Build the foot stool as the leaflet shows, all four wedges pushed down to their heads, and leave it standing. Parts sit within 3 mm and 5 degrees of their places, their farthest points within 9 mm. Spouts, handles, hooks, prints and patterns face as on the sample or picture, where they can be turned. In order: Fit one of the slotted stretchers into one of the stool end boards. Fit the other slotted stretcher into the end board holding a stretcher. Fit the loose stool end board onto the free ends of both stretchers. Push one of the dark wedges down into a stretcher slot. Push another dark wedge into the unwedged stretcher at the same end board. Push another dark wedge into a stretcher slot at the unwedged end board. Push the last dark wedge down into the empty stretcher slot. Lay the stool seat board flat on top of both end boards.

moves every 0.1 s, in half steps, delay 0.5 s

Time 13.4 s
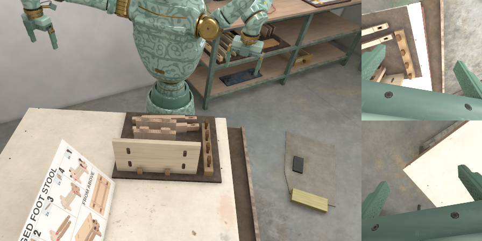C545 R363657519500600499591500459110e364625588 L573655484500600501591500459110e601590550

hold
B501500505
B505500519
L500500500 B510501537
R503500496 B514501552
B517501560
B517501561
B515501556
B512501545
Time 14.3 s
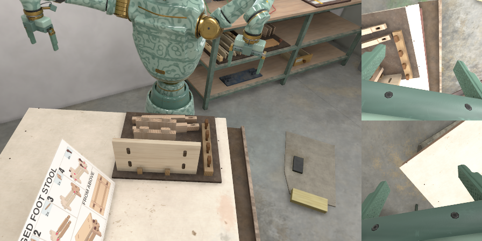C545 R367657510500600499593500464110e364625579 L579655487501600501593500464110e603590554

B508500528
hold
hold
hold
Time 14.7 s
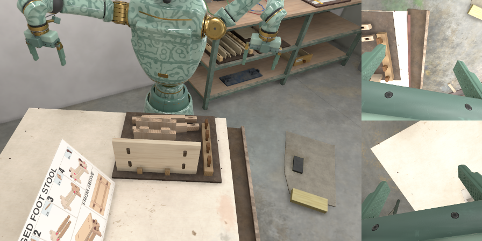C545 R384657480500600499598500481110e369625548 L596655495500600501598500481110e608590566

hold
hold
hold
hold
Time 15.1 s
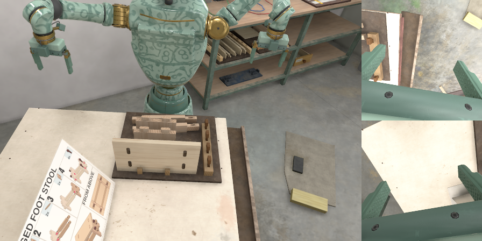C545 R389657473500600499599500486110e371625540 L601655498500600501599500486110e609590569

hold
L502502500500500502500
L504508501499500504500
L505516503498498508500e523524505
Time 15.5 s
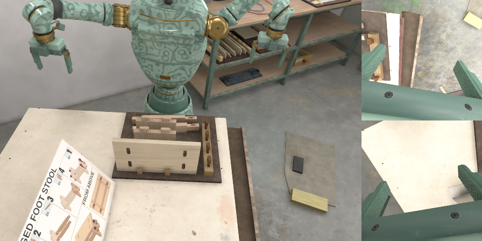C545 R389657473500600499599500486110e371625540 L601655498500600501599500486110e609590569

L505524503497498514500e536538505
L504534501498500518500e542550505
L498544498497500522500e545560499
L491552494499502524500e550572496
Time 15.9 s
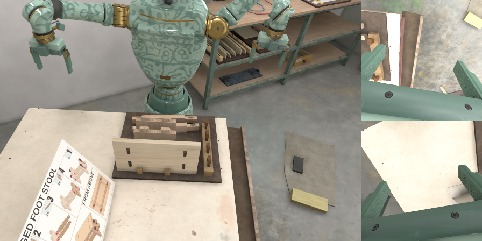C545 R389657473500600499599500486110e371625540 L601656498499600501599501486110e610591569

L482556490499504526500e552584486
L468562485499508526500e550594478
L453566480500514529500e545600462
L434566472500518529500e537606449
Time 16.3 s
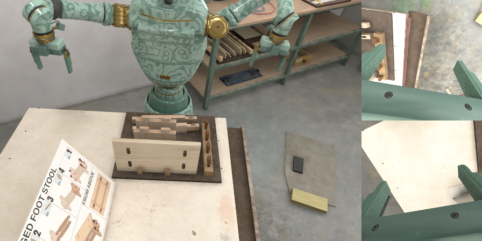C545 R389657473500600499599500486110e371625540 L601663498486599499598514487110e618602570

L417562468499524526500e527608432
L403558465497530522500e512600415
L391550465497534516500e500586404
L383542465496540511500e484578390
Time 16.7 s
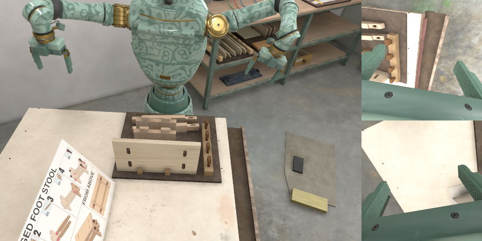C545 R389657473500600499599500486110e371625540 L593678494463593501591537479110e629621565

L376532470492544507500e467562383
L372522475489546502500e454540380
L375514480487548495500e443520382
L382508486484548490500e430504385
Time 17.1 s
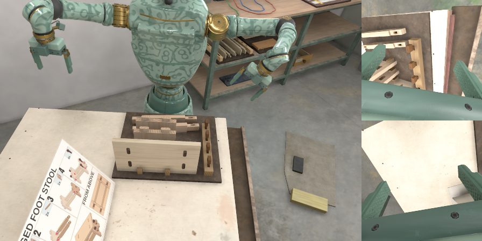C545 R389657473500600499599500486110e371625540 L574690487451587509579548462110e632643548

L391502494482546486500e426486397
L404500498479544483500e419472407
L416500499477542481500e420462422
L429498499477538481500e423456437
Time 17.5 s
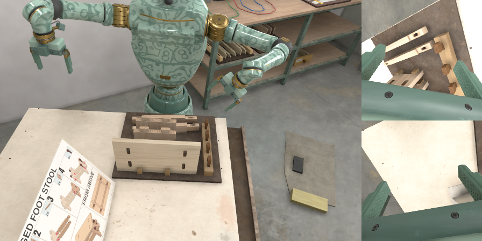C545 R389657473500600499599500486110e371625540 L547695481455587520560546434110e623653521

L441498500478534479500e425452448
L453498500480528479500e431454459
L465496499481524482500e441458471
L474496499483520484500e449464479
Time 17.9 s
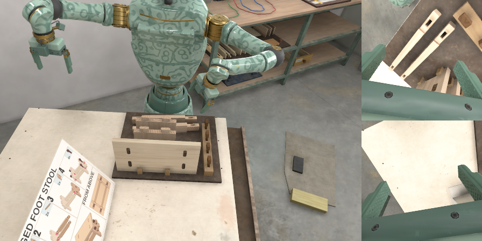C545 R389657473500600499599500486110e371625540 L526696480474595519538528412110e606648501

L482496498486516487500e460470486
L488498498490510490500e471474492
L492498498493506494500
hold
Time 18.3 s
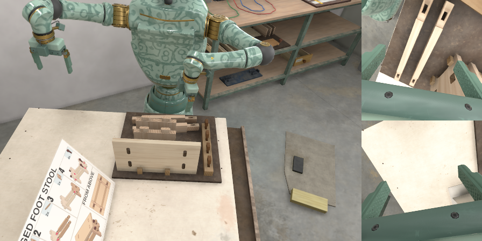C545 R389657473500600499599500486110e371625540 L516696479492599508520510402110e590638491

hold
hold
hold
hold
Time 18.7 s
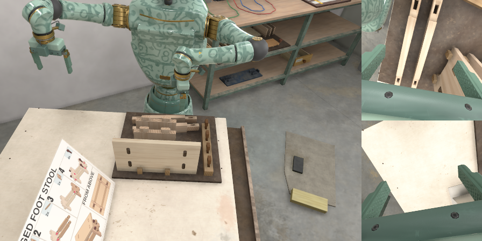C545 R389657473500600499599500486110e371625540 L512696478501600500511500401110e583632489

hold
hold
L502498502
hold
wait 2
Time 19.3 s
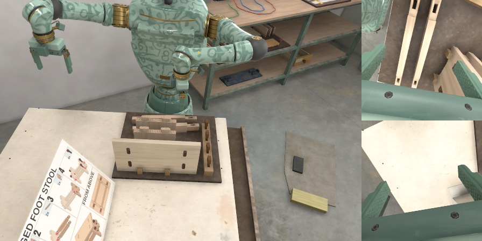C545 R389657473500600499599500486110e371625540 L512696479500600500511500401110e583632489

R504502499498490498460 L496514497500500500460
R511504496499476496460 L493532494500500500460
R520508492497456493460 L489548492500500500460
R529512488494438491500 L488556489500500500476
R538516485491420486500 L488560489
R542520484489408483460 L486560489
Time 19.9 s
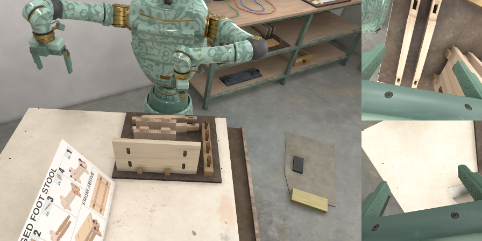C545 R389657473500600499599500487110e371626540 L512696479500600500511500401107e583633489

R544522483487404485476 L488560489
R546522483485404485500 L488558489
R542518486484416487500 L489548492
R533514489484430488500 L491538494
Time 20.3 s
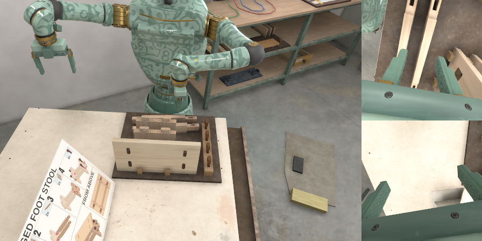C545 R394659471507600497597494525079e371627538 L510707477501600501511501401046e580641487

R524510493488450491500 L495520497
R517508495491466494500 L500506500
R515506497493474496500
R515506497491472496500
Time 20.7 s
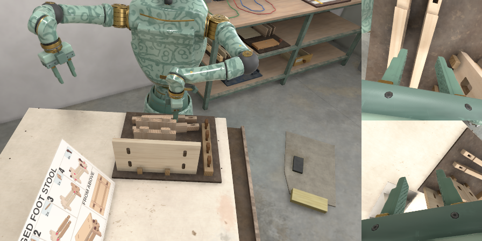C545 R404664467520598498556491582046e372630535 L507720474501600501511501401046e576649485

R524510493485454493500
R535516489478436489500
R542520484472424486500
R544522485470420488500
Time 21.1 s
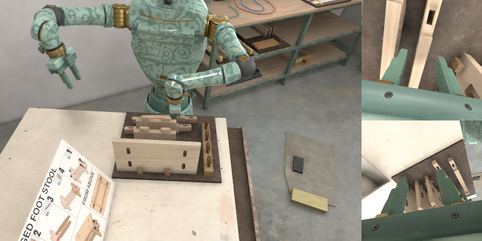C545 R409667465526596498523496597046e373632533 L507724474501600501511500401046e575651485

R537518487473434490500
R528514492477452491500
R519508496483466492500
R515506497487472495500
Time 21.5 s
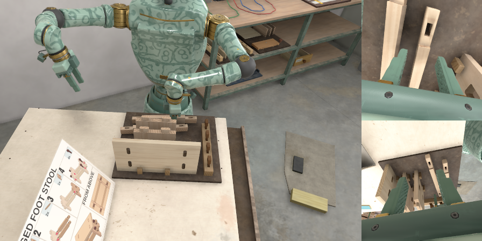C545 R415670463533594497485509598046e374635531 L507724474501600500511500401046e575651485

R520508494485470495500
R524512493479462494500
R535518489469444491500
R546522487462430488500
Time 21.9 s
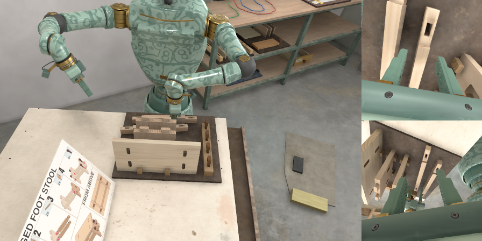C545 R422674460542591497445528579046e375639529 L507724474501600500511500401046e575651485

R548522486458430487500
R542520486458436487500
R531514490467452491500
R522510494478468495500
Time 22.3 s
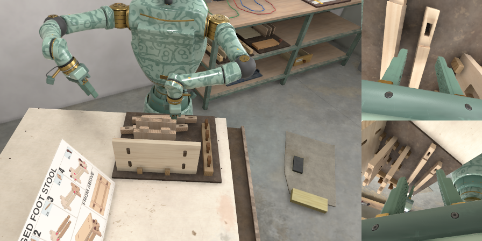C545 R427676459546588496428540556046e376641527 L507724474501600500511500401046e575651485

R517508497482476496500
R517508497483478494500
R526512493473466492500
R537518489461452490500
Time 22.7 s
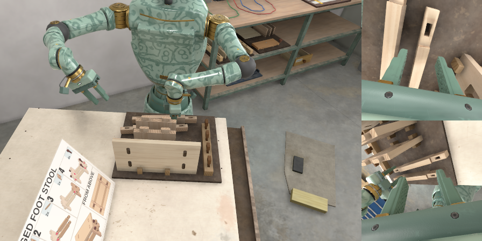C545 R436681456556583496417556502046e379647524 L507724474501600500511500401046e575651485

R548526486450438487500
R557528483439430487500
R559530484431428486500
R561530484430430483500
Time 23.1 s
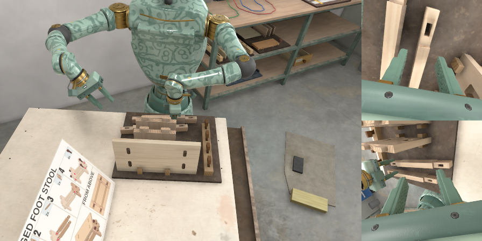C545 R440683454560580496421558477046e380649523 L507724474501600500511500401046e575651485

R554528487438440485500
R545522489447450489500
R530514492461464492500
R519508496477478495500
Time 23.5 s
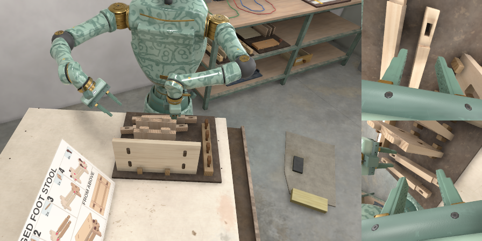C545 R451689451569573496450543425046e385657519 L507724474501600500511500401046e575651485

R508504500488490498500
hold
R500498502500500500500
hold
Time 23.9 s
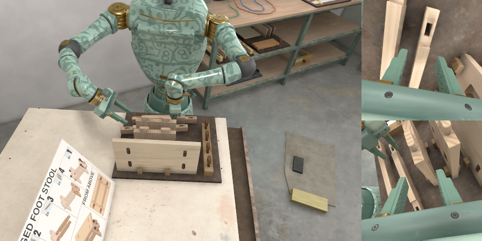C545 R462694448577564498491507401046e391663516 L507724474501600500511500401046e575651485

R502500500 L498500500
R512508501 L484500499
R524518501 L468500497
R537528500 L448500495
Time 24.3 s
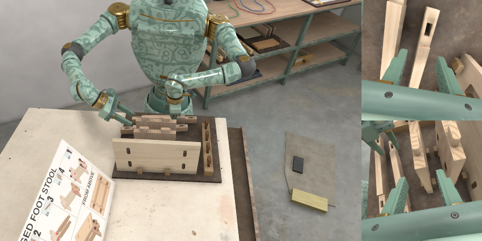C545 R464695448578562498498500400046e392664515 L507724474501600500511500401046e575651485

R545532499 L438502493
R541528500 L452510494
R531520500 L472522496
R518510500 L488540499
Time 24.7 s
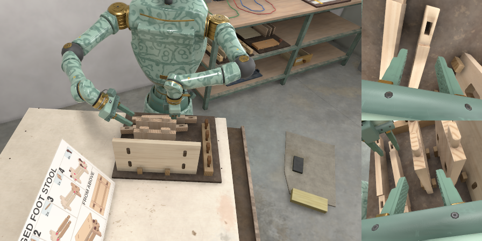C545 R466697448578562498498500400046e393665515 L503724473501600501511500401046e572651484

L496554501
L500552500
L502540500
L502520502
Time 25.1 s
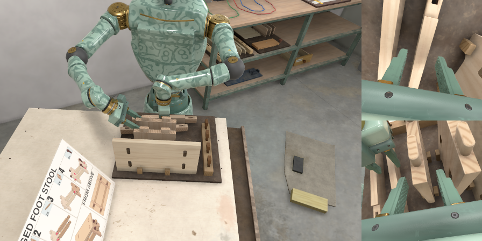C545 R474703447578562499498500400046e398669513 L494726472501600501511501401046e562654483

hold
hold
R500500502500498498460 L500498500500500500460
R500500502500498498460 L500500500500500500460
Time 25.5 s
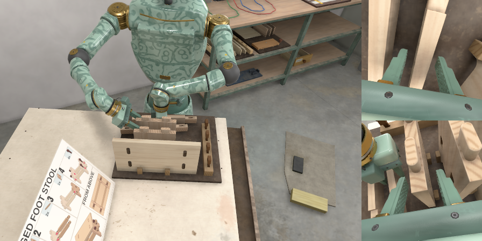C545 R475704447578562498498500400046e398669513 L493736471501600501511501401046e560661484

R502498502500500500473 L500500500500500500460
R502498502
hold
L500498502500500500460
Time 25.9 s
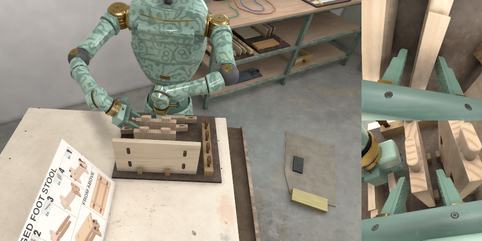C545 R475704447578562498498500400043e399669513 L493738472501600500511500401046e560661484

hold
hold
hold
hold
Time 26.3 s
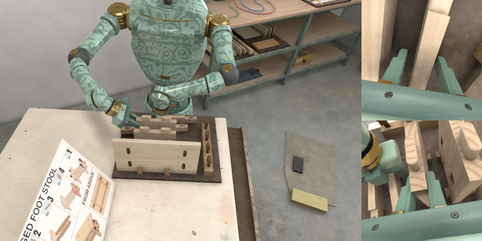C545 R475704447579562499498500400018e398669513 L493738472501600501511501401024e560661484

hold
hold
R502498502 L502498500
hold
R502496502
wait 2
L500484502
L500466502
L500444502
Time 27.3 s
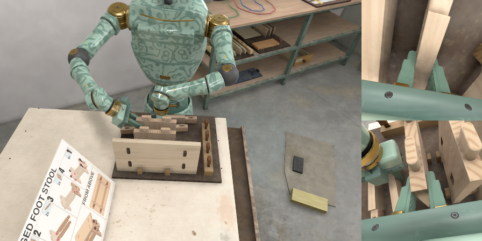C545 R475704447579562499498500400018e398669513 L493738472501600501511501401020e560661484

L501430504500498500500
L497438516500488500500
L492458529500478500500
L486478546500466500500
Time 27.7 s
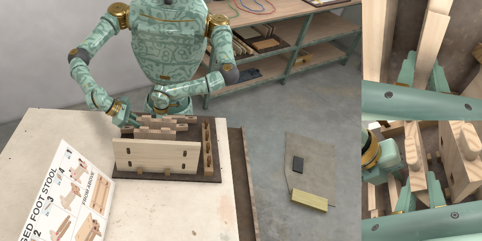C545 R475704447578562499498500400018e398669513 L493734472501600501511501401020e561659484

L485490562502454500500
L483494570502446500500
L481494572500444500500
L480494567500444500500
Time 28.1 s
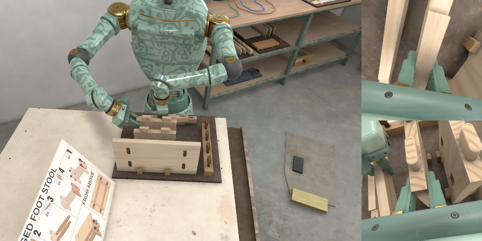C545 R476704447578562499498500400018e398669513 L492723474501600500520500402020e561651483

L479496561502442500500
L480498547502442502500
L481498533500442502500
L480500518500442500500
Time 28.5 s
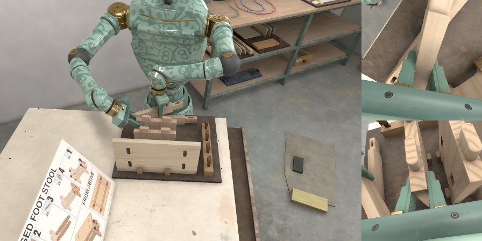C545 R476704447578562499498500400018e398669513 L488721490501600500559499419020e556645483

L480500508500444500500
L479500502500446502500
L482502500500450502500
L486500499500462500500
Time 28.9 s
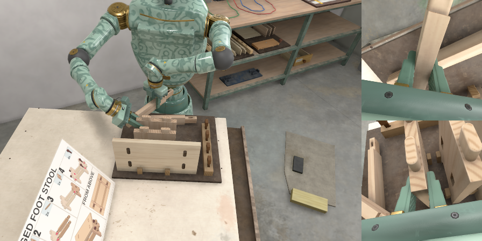C545 R476704447578562499498500400018e399669513 L484721498501600500585500448020e549640483

L492498500500474500500
L496498501
hold
L500498500498500500500
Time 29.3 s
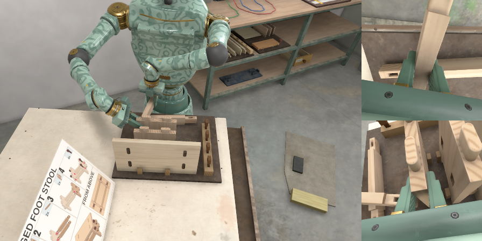C545 R476704447578562499498500400018e399669513 L479722499500600500599500486020e544637484

hold
hold
L501498496500500500500
L502496492
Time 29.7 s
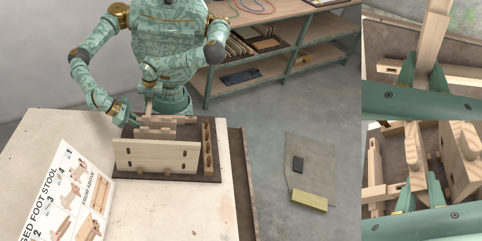C545 R476704447578562499498500400018e399669513 L478722499500600501600500498020e542637484

L502496488
L501498486
L499498485
L499498485498498500500
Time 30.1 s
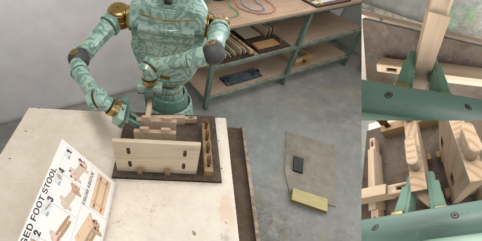C545 R475704447578562499498500400018e399669513 L478722498501600500600499498020e542637484

R501498504 L501498488
hold
hold
hold
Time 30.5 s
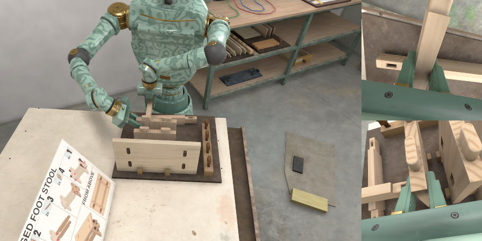C545 R475704447578562498498499400018e398669513 L478722496501600500600499498020e543637484

L501498484
L500498471
L500498461
L501498457
L501500455498500500500
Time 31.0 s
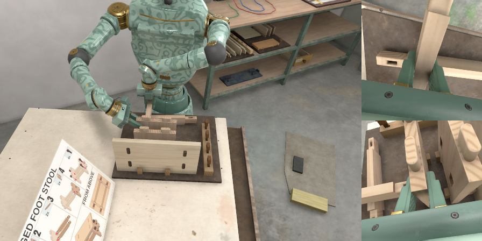C545 R475704447578562498498499400018e398669513 L478722494501600500600499498020e543637484

L502500460
L501498467
L501498478
L501498488
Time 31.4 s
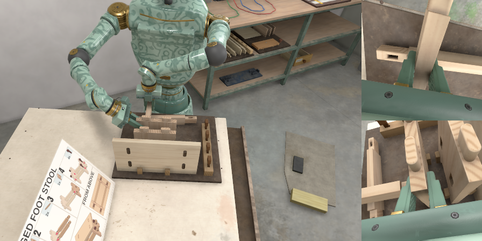C545 R475704447578562498498499400018e399669513 L478722489501600500600499498020e544638484

L502498490
hold
hold
L501500496498500500520
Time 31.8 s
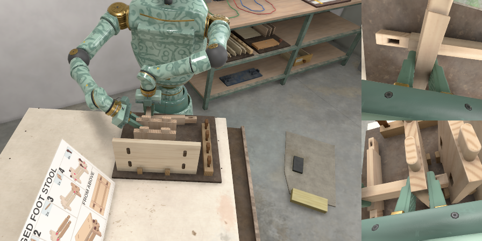C545 R475704447579562498498499400018e399669513 L478722482501600500600499498020e544640484

L500500500500500500526
hold
L501494504
L502482502
L500464502
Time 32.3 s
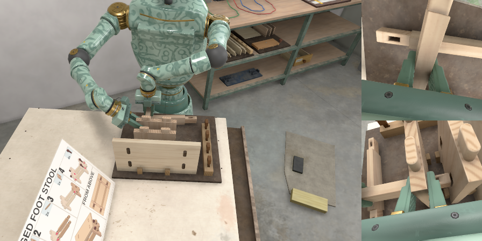C545 R476704447579562498498499400018e399669513 L478722481501600499600499498040e544640484

L502440502
L504424503500504500500
L511434504500518500500
L521456506500534500500
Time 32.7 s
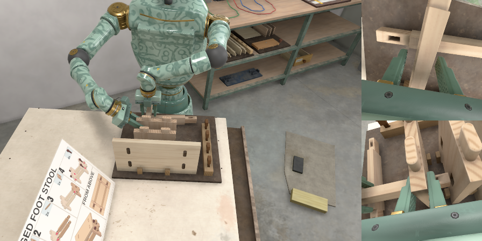C545 R476704447579562498498499400018e398669513 L478721482501600500600499498046e545639484

L531476509500552498500
L541488509500566498500
L547496510500574500500
L549500510500578500500e556532495
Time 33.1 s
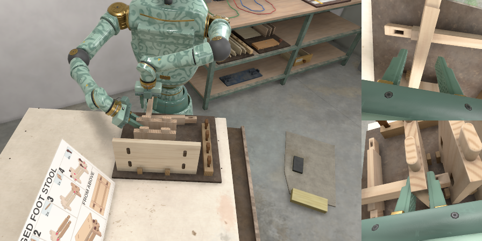C545 R476704447579562498498499400018e398669513 L479707482501600500600499492046e548630485

L549504510500580498500
L549510510500580498500
L545524509500574500500
L541542509500566500500
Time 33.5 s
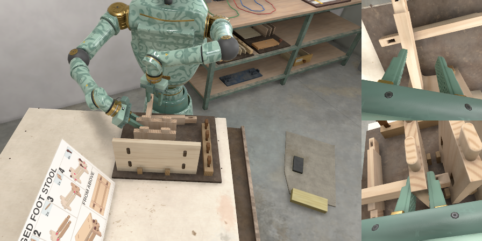C545 R475704447579562498498499400018e398669513 L487704484500600500586500449046e557632484

L533564507500554500500
L525576505500542500500
L517566506498530498500
L511544504498520500500
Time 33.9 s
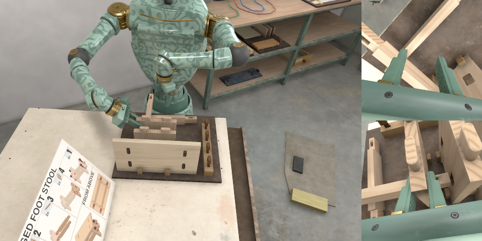C545 R475704447579562498498499400018e398669513 L497707486500600500543500410046e568640484

L505520503500510500500
hold
hold
L500512500
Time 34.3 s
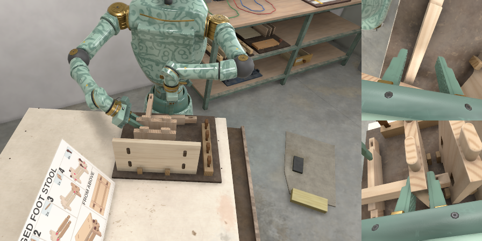C545 R475704447579562498498500400018e398669513 L503721487501600500510500401046e574653485

L500528500
L500546502
L500556502
L500548502
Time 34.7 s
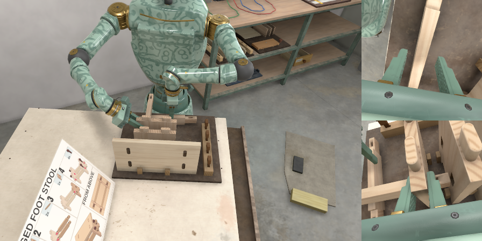C545 R475704447579562498498499400018e398669513 L504724487501600501506501400046e574655485

L500534500
L502518500
hold
hold
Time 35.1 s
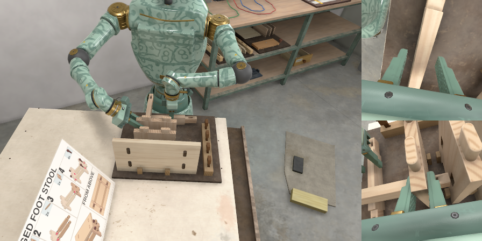C545 R475704447579562498498499400018e398669513 L504733487501600501506501400046e574661486

L500498502498500500460
L500498502498500500460
L500498502500500500473
hold
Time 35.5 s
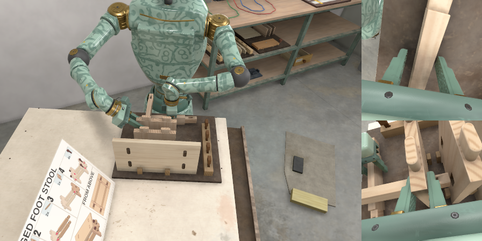C545 R475704447579562498498499400018e398669513 L504738487501600501506501400046e573665487

hold
hold
L501494504500492500500
L504490509500482500500
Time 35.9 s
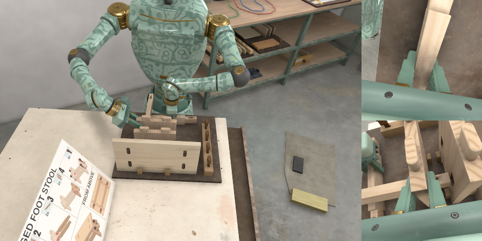C545 R475704447579562498498499400018e398669513 L504738487501600500506500400020e573665487

L509490516500466500500e510498502
L512494523500452502500
L513496527500444502500
L512498529500442500500
L512498529500440500500
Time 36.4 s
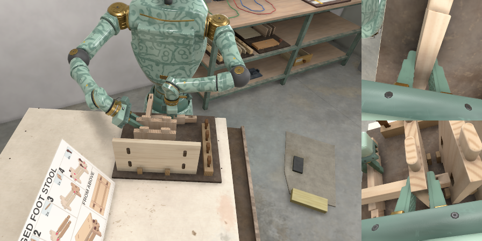C545 R475704447579562498498499400018e398669513 L504737488501600500513500401020e573664487

L512498529502440500500
L509494526502440500500
L505488524500440500500
L494474517500440500500
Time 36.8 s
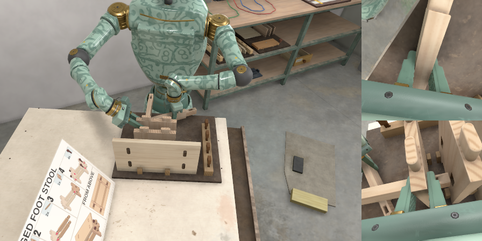C545 R475704447579562498498499400018e398669513 L507737494501600500555499417020e576663487

L482460508500440500500
L471448500500442500500
L468444495500446502500
L474456497500458502500
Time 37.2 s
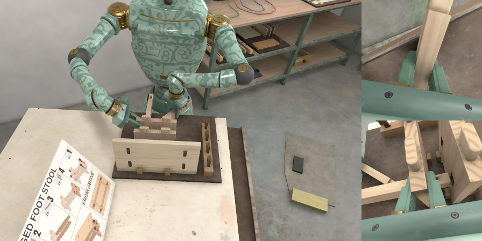C545 R475704447579562498498499400018e398669513 L509736499501600500583499445020e577661487

L484472501500472500500
L494484501500486500500
hold
hold
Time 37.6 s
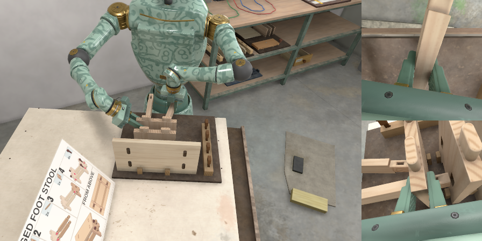C545 R475704447579562498498499400018e398669513 L503726499501600500599499485020e572652484

hold
L499498496
L500498492
L501498488
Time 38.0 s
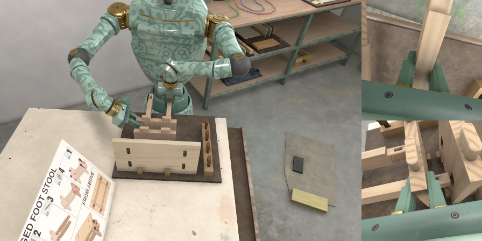C545 R476704447579562498498499400018e398669513 L501722499501600501600499498020e570649484

L501498486
L499498484498500500500
L499498484
hold
L501496496
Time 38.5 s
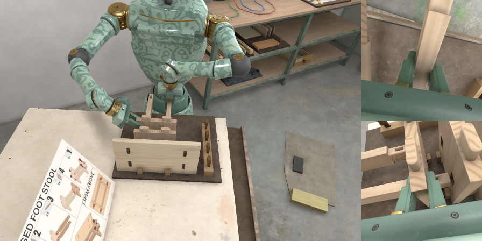C545 R476704447579562498498499400018e398669513 L501722497501600501600499498020e570649484

hold
hold
L501498488
L499498475
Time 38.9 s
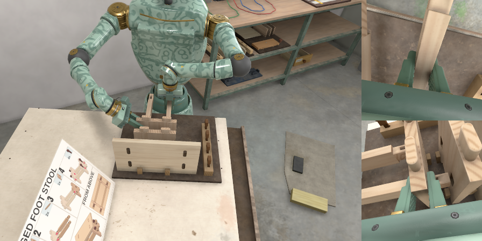C545 R475704447579562498498499400018e398669513 L501722494501600500600499498020e570649484

L499498467
L500498463
L500498461
L502498464
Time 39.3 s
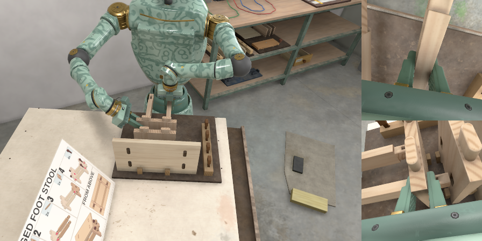C545 R475704447579562498498499400018e398669513 L501722494501600500600499498020e570649484

L500496471
L500496482e504510501
L500498490498500502500e504510501
hold
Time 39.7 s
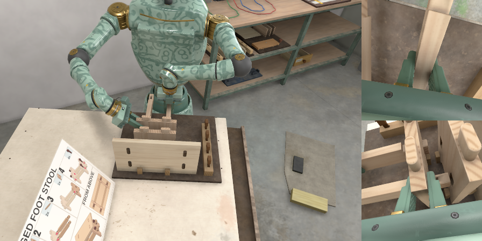C545 R475704447579562498498499400018e398669513 L501722485501600500600499498020e571649484

hold
hold
L500500498498500500519
L500500502500500500525
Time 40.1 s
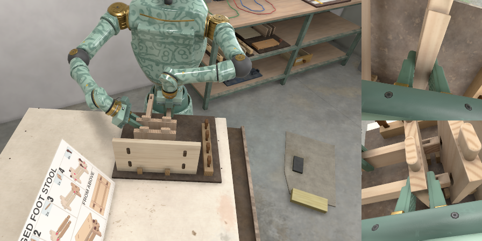C545 R475704447579562498497500400018e398670513 L501722482501600501600499498020e571651484

hold
L501496504
L502484502
L500468502
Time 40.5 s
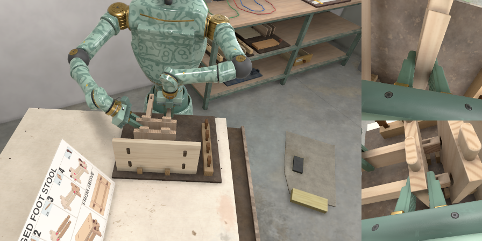C545 R476704447579562498498499400018e398670513 L501722481500600500600500498038e571651484

L500442502500502500500
L498418498500506500500
L496410481500518500500
L491410463500534500500
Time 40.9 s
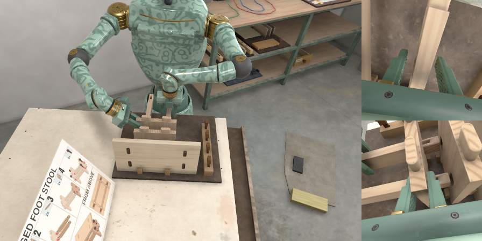C545 R475704447579562498498499400018e398670513 L501721482500600501600500498045e572650484

L486412448500548500500
L483416437498560498500
L481432426498568498500
L478454422500574500500
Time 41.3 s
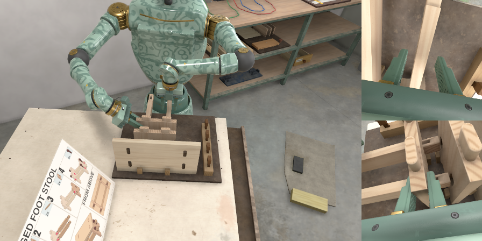C545 R476704447579562498498499400018e398670513 L501706480500600500600500491045e572640485

L478478418500576500500
L479494416498578500500e442542492
L477504415496578499500
L478510418496576499500
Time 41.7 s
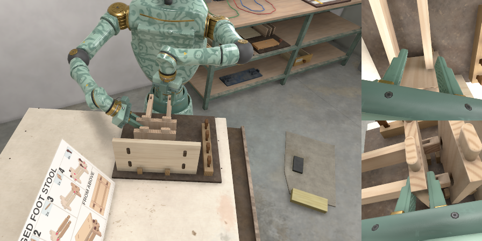C545 R476704447579562498498499400018e398670513 L497688466501600501587500450045e567634484

L481510425498568500500
L483510435498558500500
L489508455496542499500
L494506472496526499500
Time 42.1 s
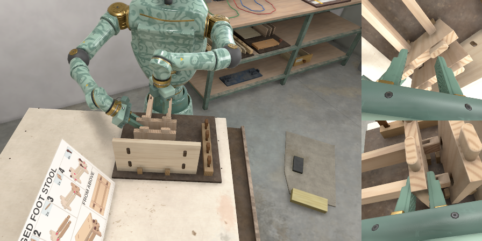C545 R476704447579562498498499400018e398669513 L492685448500600501545501411045e554641483

L497502487496512499500
L499500496498504500500
hold
hold
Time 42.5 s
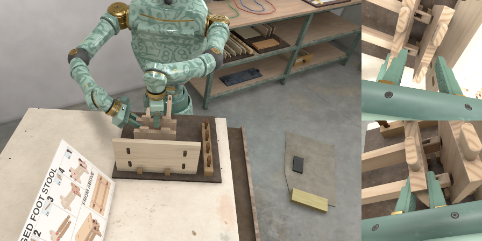C545 R475704447579562498498499400018e398669513 L489687434501600502504502400045e538644484

L500512502
L500528502
L500544500
L502556500
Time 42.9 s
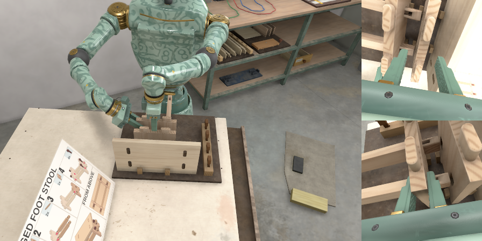C545 R475704447579562498498499400018e398669513 L488688432501600501498501400045e535644485

L500562500
L500560500498500502500
L500548500
L502532500
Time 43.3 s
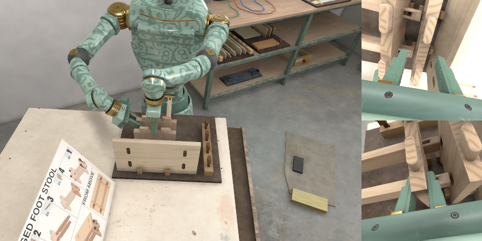C545 R475704447579562498498499400018e398669513 L488693432501600501498501400045e536647485

L500516502
hold
hold
L500498502500500500460
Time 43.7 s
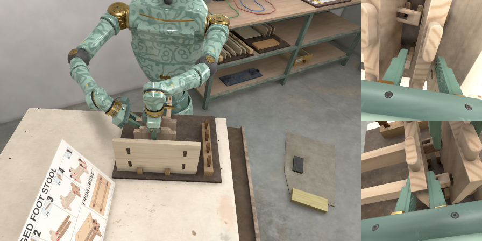C545 R475704447579562498498499400018e398669513 L488706432501600500498500400045e537655485

L500498502500500500460
L500498502500500500471
hold
hold
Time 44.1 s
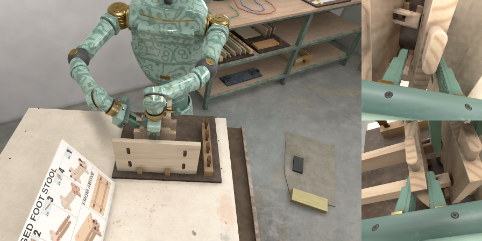C545 R475704447579562498498499400018e398669513 L488709432501600500498500400043e537656485

hold
R502498502502500500500 L502482502
R502498502500500500500 L502462502
L502440500
L502422502
L510402502
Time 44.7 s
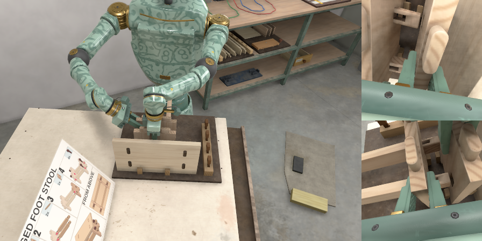C545 R475704447579562498498499400018e398669513 L488709432501600500498500400018e536656485

L518388502
L522376503
L522372503
L522378505
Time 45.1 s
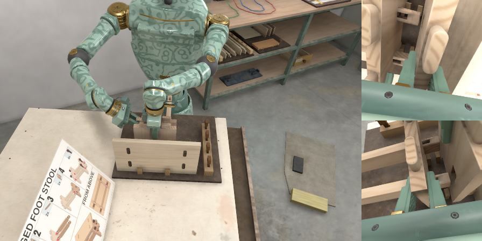C545 R475704447579562498498498400018e398669513 L488698432501600500498500400018e537650485

L520392510
L517418526
L515446546
L515472575e590482492
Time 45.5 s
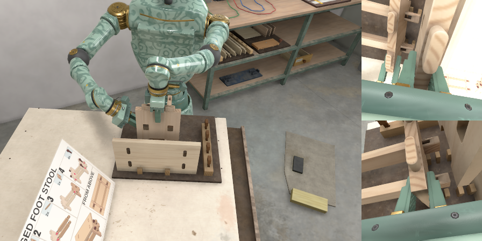C545 R476704447579562498498498400018e398669513 L492673432501600500498500400018e537636485

L514490599
L510504621
L504512629
L497522630
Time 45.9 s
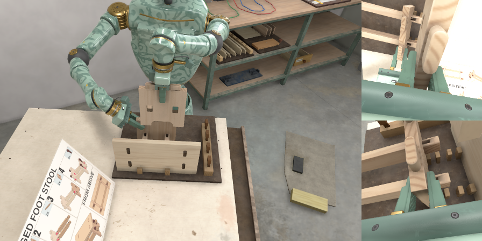C545 R475704447579562498498498400018e398670513 L496655437501600499498499400018e542626486

L491528629e530502502
L486534626
L484536625
L484536627
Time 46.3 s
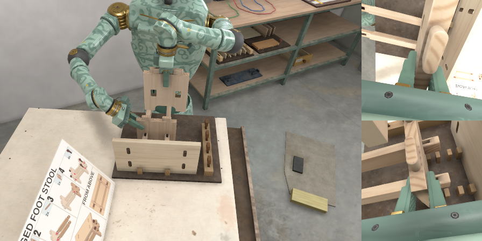C545 R476704447579562498498498400018e398670513 L497656460501600499498499400018e561624486

R502498500504500501500 L484538625e476496499
R500498498506500499500 L485538621e462504496
R500498498506500499500 L485538611
R500498498506500499500 L487550589
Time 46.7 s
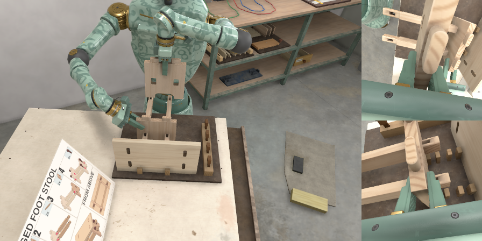C545 R475704447579562498498498400018e398670513 L494663487501600499498499400018e565624487

R503496496508500500500 L492562560
L496580528
L499596506e489582483
R500498500504500499500 L501606496e495598487
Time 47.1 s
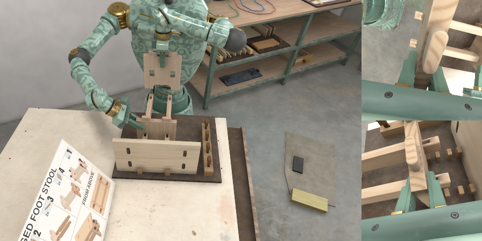C545 R475704447579562499498500400018e399669512 L491671512501600499498499400018e557623486

L500606492
R502496502502500500500 L501582494
L500550498
L500522500
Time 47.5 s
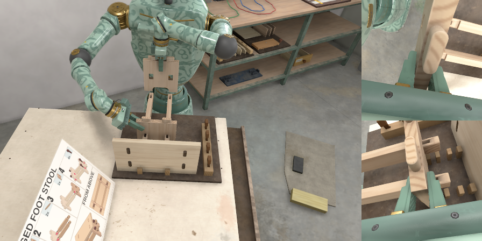C545 R476704446579562501498503400018e401668511 L490689519501600499498499400018e552635484

hold
hold
hold
L501496496
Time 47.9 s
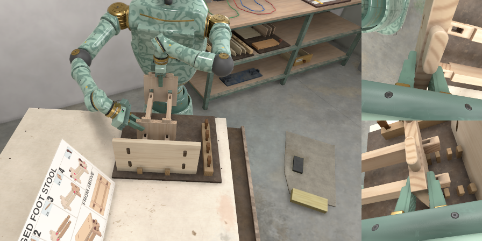C545 R476704446578562501498504400018e401668511 L490707518501600500498500400018e552650483

L502496488
L503496486
L501496486
L500496480498500502500
L499496475496500501500
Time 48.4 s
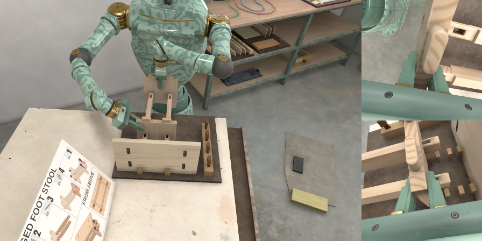C545 R476704446579562501498504400018e401668511 L490708517501600500498500400018e553651483

L500496480
L501496488
Le500504500
hold
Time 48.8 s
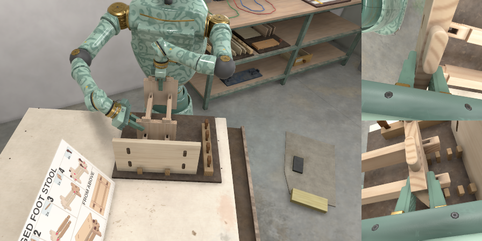C545 R476704446579562501498504400018e401668511 L490708514501600500498500400018e555652483

hold
L499494485
L499492473
L500492461496498499500
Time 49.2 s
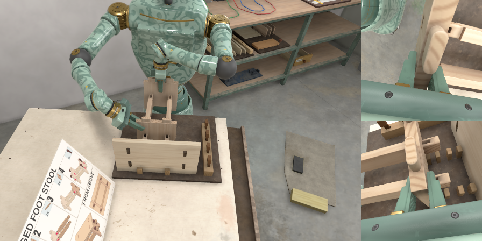C545 R476704446579562501498504400018e401668511 L490708512500600499498499400018e556652483

L501496457
R501498506500500500500 L500498459
R499498512498498500500 L500500463492498500500
R499498514496498499500 L498500469490498500500
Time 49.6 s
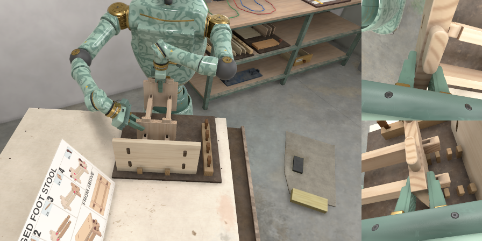C545 R476704446579562501498504400018e401668511 L490707510500600500497500400018e557653483

R501498516498496500500 L499500475488498499500
hold
R502498511502496498500
L499496484488498499500
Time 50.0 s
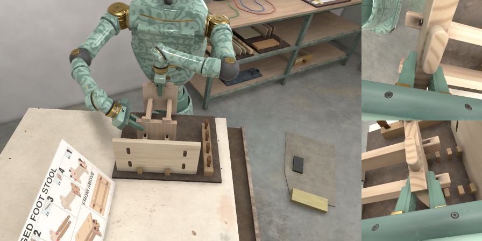C545 R476704446578562500498502400018e400669512 L490708502501600500497500400018e559653483

hold
L501496486
R501498506502498500500 L502496492494498501500
R502498502502500500527 L502498500498500500524
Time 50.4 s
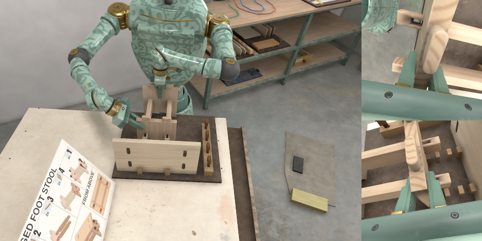C545 R475704447579562498498500400018e399669513 L490708501501600500497500400018e559654483

hold
L500498502498498500500
hold
R498498502 L500498502500500500500
R487490501 L502486502
R473478501 L500466502
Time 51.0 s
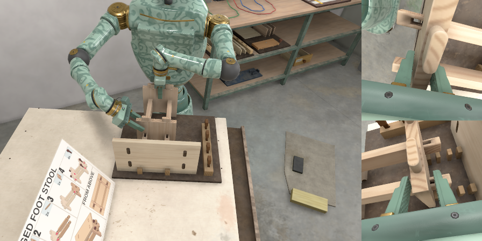C545 R476704447578562498497500400045e399669513 L490708501501600500497500400042e559654483

R450458504 L500436502e496454499
R434442511498500498500 L500416502e500438500
R435434527499500496500 L506420499500496500500e505436503
R445434546500500492540 L513436497500488500500e515446505
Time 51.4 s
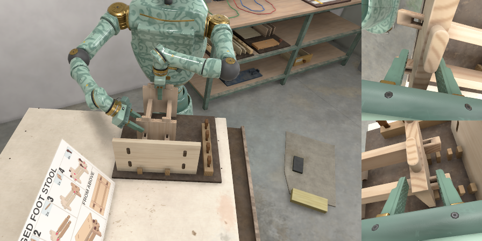C545 R475703447578562499498500400045e398669513 L490707501501600500498500400042e559653483

R461434569501498488540 L529460488500476500500
R471434588501498484540 L547482479500462500500
R476432597502498482525 L570494470498444502500
R475430599500498482500 L590498462497428504500
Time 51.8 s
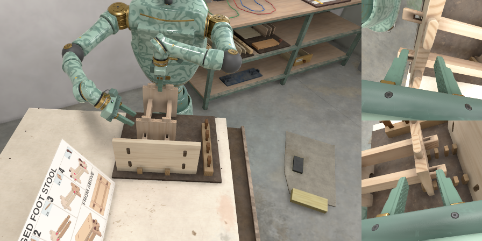C545 R462692450579561498497500400045e389664517 L490692501501600500499500400042e560641483

R478432596500498482500e444486580 L601508456497418504500
R480440588501498484500 L604522452498416502500
R484456566502498488500 L600542453498420502500
R491470541502498492500 L591560458498426502500e583542542
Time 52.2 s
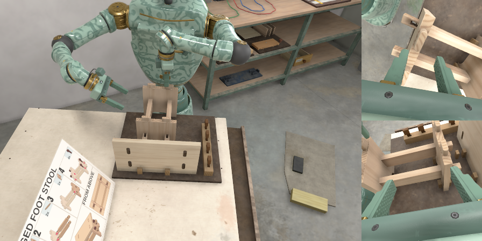C545 R455678467585552498498500400110e375662531 L500687497500600499527499404042e571634485

R498484520 L583578462498434502500
L577586465498440502500
R500500502500500498500 L570584470498444502500
L561576472498450502500
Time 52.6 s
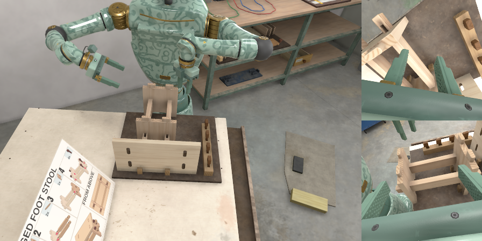C545 R449665486591542498498500400110e365659547 L524693486499600496582499442042e595635494

L545556481498464500500
L529534488498478500500
L513516495498490500500
hold
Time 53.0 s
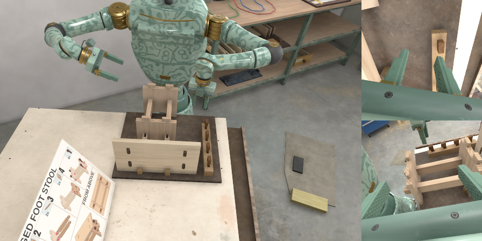C545 R449664487591541499498500400110e364659549 L539709480500600495598499479042e608646503

hold
L500498502500500500500
L500500500
L500506500
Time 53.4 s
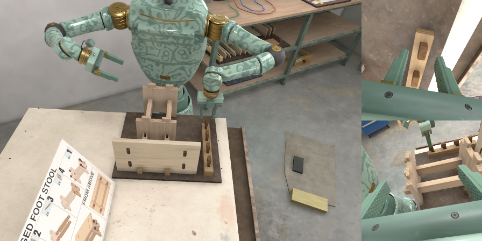C545 R449664487591541499498500400110e364659549 L546718476501600494600499498042e612650507

L498514500
L498524500
L500528498500500502500
L500524498
L500518500
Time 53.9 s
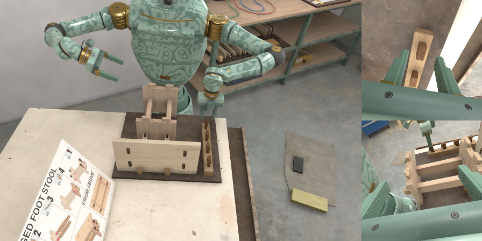C545 R449664487591541499498500400110e364659549 L546719476501600494600499498042e611651506

hold
L500502500
hold
L500498500500500500460
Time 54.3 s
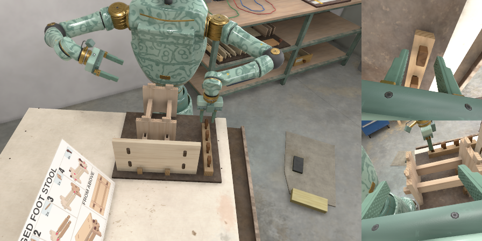C545 R449664487591541499498500400110e364659549 L546724476500600494600500498042e611653506

L500498500500500500460
L500498500500500500467
L500500502
hold
hold
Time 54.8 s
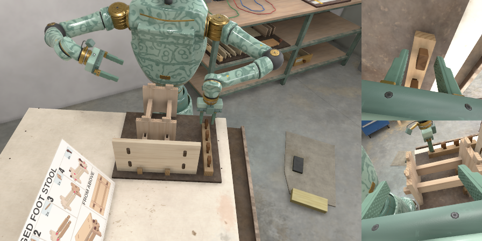C545 R449664487591541499498500400110e364659549 L546725476500600494600500498042e611654506

L500484502
L499464504
L499444506
L494434509
L476434515502500500500
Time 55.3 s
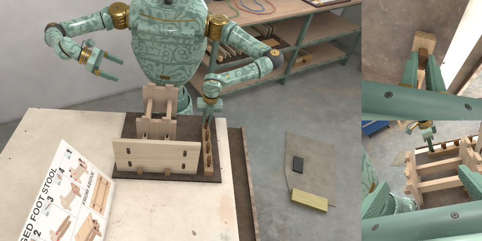C545 R449664487591541499498500400110e364659549 L546725476500600494600500498013e611654506

L456438524
L436432532
L423422537502502498500
L418418540504502499500
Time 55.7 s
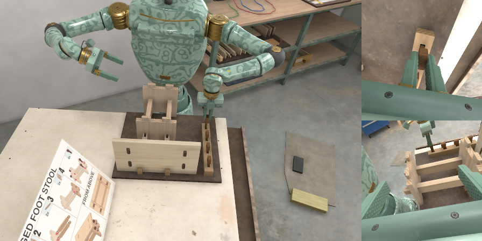C545 R449664487591541499498500400110e364659549 L545715477500600494600500498013e612649507

L418418542
L417418544504500501500
L415420546
L410430551504500501500
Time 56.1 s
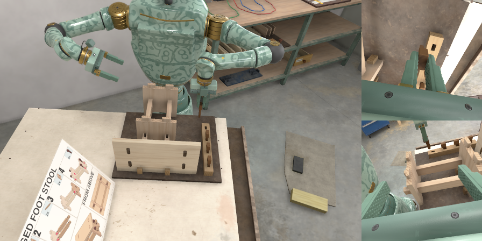C545 R449664487591541499498500400110e364659549 L532700483500600495600499498013e603639499

L406442558
L406462566504502501500
L408482571504502503500
L420500559504500503500e413486496
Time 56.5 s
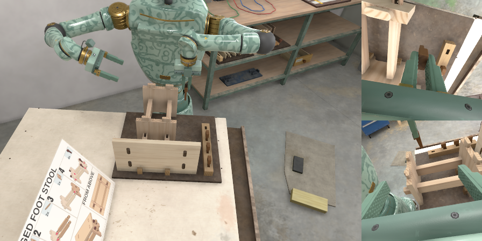C545 R449664487591541499498500400110e364659549 L514682492501600497600499498013e586623493

L438514544e428506493
L456536524
L468558506
L473580494
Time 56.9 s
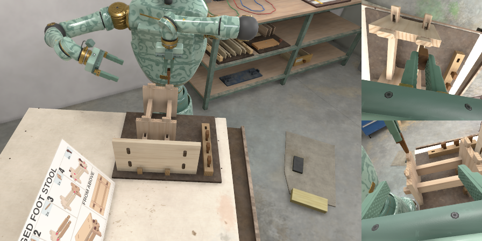C545 R449664487591541499498500400110e364659549 L494673505501600499600499497013e564611492

L474590488
L479574492
L487546495
L495522497
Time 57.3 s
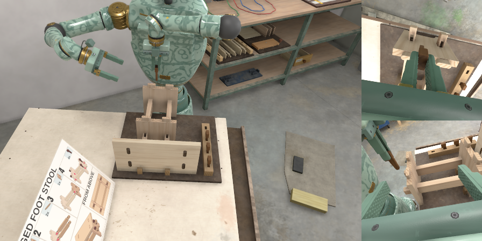C545 R449664487591541499498500400110e364659549 L483681511501600500600499497013e551615489

hold
hold
hold
L501504496502500500500
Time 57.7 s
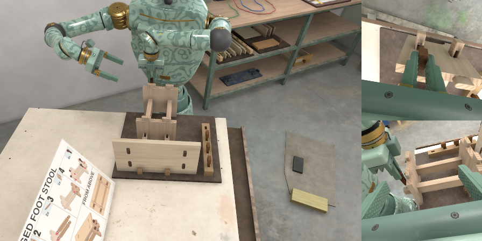C545 R449664487591541499498500400110e364659549 L479696509501600500600499497013e545625486

L500510492
L501514494e499520496
L500514498
L500516500
L500520500
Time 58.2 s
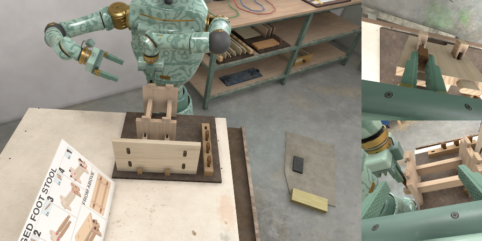C545 R449664487591541499498500400110e364659549 L479697509500600500600500497013e545626486

L502518500
L502514500
hold
hold
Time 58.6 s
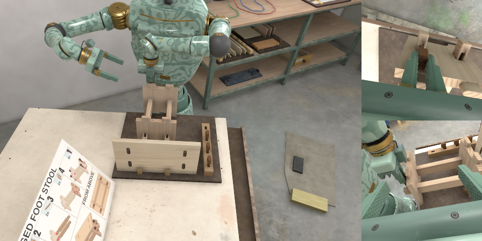C545 R449664487591541499498500400110e364659549 L479700508500600501600500497013e546629485

L500522500
L500532498
L502540498
L502546498
L502548498
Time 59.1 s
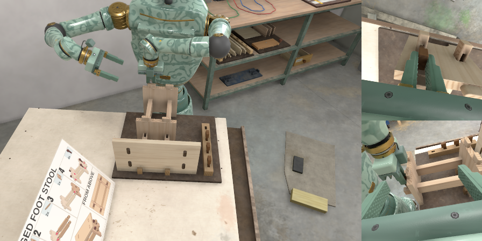C545 R449664487591541499498500400110e364659549 L479701508500600500600500497013e546630485

L502548500
L502546502
L502542502
L502538502
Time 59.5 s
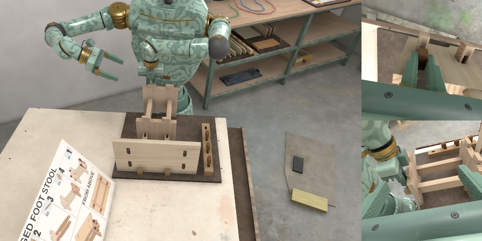C545 R449664487591541499498500400110e364659549 L479705507500600500600500497013e545632485

L502534502
hold
hold
L502522502
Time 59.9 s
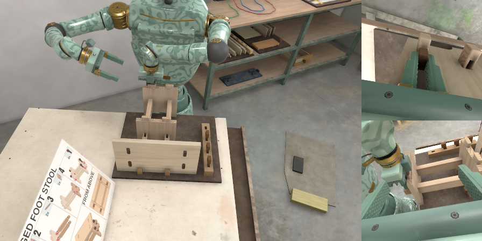C545 R449664487591541499498500400110e364659549 L479710507500600499600500497013e544636484

hold
L502520502
L502510502
L502502502500500500525
L502500502
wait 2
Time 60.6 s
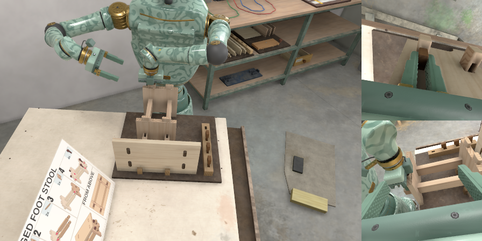C545 R449664487591541499498500400110e364659549 L479711507500600500600500497013e544637484

L500496502
L501484504
L502466509e504482503
L510444512
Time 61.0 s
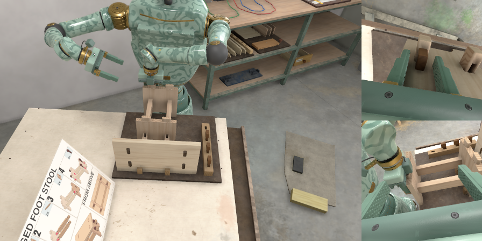C545 R449664487591541499498500400110e364659549 L479711507500600499600500497038e544637484

L520426512
L531420509
L539424500
L544446483
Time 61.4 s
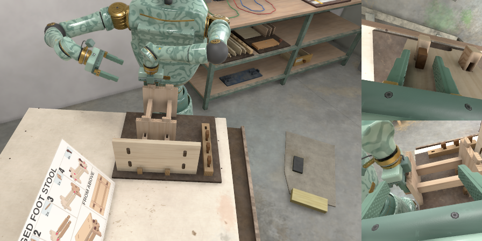C545 R449664487591541499498500400110e364659549 L479708508500600500600500497038e545634484

L546470465e559496502
L557488441498500498500
L567498424
L577510416498500500500
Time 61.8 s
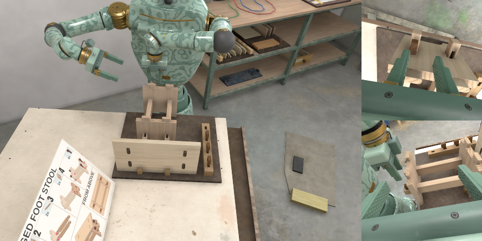C545 R449664487591541499498500400110e364659549 L485691509499600499600500497038e552622487

L583522415496500499500
L584538422
L583548427496500499500
L584558432e572564519
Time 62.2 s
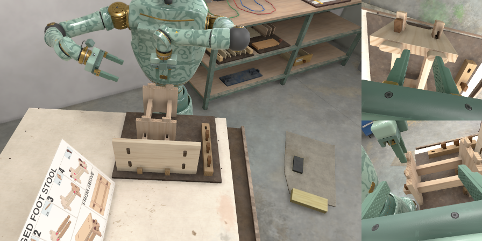C545 R449664487591541499498500400110e364659549 L497688498500600499600500497038e568623487

L585562436496498499500e566562524
L585566438
L584564440496500499500
L579562443
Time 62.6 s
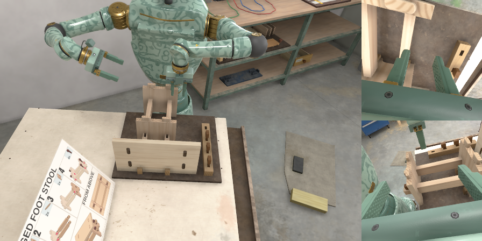C545 R449664487591541499498500400110e364659549 L515695481500600498600500497038e586632491

L571556445496500499500
L553540460
L534524476
L515510489
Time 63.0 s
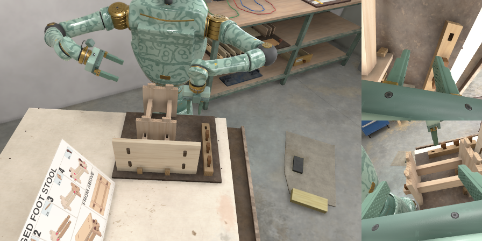C545 R449664487591541499498500400110e364659549 L533709468500600496600500497038e600644496

hold
hold
hold
hold
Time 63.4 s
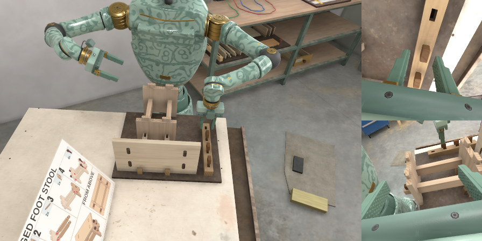C545 R449664487591541499498500400110e364659549 L545718459500600495600500497038e605650500

hold
L498500500
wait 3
L500512502
L500526500
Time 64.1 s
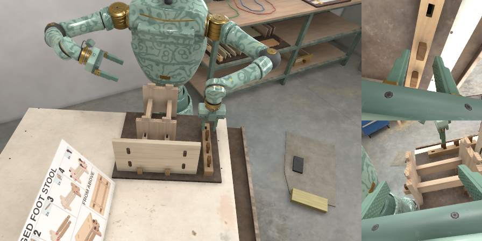C545 R449664487591541499498500400110e364659549 L546718458500600495600500497038e605650500

L500532498
L500530498
L500518500
hold
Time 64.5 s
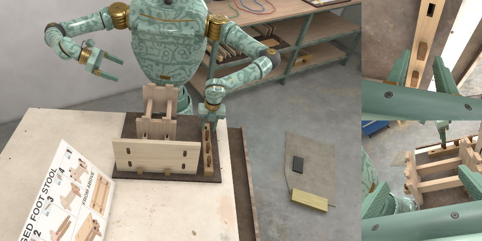C545 R449664487591541499498500400110e364659549 L545719458500600495600500497038e605651500

hold
L500500502500498500462
hold
hold
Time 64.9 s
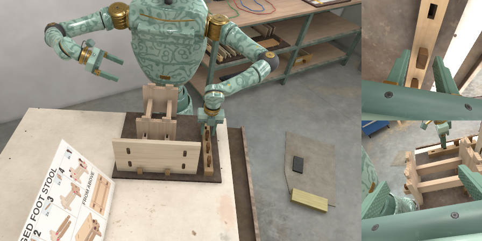C545 R449664487591541499498500400110e364659549 L545726458500600495600500497038e604654500

hold
hold
hold
L502482502
L501464504
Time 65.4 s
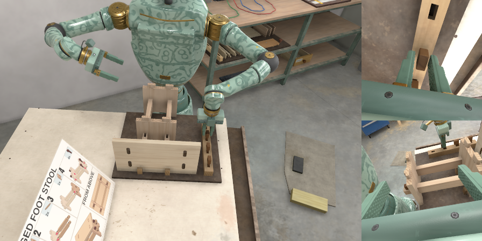C545 R449664487591541499498500400110e364659549 L545726458500600495600500498013e604654500

L499446506
L494436509
L483432523
L472434537502502498500
L459428551
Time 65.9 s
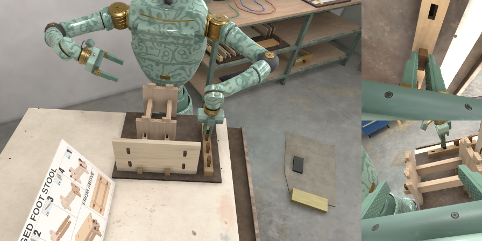C545 R449664487591541499498500400110e364659549 L545723458500600495600500498013e605652500

L448420561504500501500
L443414568504500501500
L443414568
L445416568504500499500
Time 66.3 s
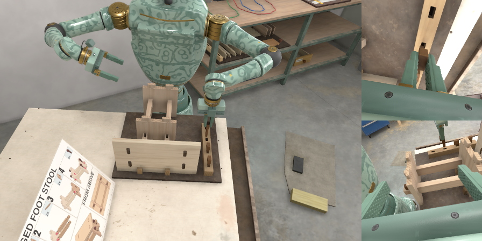C545 R449664487591541499498500400110e364659549 L543710462500600494600500498013e605645500

L444420572
L442430582504500501500
L442446592504502501500
L445468599506502501500
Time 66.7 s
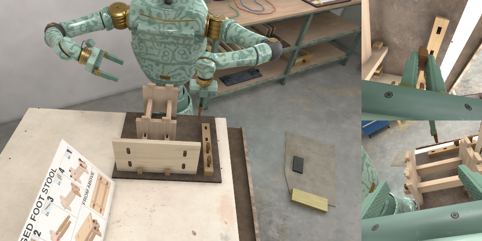C545 R449664487591541499498500400110e364659549 L532692474500600496600500497013e600633498

L449488598
L459504579504500501500
L468518557504500501500
L473540531
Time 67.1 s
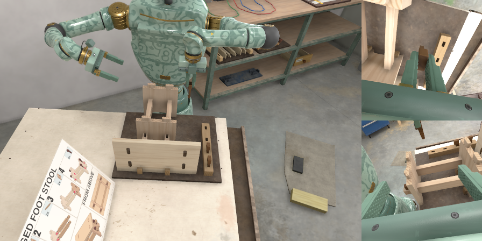C545 R449664487591541499498500400110e364659549 L520676490501600497600499497013e590618497

L476560509
L477578495
Re500500500 L475584491e466564466
L481568492
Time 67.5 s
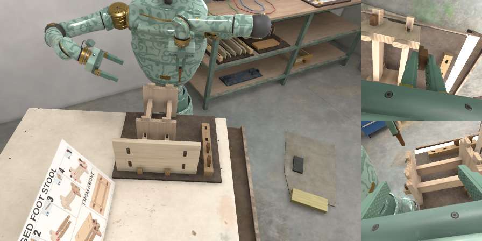C545 R449664487591541499498500400110e364659549 L510675508501600499600499497013e579612495

L487546495
L494520499
hold
hold
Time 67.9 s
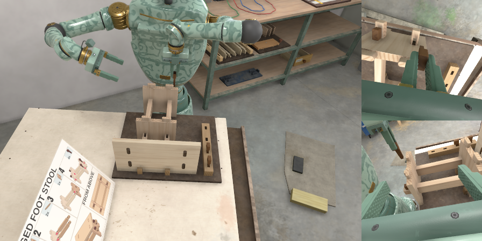C545 R449664487591541499498500400110e364659549 L505689510501600501600499497013e571621489

hold
hold
hold
L502500500
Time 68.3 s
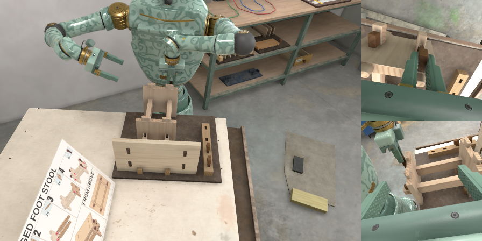C545 R449664487591541499498500400110e364659549 L502697509501600500600499497013e569626487

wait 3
L497504495
L496508489
L498512491
L498514498500498500500
L500518502
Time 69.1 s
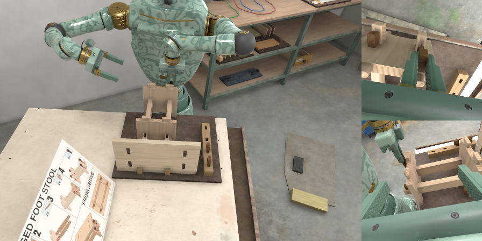C545 R449664487591541499498500400110e364659549 L503697509501600500600500497013e569626487

L502518502
L502518502
hold
hold
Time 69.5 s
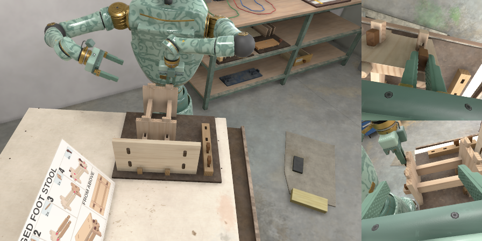C545 R449664487591541499498500400110e364659549 L502700507501600501600499497013e569628486

hold
L502522500
L502532500
L502540498
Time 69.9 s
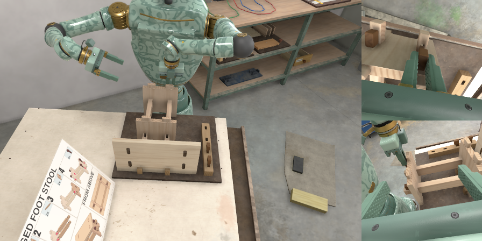C545 R449664487591541499498500400110e364659549 L502701507501600500600499497013e568629486

L502544498
L502546498504500499500
L502546500
L502544500
L502542500
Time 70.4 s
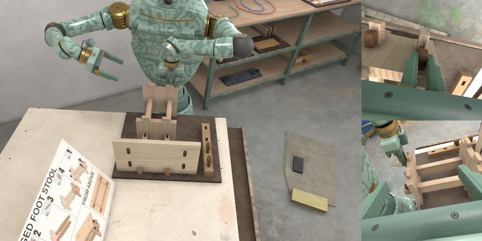C545 R449664487591541499498500400110e364659549 L502703507501600499600499497013e568631485

L502536500e499538496
L502532500e501534496
R500500498 L502528500
hold
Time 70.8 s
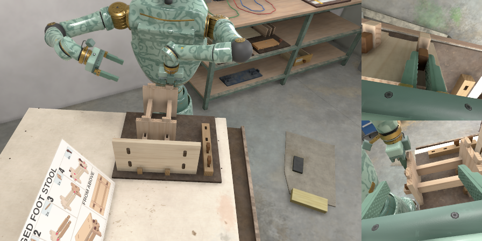C545 R449664487591541499498500400110e364659549 L502708507501600500600499497013e567635484

hold
L502510500
L502502502500500500525
L502500502
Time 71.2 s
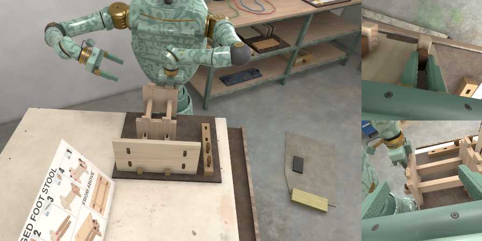C545 R449664487591541499498500400110e364659549 L502712507501600501600499497013e567638484

hold
L500496502
L500494500
L499482504
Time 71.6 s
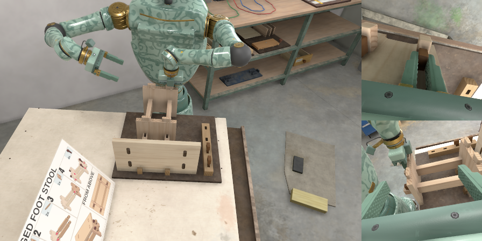C545 R449664487591541499498500400110e364659549 L502712507501600501600499497032e567637484

L502466511
L512440513
L524418511
L534416505
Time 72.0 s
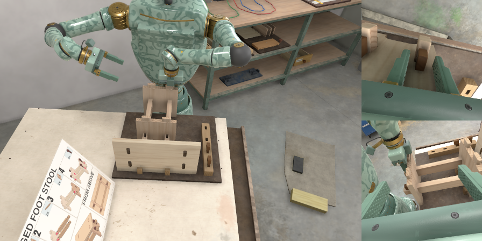C545 R449664487591541499498500400110e364659549 L502711507501600501600499497038e567637484

L538428496
L540450474
L541472449e557508518
L547492424498500500500
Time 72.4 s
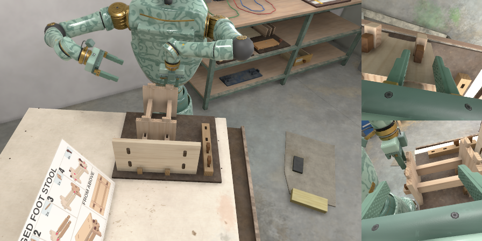C545 R449664487591541499498500400110e364659549 L504699509501600500600499497038e571627487

L555504403496500499500
L564518397496500499500
L570532400494500499500
L575546407
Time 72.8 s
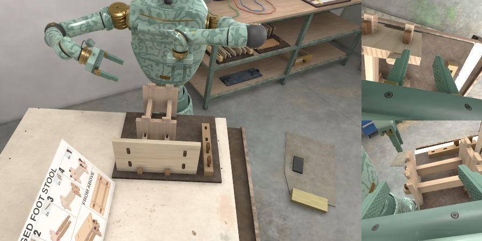C545 R449664487591541499498500400110e364659549 L513688503501600501600500497038e583622492

L578558412496498499500
L579564416496498499500
L576564418494500499500
L574564421
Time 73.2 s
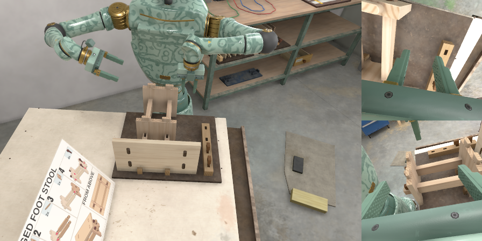C545 R449664487591541499498500400110e364659549 L526691482500600499600500497038e596630496

L568558428496500499500
L552544448496500499500
L532528466
L516514483496500499500
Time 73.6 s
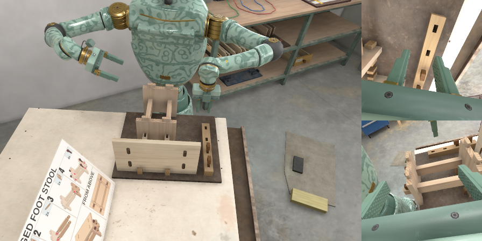C545 R449664487591541499498500400110e364659549 L542704464500600497600500498038e605641501

hold
hold
hold
B501499500
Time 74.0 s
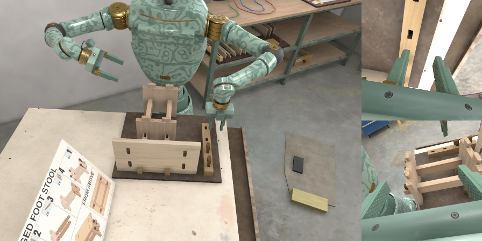C545 R449664487591541499498500400110e364659549 L554714452501600495600499498038e607647502

B505497500
B511494500
B516491500
B518490500
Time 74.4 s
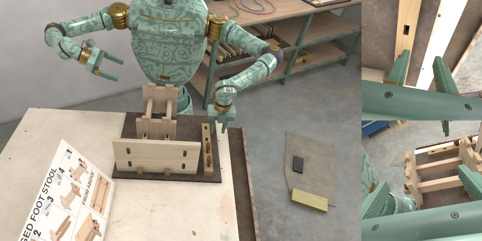C545 R449664487591541499498500400110e364659549 L554715452501600494600499498038e607648502

B519489500
B518490500
B515491500
B511494500
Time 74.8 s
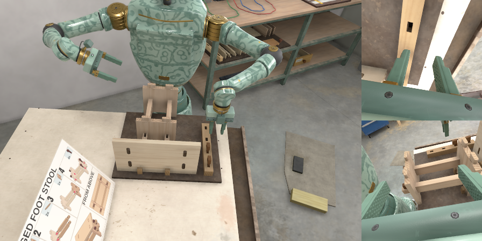C545 R446664483591541499498500400110e361659545 L552715448501600494600499498038e605648499

hold
hold
hold
hold
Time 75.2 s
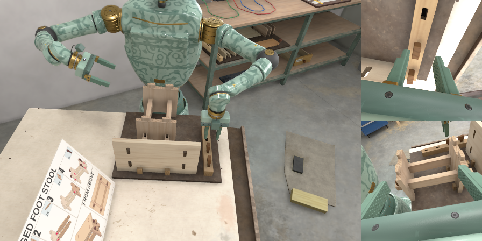C545 R441664476591541499498500400110e355659538 L546715441501600494600499498038e599648492

hold
hold
hold
L500510500
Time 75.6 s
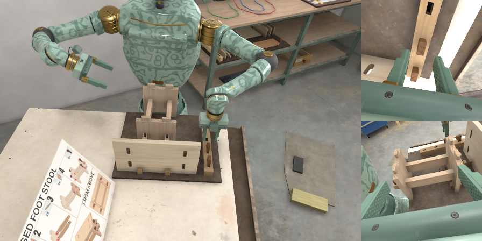C545 R440664475591541499498500400110e355659537 L546715440501600494600499498038e598648491

L500524500
L500534500
L498538500500498502500
L498536500
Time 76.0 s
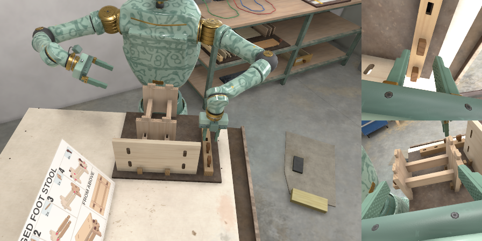C545 R440664475591541499498500400110e355659537 L545715440501600494600499498038e598648491

L500528500
L500514500
hold
hold
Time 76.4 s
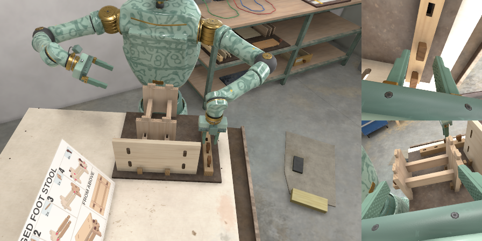C545 R440664475591541499498500400110e355659537 L545721440500600494600499498038e598651490

L500500500500500500462
hold
hold
hold
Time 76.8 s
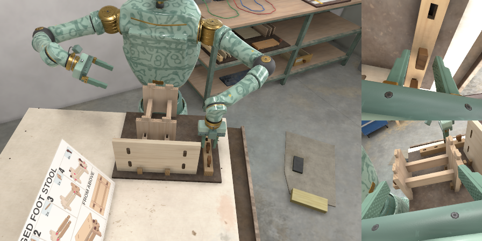C545 R440664475591541499498500400110e355659537 L545725440500600494600500499038e597653490

hold
hold
L502480502
L501462504500502500500
L499442506500506500500
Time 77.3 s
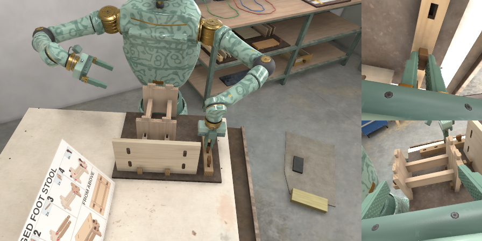C545 R440664475591541499498500400110e355659537 L545726440500600494600500499013e597653490

L499430504500514500500
L500430502500536500500
L498436500500558500500
L492440498500578498500
L480440496500590498500
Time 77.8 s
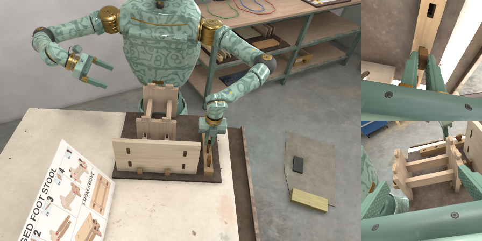C545 R440664475591541499498500400110e355659537 L545718440500600494600500497013e598650491

L459450491500592498500
L439462489500594498500
L419476487501594496500
L407486487499594496500
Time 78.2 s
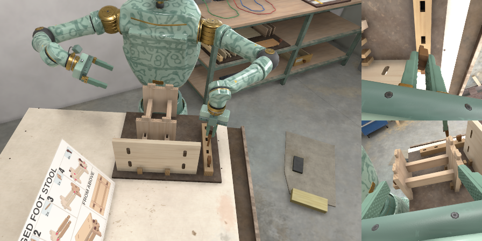C545 R440664475591541499498500400110e355659537 L544704440497600495590500457013e599646492

L403490486499596496500
L403488486499594496500
L404490488498594498500
L407494495498594498500
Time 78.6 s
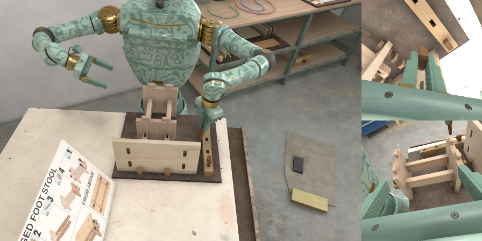C545 R440664475591541499498500400110e355659537 L532696438496600499541500409013e590644484

L410498502498594498500
L412504510498594500500
L415510517498594500500
L420512522498592500500
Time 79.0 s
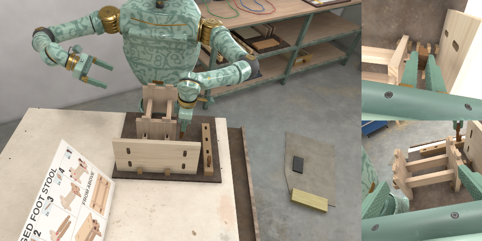C545 R440664475591541499498500400110e355659537 L511694434498600501471501404013e571646475

L428512524498584500500
L438512522498572502500
L458506516500552502500
L476504509500532500500
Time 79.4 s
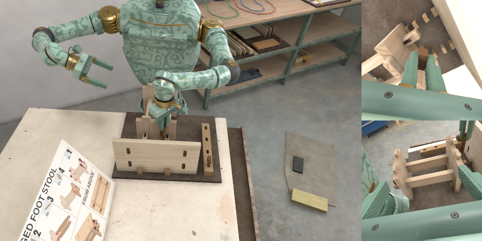C545 R440664475591541499498500400110e355659537 L492694436500600502416501446013e553651471

L489500504500514500500
hold
L502500502500500502500
L502500502
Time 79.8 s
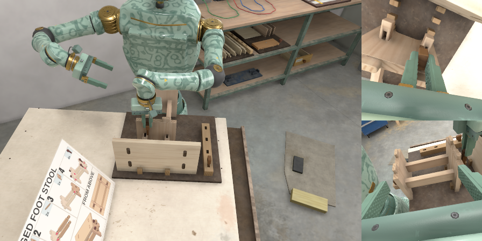C545 R440664475591541499498500400110e355659537 L478697440501600501400501496013e541655471

hold
hold
L501504504
L500510508498500498500
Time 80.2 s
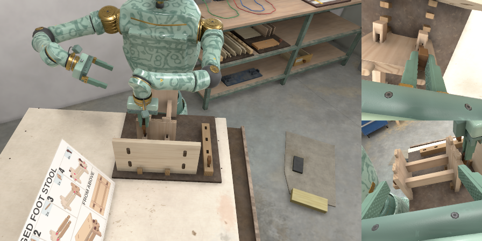C545 R440664475591541499498500400110e355659537 L477697440500600501400500503013e540656472

L501514506
L499514504
L500518502
L502518500
L502518500
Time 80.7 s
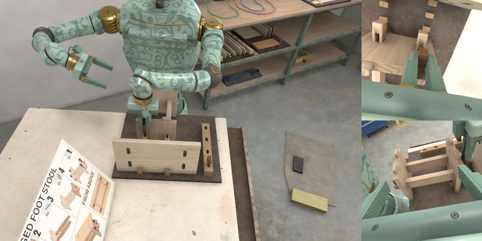C545 R440664475591541499498500400110e355659537 L477698441500600501400500503013e540657472

hold
hold
hold
L500522502
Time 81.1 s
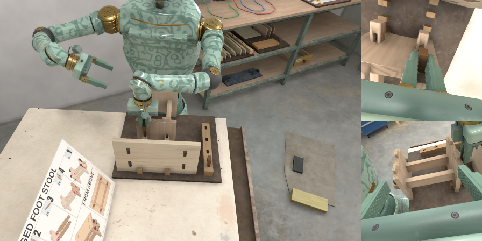C545 R440664475591541499498500400110e355659537 L477701441501600500400501503013e540659472

L500530502
L502538502
L502546502
L502548502
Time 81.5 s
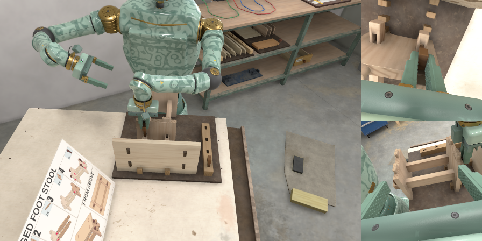C545 R440664476591541499498500400110e355659537 L477701441501600500400501503013e540659472

L502548500
L500544500
L500540500
L502536500
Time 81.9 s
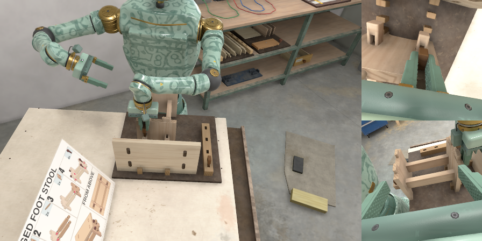C545 R440664476591541499498500400110e355659537 L477705442501600500400501503013e540662472

L502532498
L502528498
hold
hold
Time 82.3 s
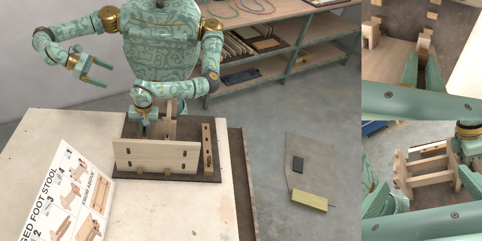C545 R440664476591541499498500400110e355659537 L477710442501600501400501503013e540665473

L500510500
L500500500500500500525
L500498500
hold
hold
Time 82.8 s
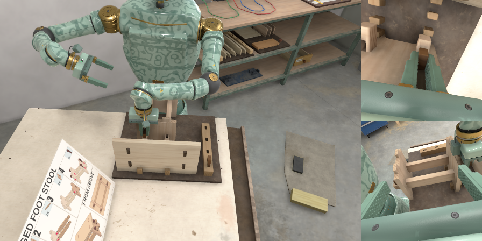C545 R440664476591541499498500400110e355659537 L477712442501600500400501503013e540666473

L502496502
L500484498
L502470492
L508462489
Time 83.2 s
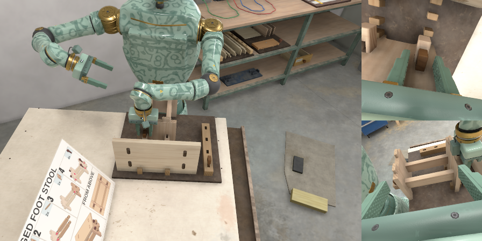C545 R440664475591541499498500400110e355659537 L477712442501600501400501503038e541666473

L520464490
L545474491
L569486492
L596490489498500500500
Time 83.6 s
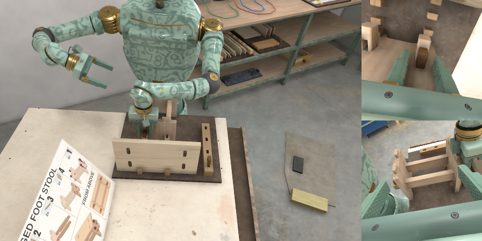C545 R440664475591541499498500400110e355659537 L477707441501600500400501503038e540663473

L615492489498500500500
L622496485494500499500
L622498483492500500500
L623498481490498500500e597518537
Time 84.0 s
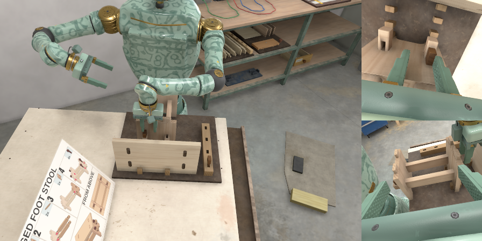C545 R440664475591541499498500400110e355659537 L486703439501600500400501503038e549660472

L623500481488498499500
L619502480488500499500
L608504480488500499500
L585518477490498498500
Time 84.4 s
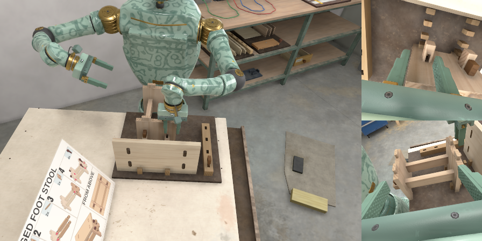C545 R440664475591541499498500400110e355659537 L511702436500600496400501503038e571661476

L559534473494498499500
L531554470
L512566470
L501558474498500500500
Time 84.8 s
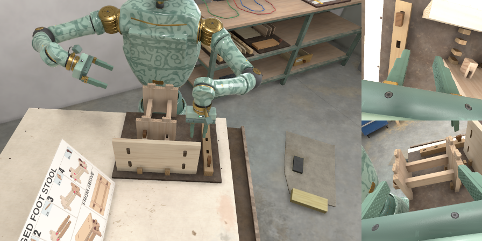C545 R440664475591541499498500400110e355659537 L539702431500599486400500502038e588665486

L498540481
L498520491
hold
hold
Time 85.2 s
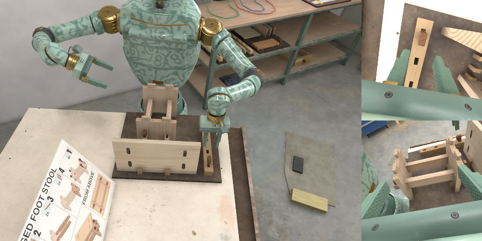C545 R440664475591541499498500400110e355659537 L545713425500599485400501502038e590671489

hold
L500514500
L499526496
L499532496500502500500
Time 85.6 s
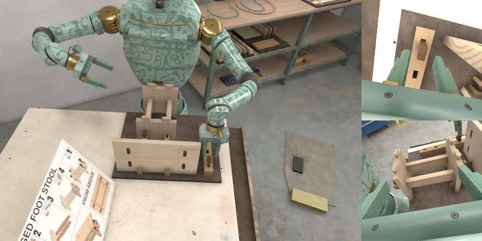C545 R440664475591541499498500400110e355659537 L545718423501599484400501502038e588674489

L499530496
L500518498
L500504500
hold
L500498502500500500462
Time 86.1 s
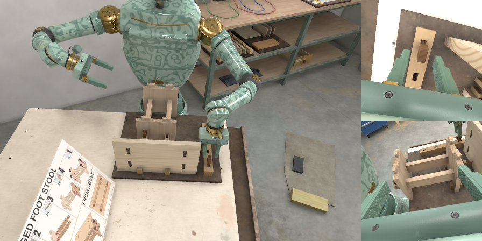C545 R440664475591541499498500400110e355659537 L545722422501599484400501502038e587676489

hold
hold
hold
hold
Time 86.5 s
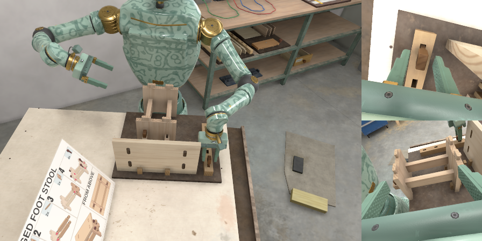C545 R440664475591541499498500400110e355659537 L545726422500599484400501503038e586677489

hold
L500482502
L501462504
L501442506500494500500
L500430508500484500500
L502430511500464500500
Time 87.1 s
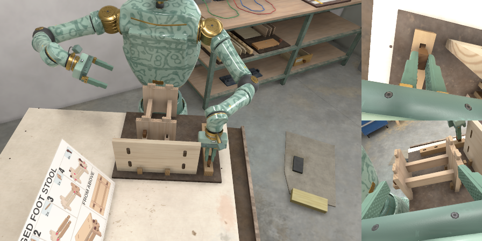C545 R440664475591541499498500400110e355659537 L545725422500599484400501503013e586677489

L503436515502442500500
L496440518502424500500
L490444518502412500500
L476452517502406502500
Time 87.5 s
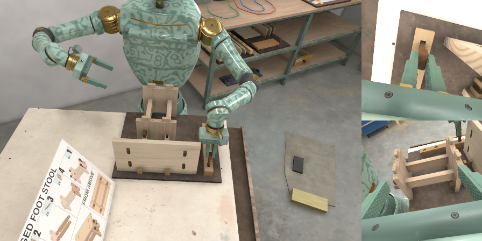C545 R440664475591541499498500400110e355659537 L545716423501599484400501499013e588672488

L464462517502404502500
L452474514501404504500
L444482513501404506500
L440486514501406506500
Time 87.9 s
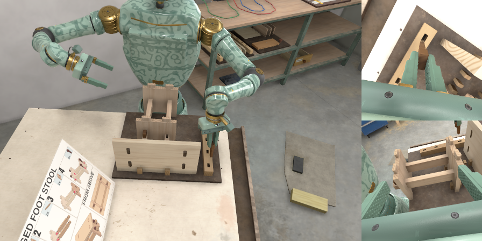C545 R440664475591541499498500400110e355659537 L544703426508599486411501455013e588661484

L437488516501406504500
L437492516501406504500
L437494516499406504500
L439498518499406504500
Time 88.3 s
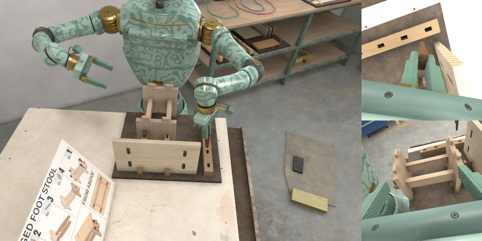C545 R440664475591541499498500400110e355659537 L536696429514599494462500407013e580650479

L441502520499404504500
L440508524500404502500
L442512525500408502500
L446512521500416502500
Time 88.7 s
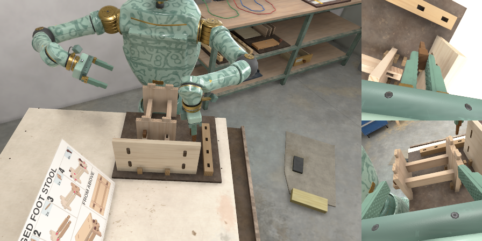C545 R440664475591541499498500400110e355659537 L521694432512599505540500408013e571642475

L455510519500428502500
L468506516500450502500
L482504508500468500500
L493500505
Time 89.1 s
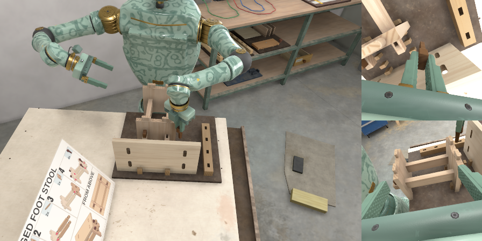C545 R440664475591541499498500400110e355659537 L508695436506599510590499456013e563637473

hold
L500498502500500502500
hold
L502500500
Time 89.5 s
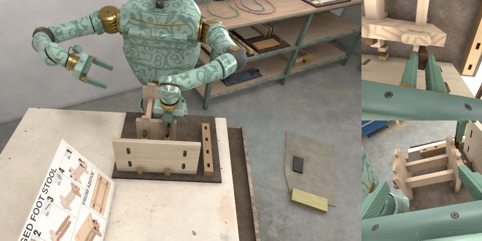C545 R440664475591541499498500400110e355659537 L501697439501599510600499493013e560635473

hold
hold
L501504506
L499510512500500498500
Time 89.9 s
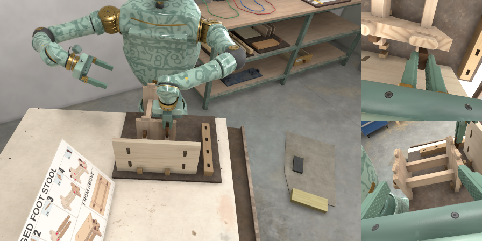C545 R440664475591541499498500400110e355659537 L500697439501599510600500497013e560635473

L500514508
L501514504
L502516502
L502520502
L500520500
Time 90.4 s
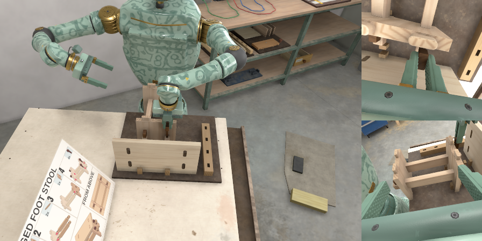C545 R440664475591541499498500400110e355659537 L500698440501599511600500497013e561635473

L500518500502500500500
hold
hold
L502526502
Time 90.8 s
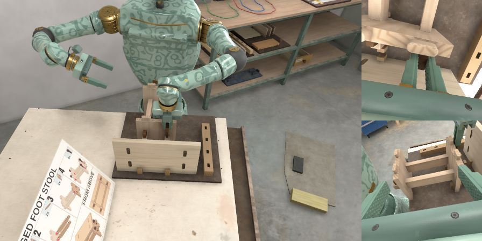C545 R440664476591541499498500400110e355659537 L500700441501599510600499497013e561636473

L502538502
L502550502
L502560502
L502568502
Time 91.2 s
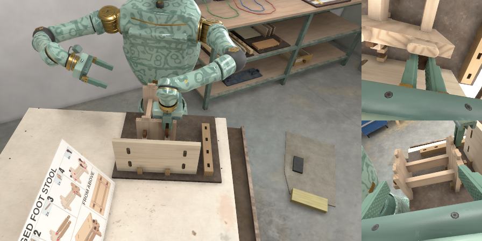C545 R440664476591541499498500400110e355659537 L500701441501599511600499497013e560637473

L502568502500500500500
L502564502
L502560502
L502554502
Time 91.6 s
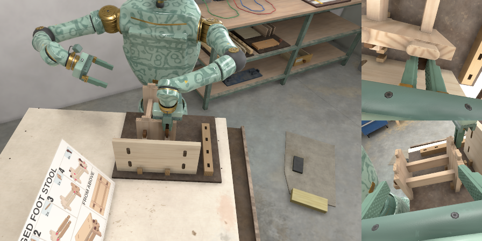C545 R440664476591541498498500400110e355659537 L500703441501599510600499497013e560639472

L502550502
L502546502
hold
hold
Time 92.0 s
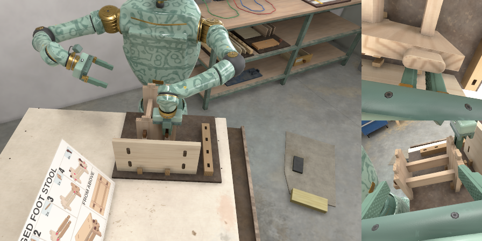C545 R440664476591541499498500400110e355659537 L500710441501600510600499497013e560643472

L502522502
L502504500500500500532
L500500500
hold
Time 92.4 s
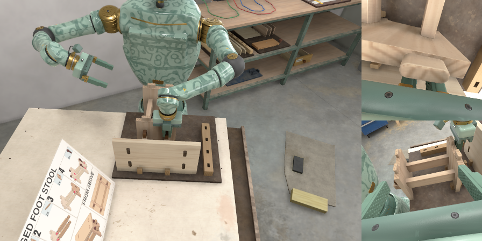C545 R440664476591541498498500400110e355659537 L500712441501600509600499497013e560643472

hold
L500496502
L501486496
L500472490500502500500
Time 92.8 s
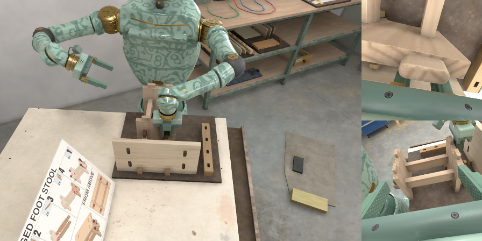C545 R440664475591541499498501400110e355659537 L500712441501600509600499497045e561643472

L498456481500510500500
L497446477500522502500
L493442474498540502500
L489444473498558502500
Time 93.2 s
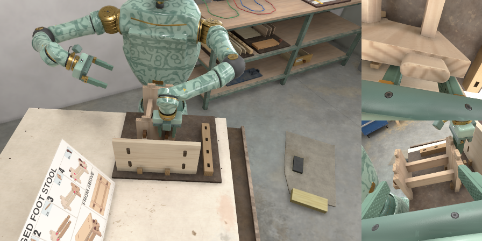C545 R440664475591541499498500400110e355659537 L500711441501600509600499497045e561642472

L485450472497572504500
L484456468495580503500
L483466464495584503500
L483480462495584503500
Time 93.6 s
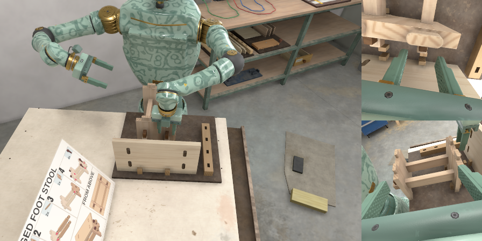C545 R440664475591541499498500400110e355659537 L499700436501600509598500480045e558638472

L484492458495584503500
L484502458495580503500
L485506462495572503500
L488508469498560502500
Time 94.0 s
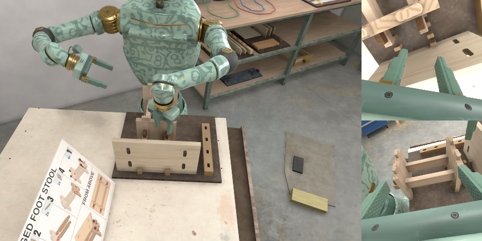C545 R440664475591541499498500400110e355659537 L496690428502600505571502430045e550638471

L492504478498540502500
L495502487498524502500
L497500493
L498500500498502500500
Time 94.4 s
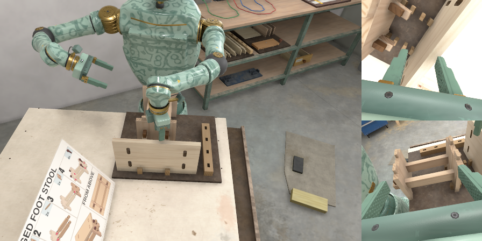C545 R440664475591541499498500400110e355659537 L492690420501600502520502402045e541643471

L500500500498500500500
hold
hold
L500512502
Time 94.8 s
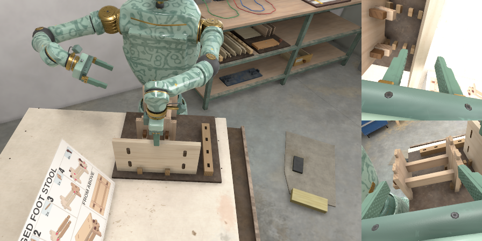C545 R440664475591541499498500400110e355659537 L491690416501600502498502400045e535644472

L500528502
L500546500
L500558500
L500562502
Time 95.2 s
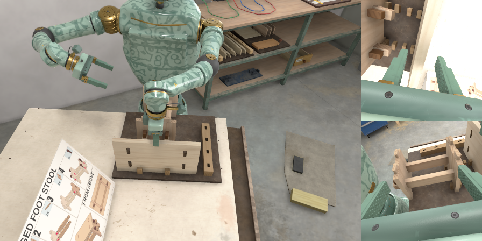C545 R440664475591541499498500400110e355659537 L491690416501600501498501400045e536644472

L502562502
L502550502
L500534500
L500516500
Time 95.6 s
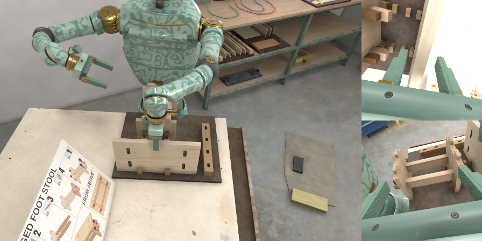C545 R440664475591541499498500400110e355659537 L491700416501600501498501400045e536649471

L500506502
hold
L500498500500500502460
L500498500500500502460
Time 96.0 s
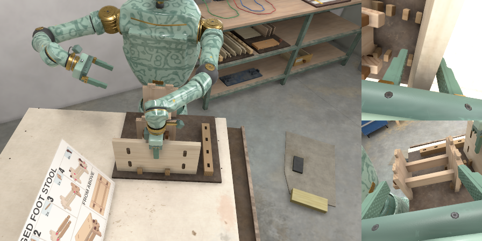C545 R440664475591541499498500400110e355659537 L491711416501600501498501400045e536655472

L502498502500500500461
hold
hold
hold
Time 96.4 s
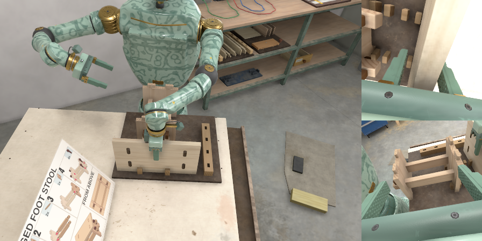C545 R440664475591541499498500400110e355659537 L491711416501600501498501400039e536656472

L500484500
L500464500
L500436502498502502500
L499416504491504502500
L500418508480512508500
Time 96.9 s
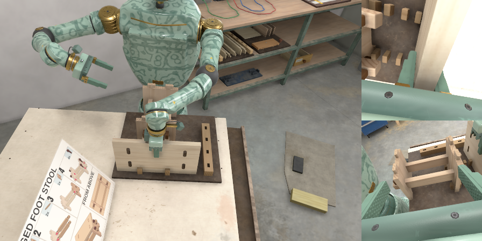C545 R440664475591541499498500400110e355659537 L491711416500600501498501400018e537656472

L499430512465522513500
L503440517458528516500
L500442520456528515500e592502509
L497444522456528515500e585506516
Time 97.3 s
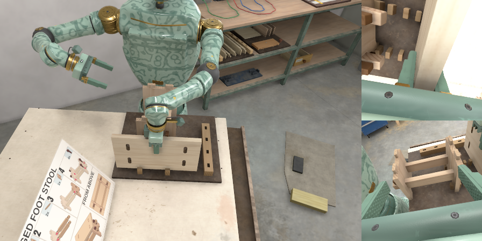C545 R440664475591541499498500400110e355659537 L491701416500600499497499400018e539651471

L497446524456530517500e576514518
L501448527456532517500e575526524
L501452533457532520500e572530527
L500456539461532522500
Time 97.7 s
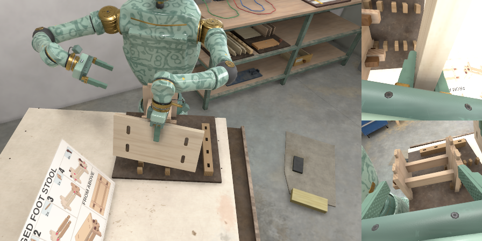C545 R440664475591541499498500400110e355659537 L491689419487595471480468407018e559650472

L501462545463534523500
L501470553466536526500
L501478562470538526500
L504490570475542530500
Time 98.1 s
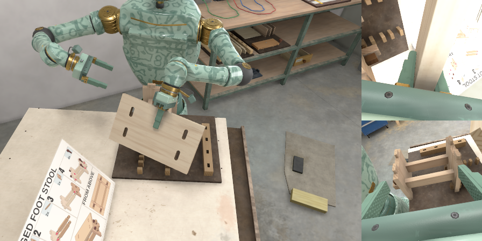C545 R440664475591541499498500400110e355659537 L490679424465577447467437430018e575655477

L506498577481542531500
L507504583486544530500
L507506585486544530500
L509506573488536528500
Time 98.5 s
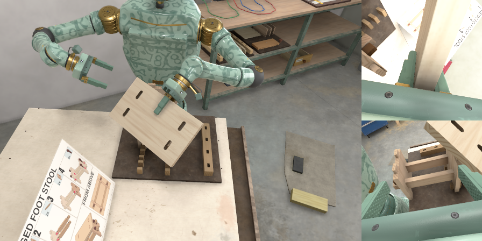C545 R440664475591541499498500400110e355659537 L490673435436553444465416459018e591664487

L512506560491530525500e523528546
L510508557491530523500e504568548
L511514566490534527500e491592553
L510518568490534527500e484590556
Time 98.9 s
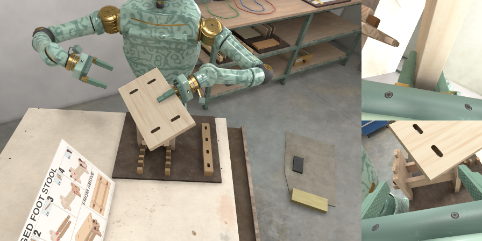C545 R440664475591541499498500400110e355659537 L491674453411530467475405482018e605668501

L508528551493526523500e478580548
L504538531499514516500e473568541
L501542515502506509500e475556534
L499532504e477540524
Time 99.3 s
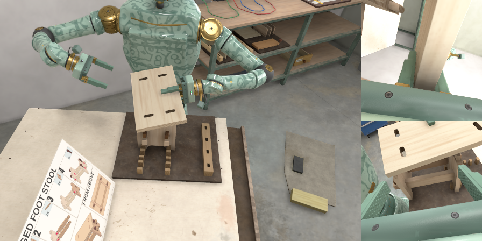C545 R440664475591541499498500400110e355659537 L493676467401512491489401495018e607680512

L498514502e485524511
hold
hold
hold
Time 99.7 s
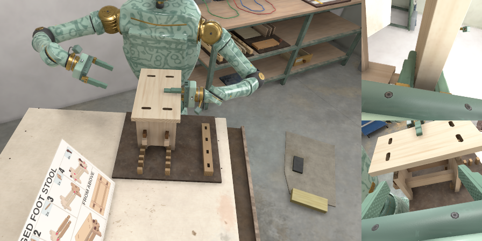C545 R440664475591541499498500400110e355659537 L494684475400501504499400500018e602694521

hold
L500496502499500504500
L500494502
hold
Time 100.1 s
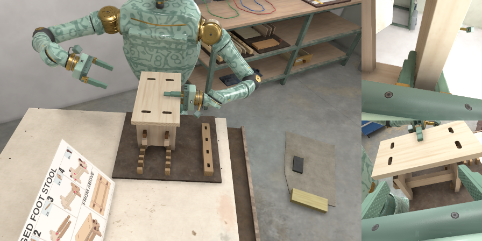C545 R440664475591541499498500400110e355659537 L494686475400501504499400499018e601696522

hold
hold
L498504502501500504500
L497512504e487518512
L499512504e485522513
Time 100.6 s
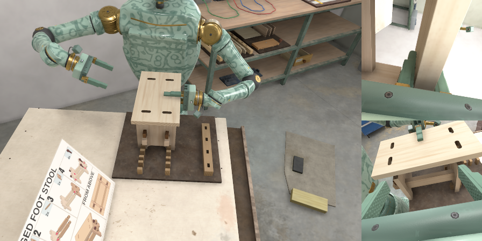C545 R440664475591541499498500400110e355659537 L494686475400501504499400500018e601697522

L500510502e485520513
L500512500500500502500e485518511
L500512502500500500500e488516510
L500510502e492512507
Le497506504
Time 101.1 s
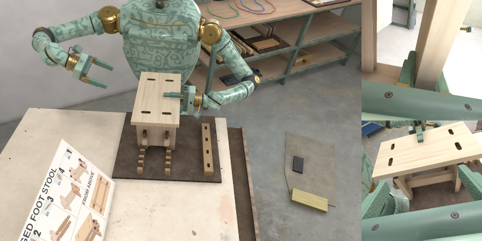C545 R440664475591541499498500400110e355659537 L494689475400500504500400499018e599699524

hold
hold
L500504502
L500510502
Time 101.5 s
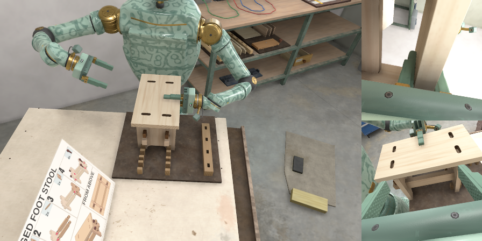C545 R440664475591541499498500400110e355659537 L494691475400500504500400499018e597702526

L500512502
L500514502500500498500
L500512502499500496500
L500514502
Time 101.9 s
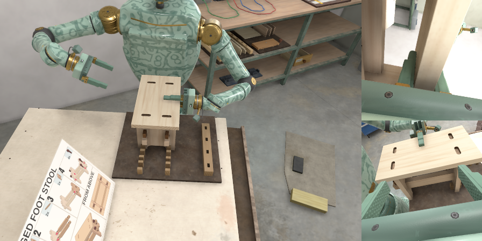C545 R440664475591541499498500400110e355659537 L494692475400500504500400499018e597702526

hold
hold
L500506502500500498500
L500500502500500500532
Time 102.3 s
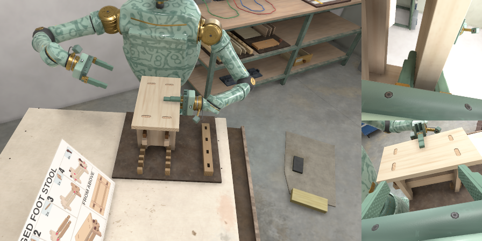C545 R440664475591541499498500400110e355659537 L494694475400500504500400499018e596703526

L500498502
hold
hold
L504498501
L516498499e499504512
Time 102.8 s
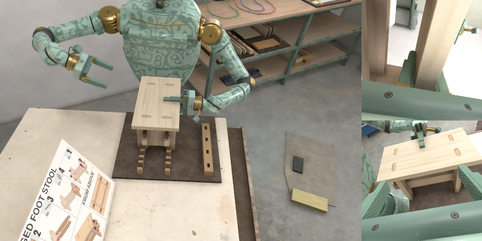C545 R440664475591541499498500400110e355659537 L494694475400500504500400499018e596703527

L537500500e501508527
L568500498e508506540
L597500498e510504549
L609500496e508506549
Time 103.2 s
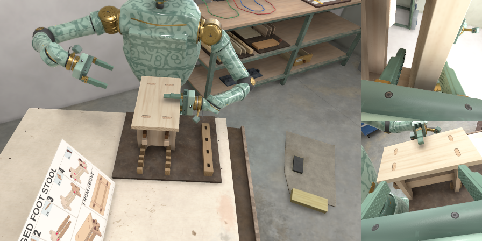C545 R440664475591541499498500400110e355659537 L494693475400500504500400499050e596703527

L605500497e504506540
L580500498e505498524
L551500499
L525498499
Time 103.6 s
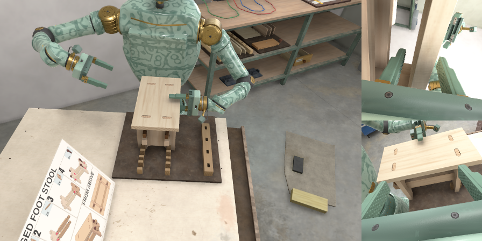C545 R440664475591541499498500400110e355659537 L505693474400500504500400499050e598704535

L508498502
hold
hold
L500500500
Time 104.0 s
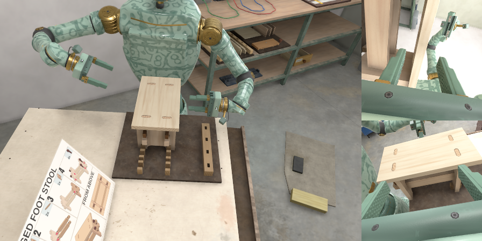C545 R440664475591541499498500400110e355659537 L524693474400500503500400499050e599704541

L500500500
hold
hold
hold
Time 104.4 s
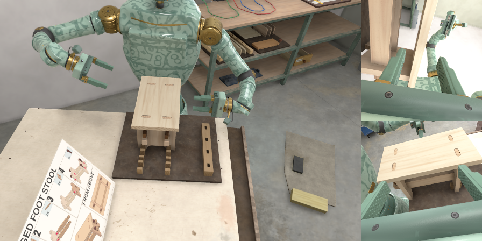C545 R440664475591541499498500400110e355659537 L526693474400500504500400500050e600703541

hold
hold
hold
hold
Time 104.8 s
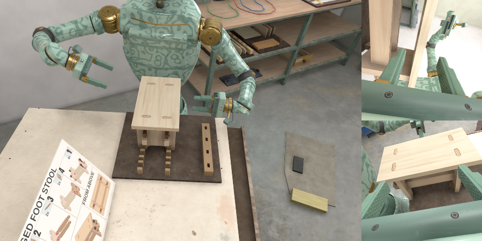C545 R440664475591541499498500400110e355659537 L526693474400500504500400500050e600703541

hold
hold
hold
hold
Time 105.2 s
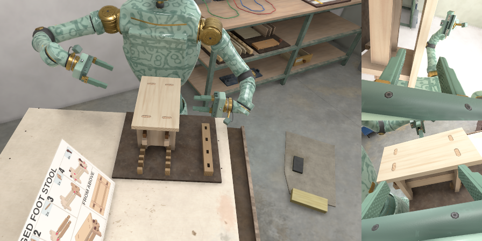C545 R440664475591541499498500400110e355659537 L526693474400500504500400500050e600703541

done
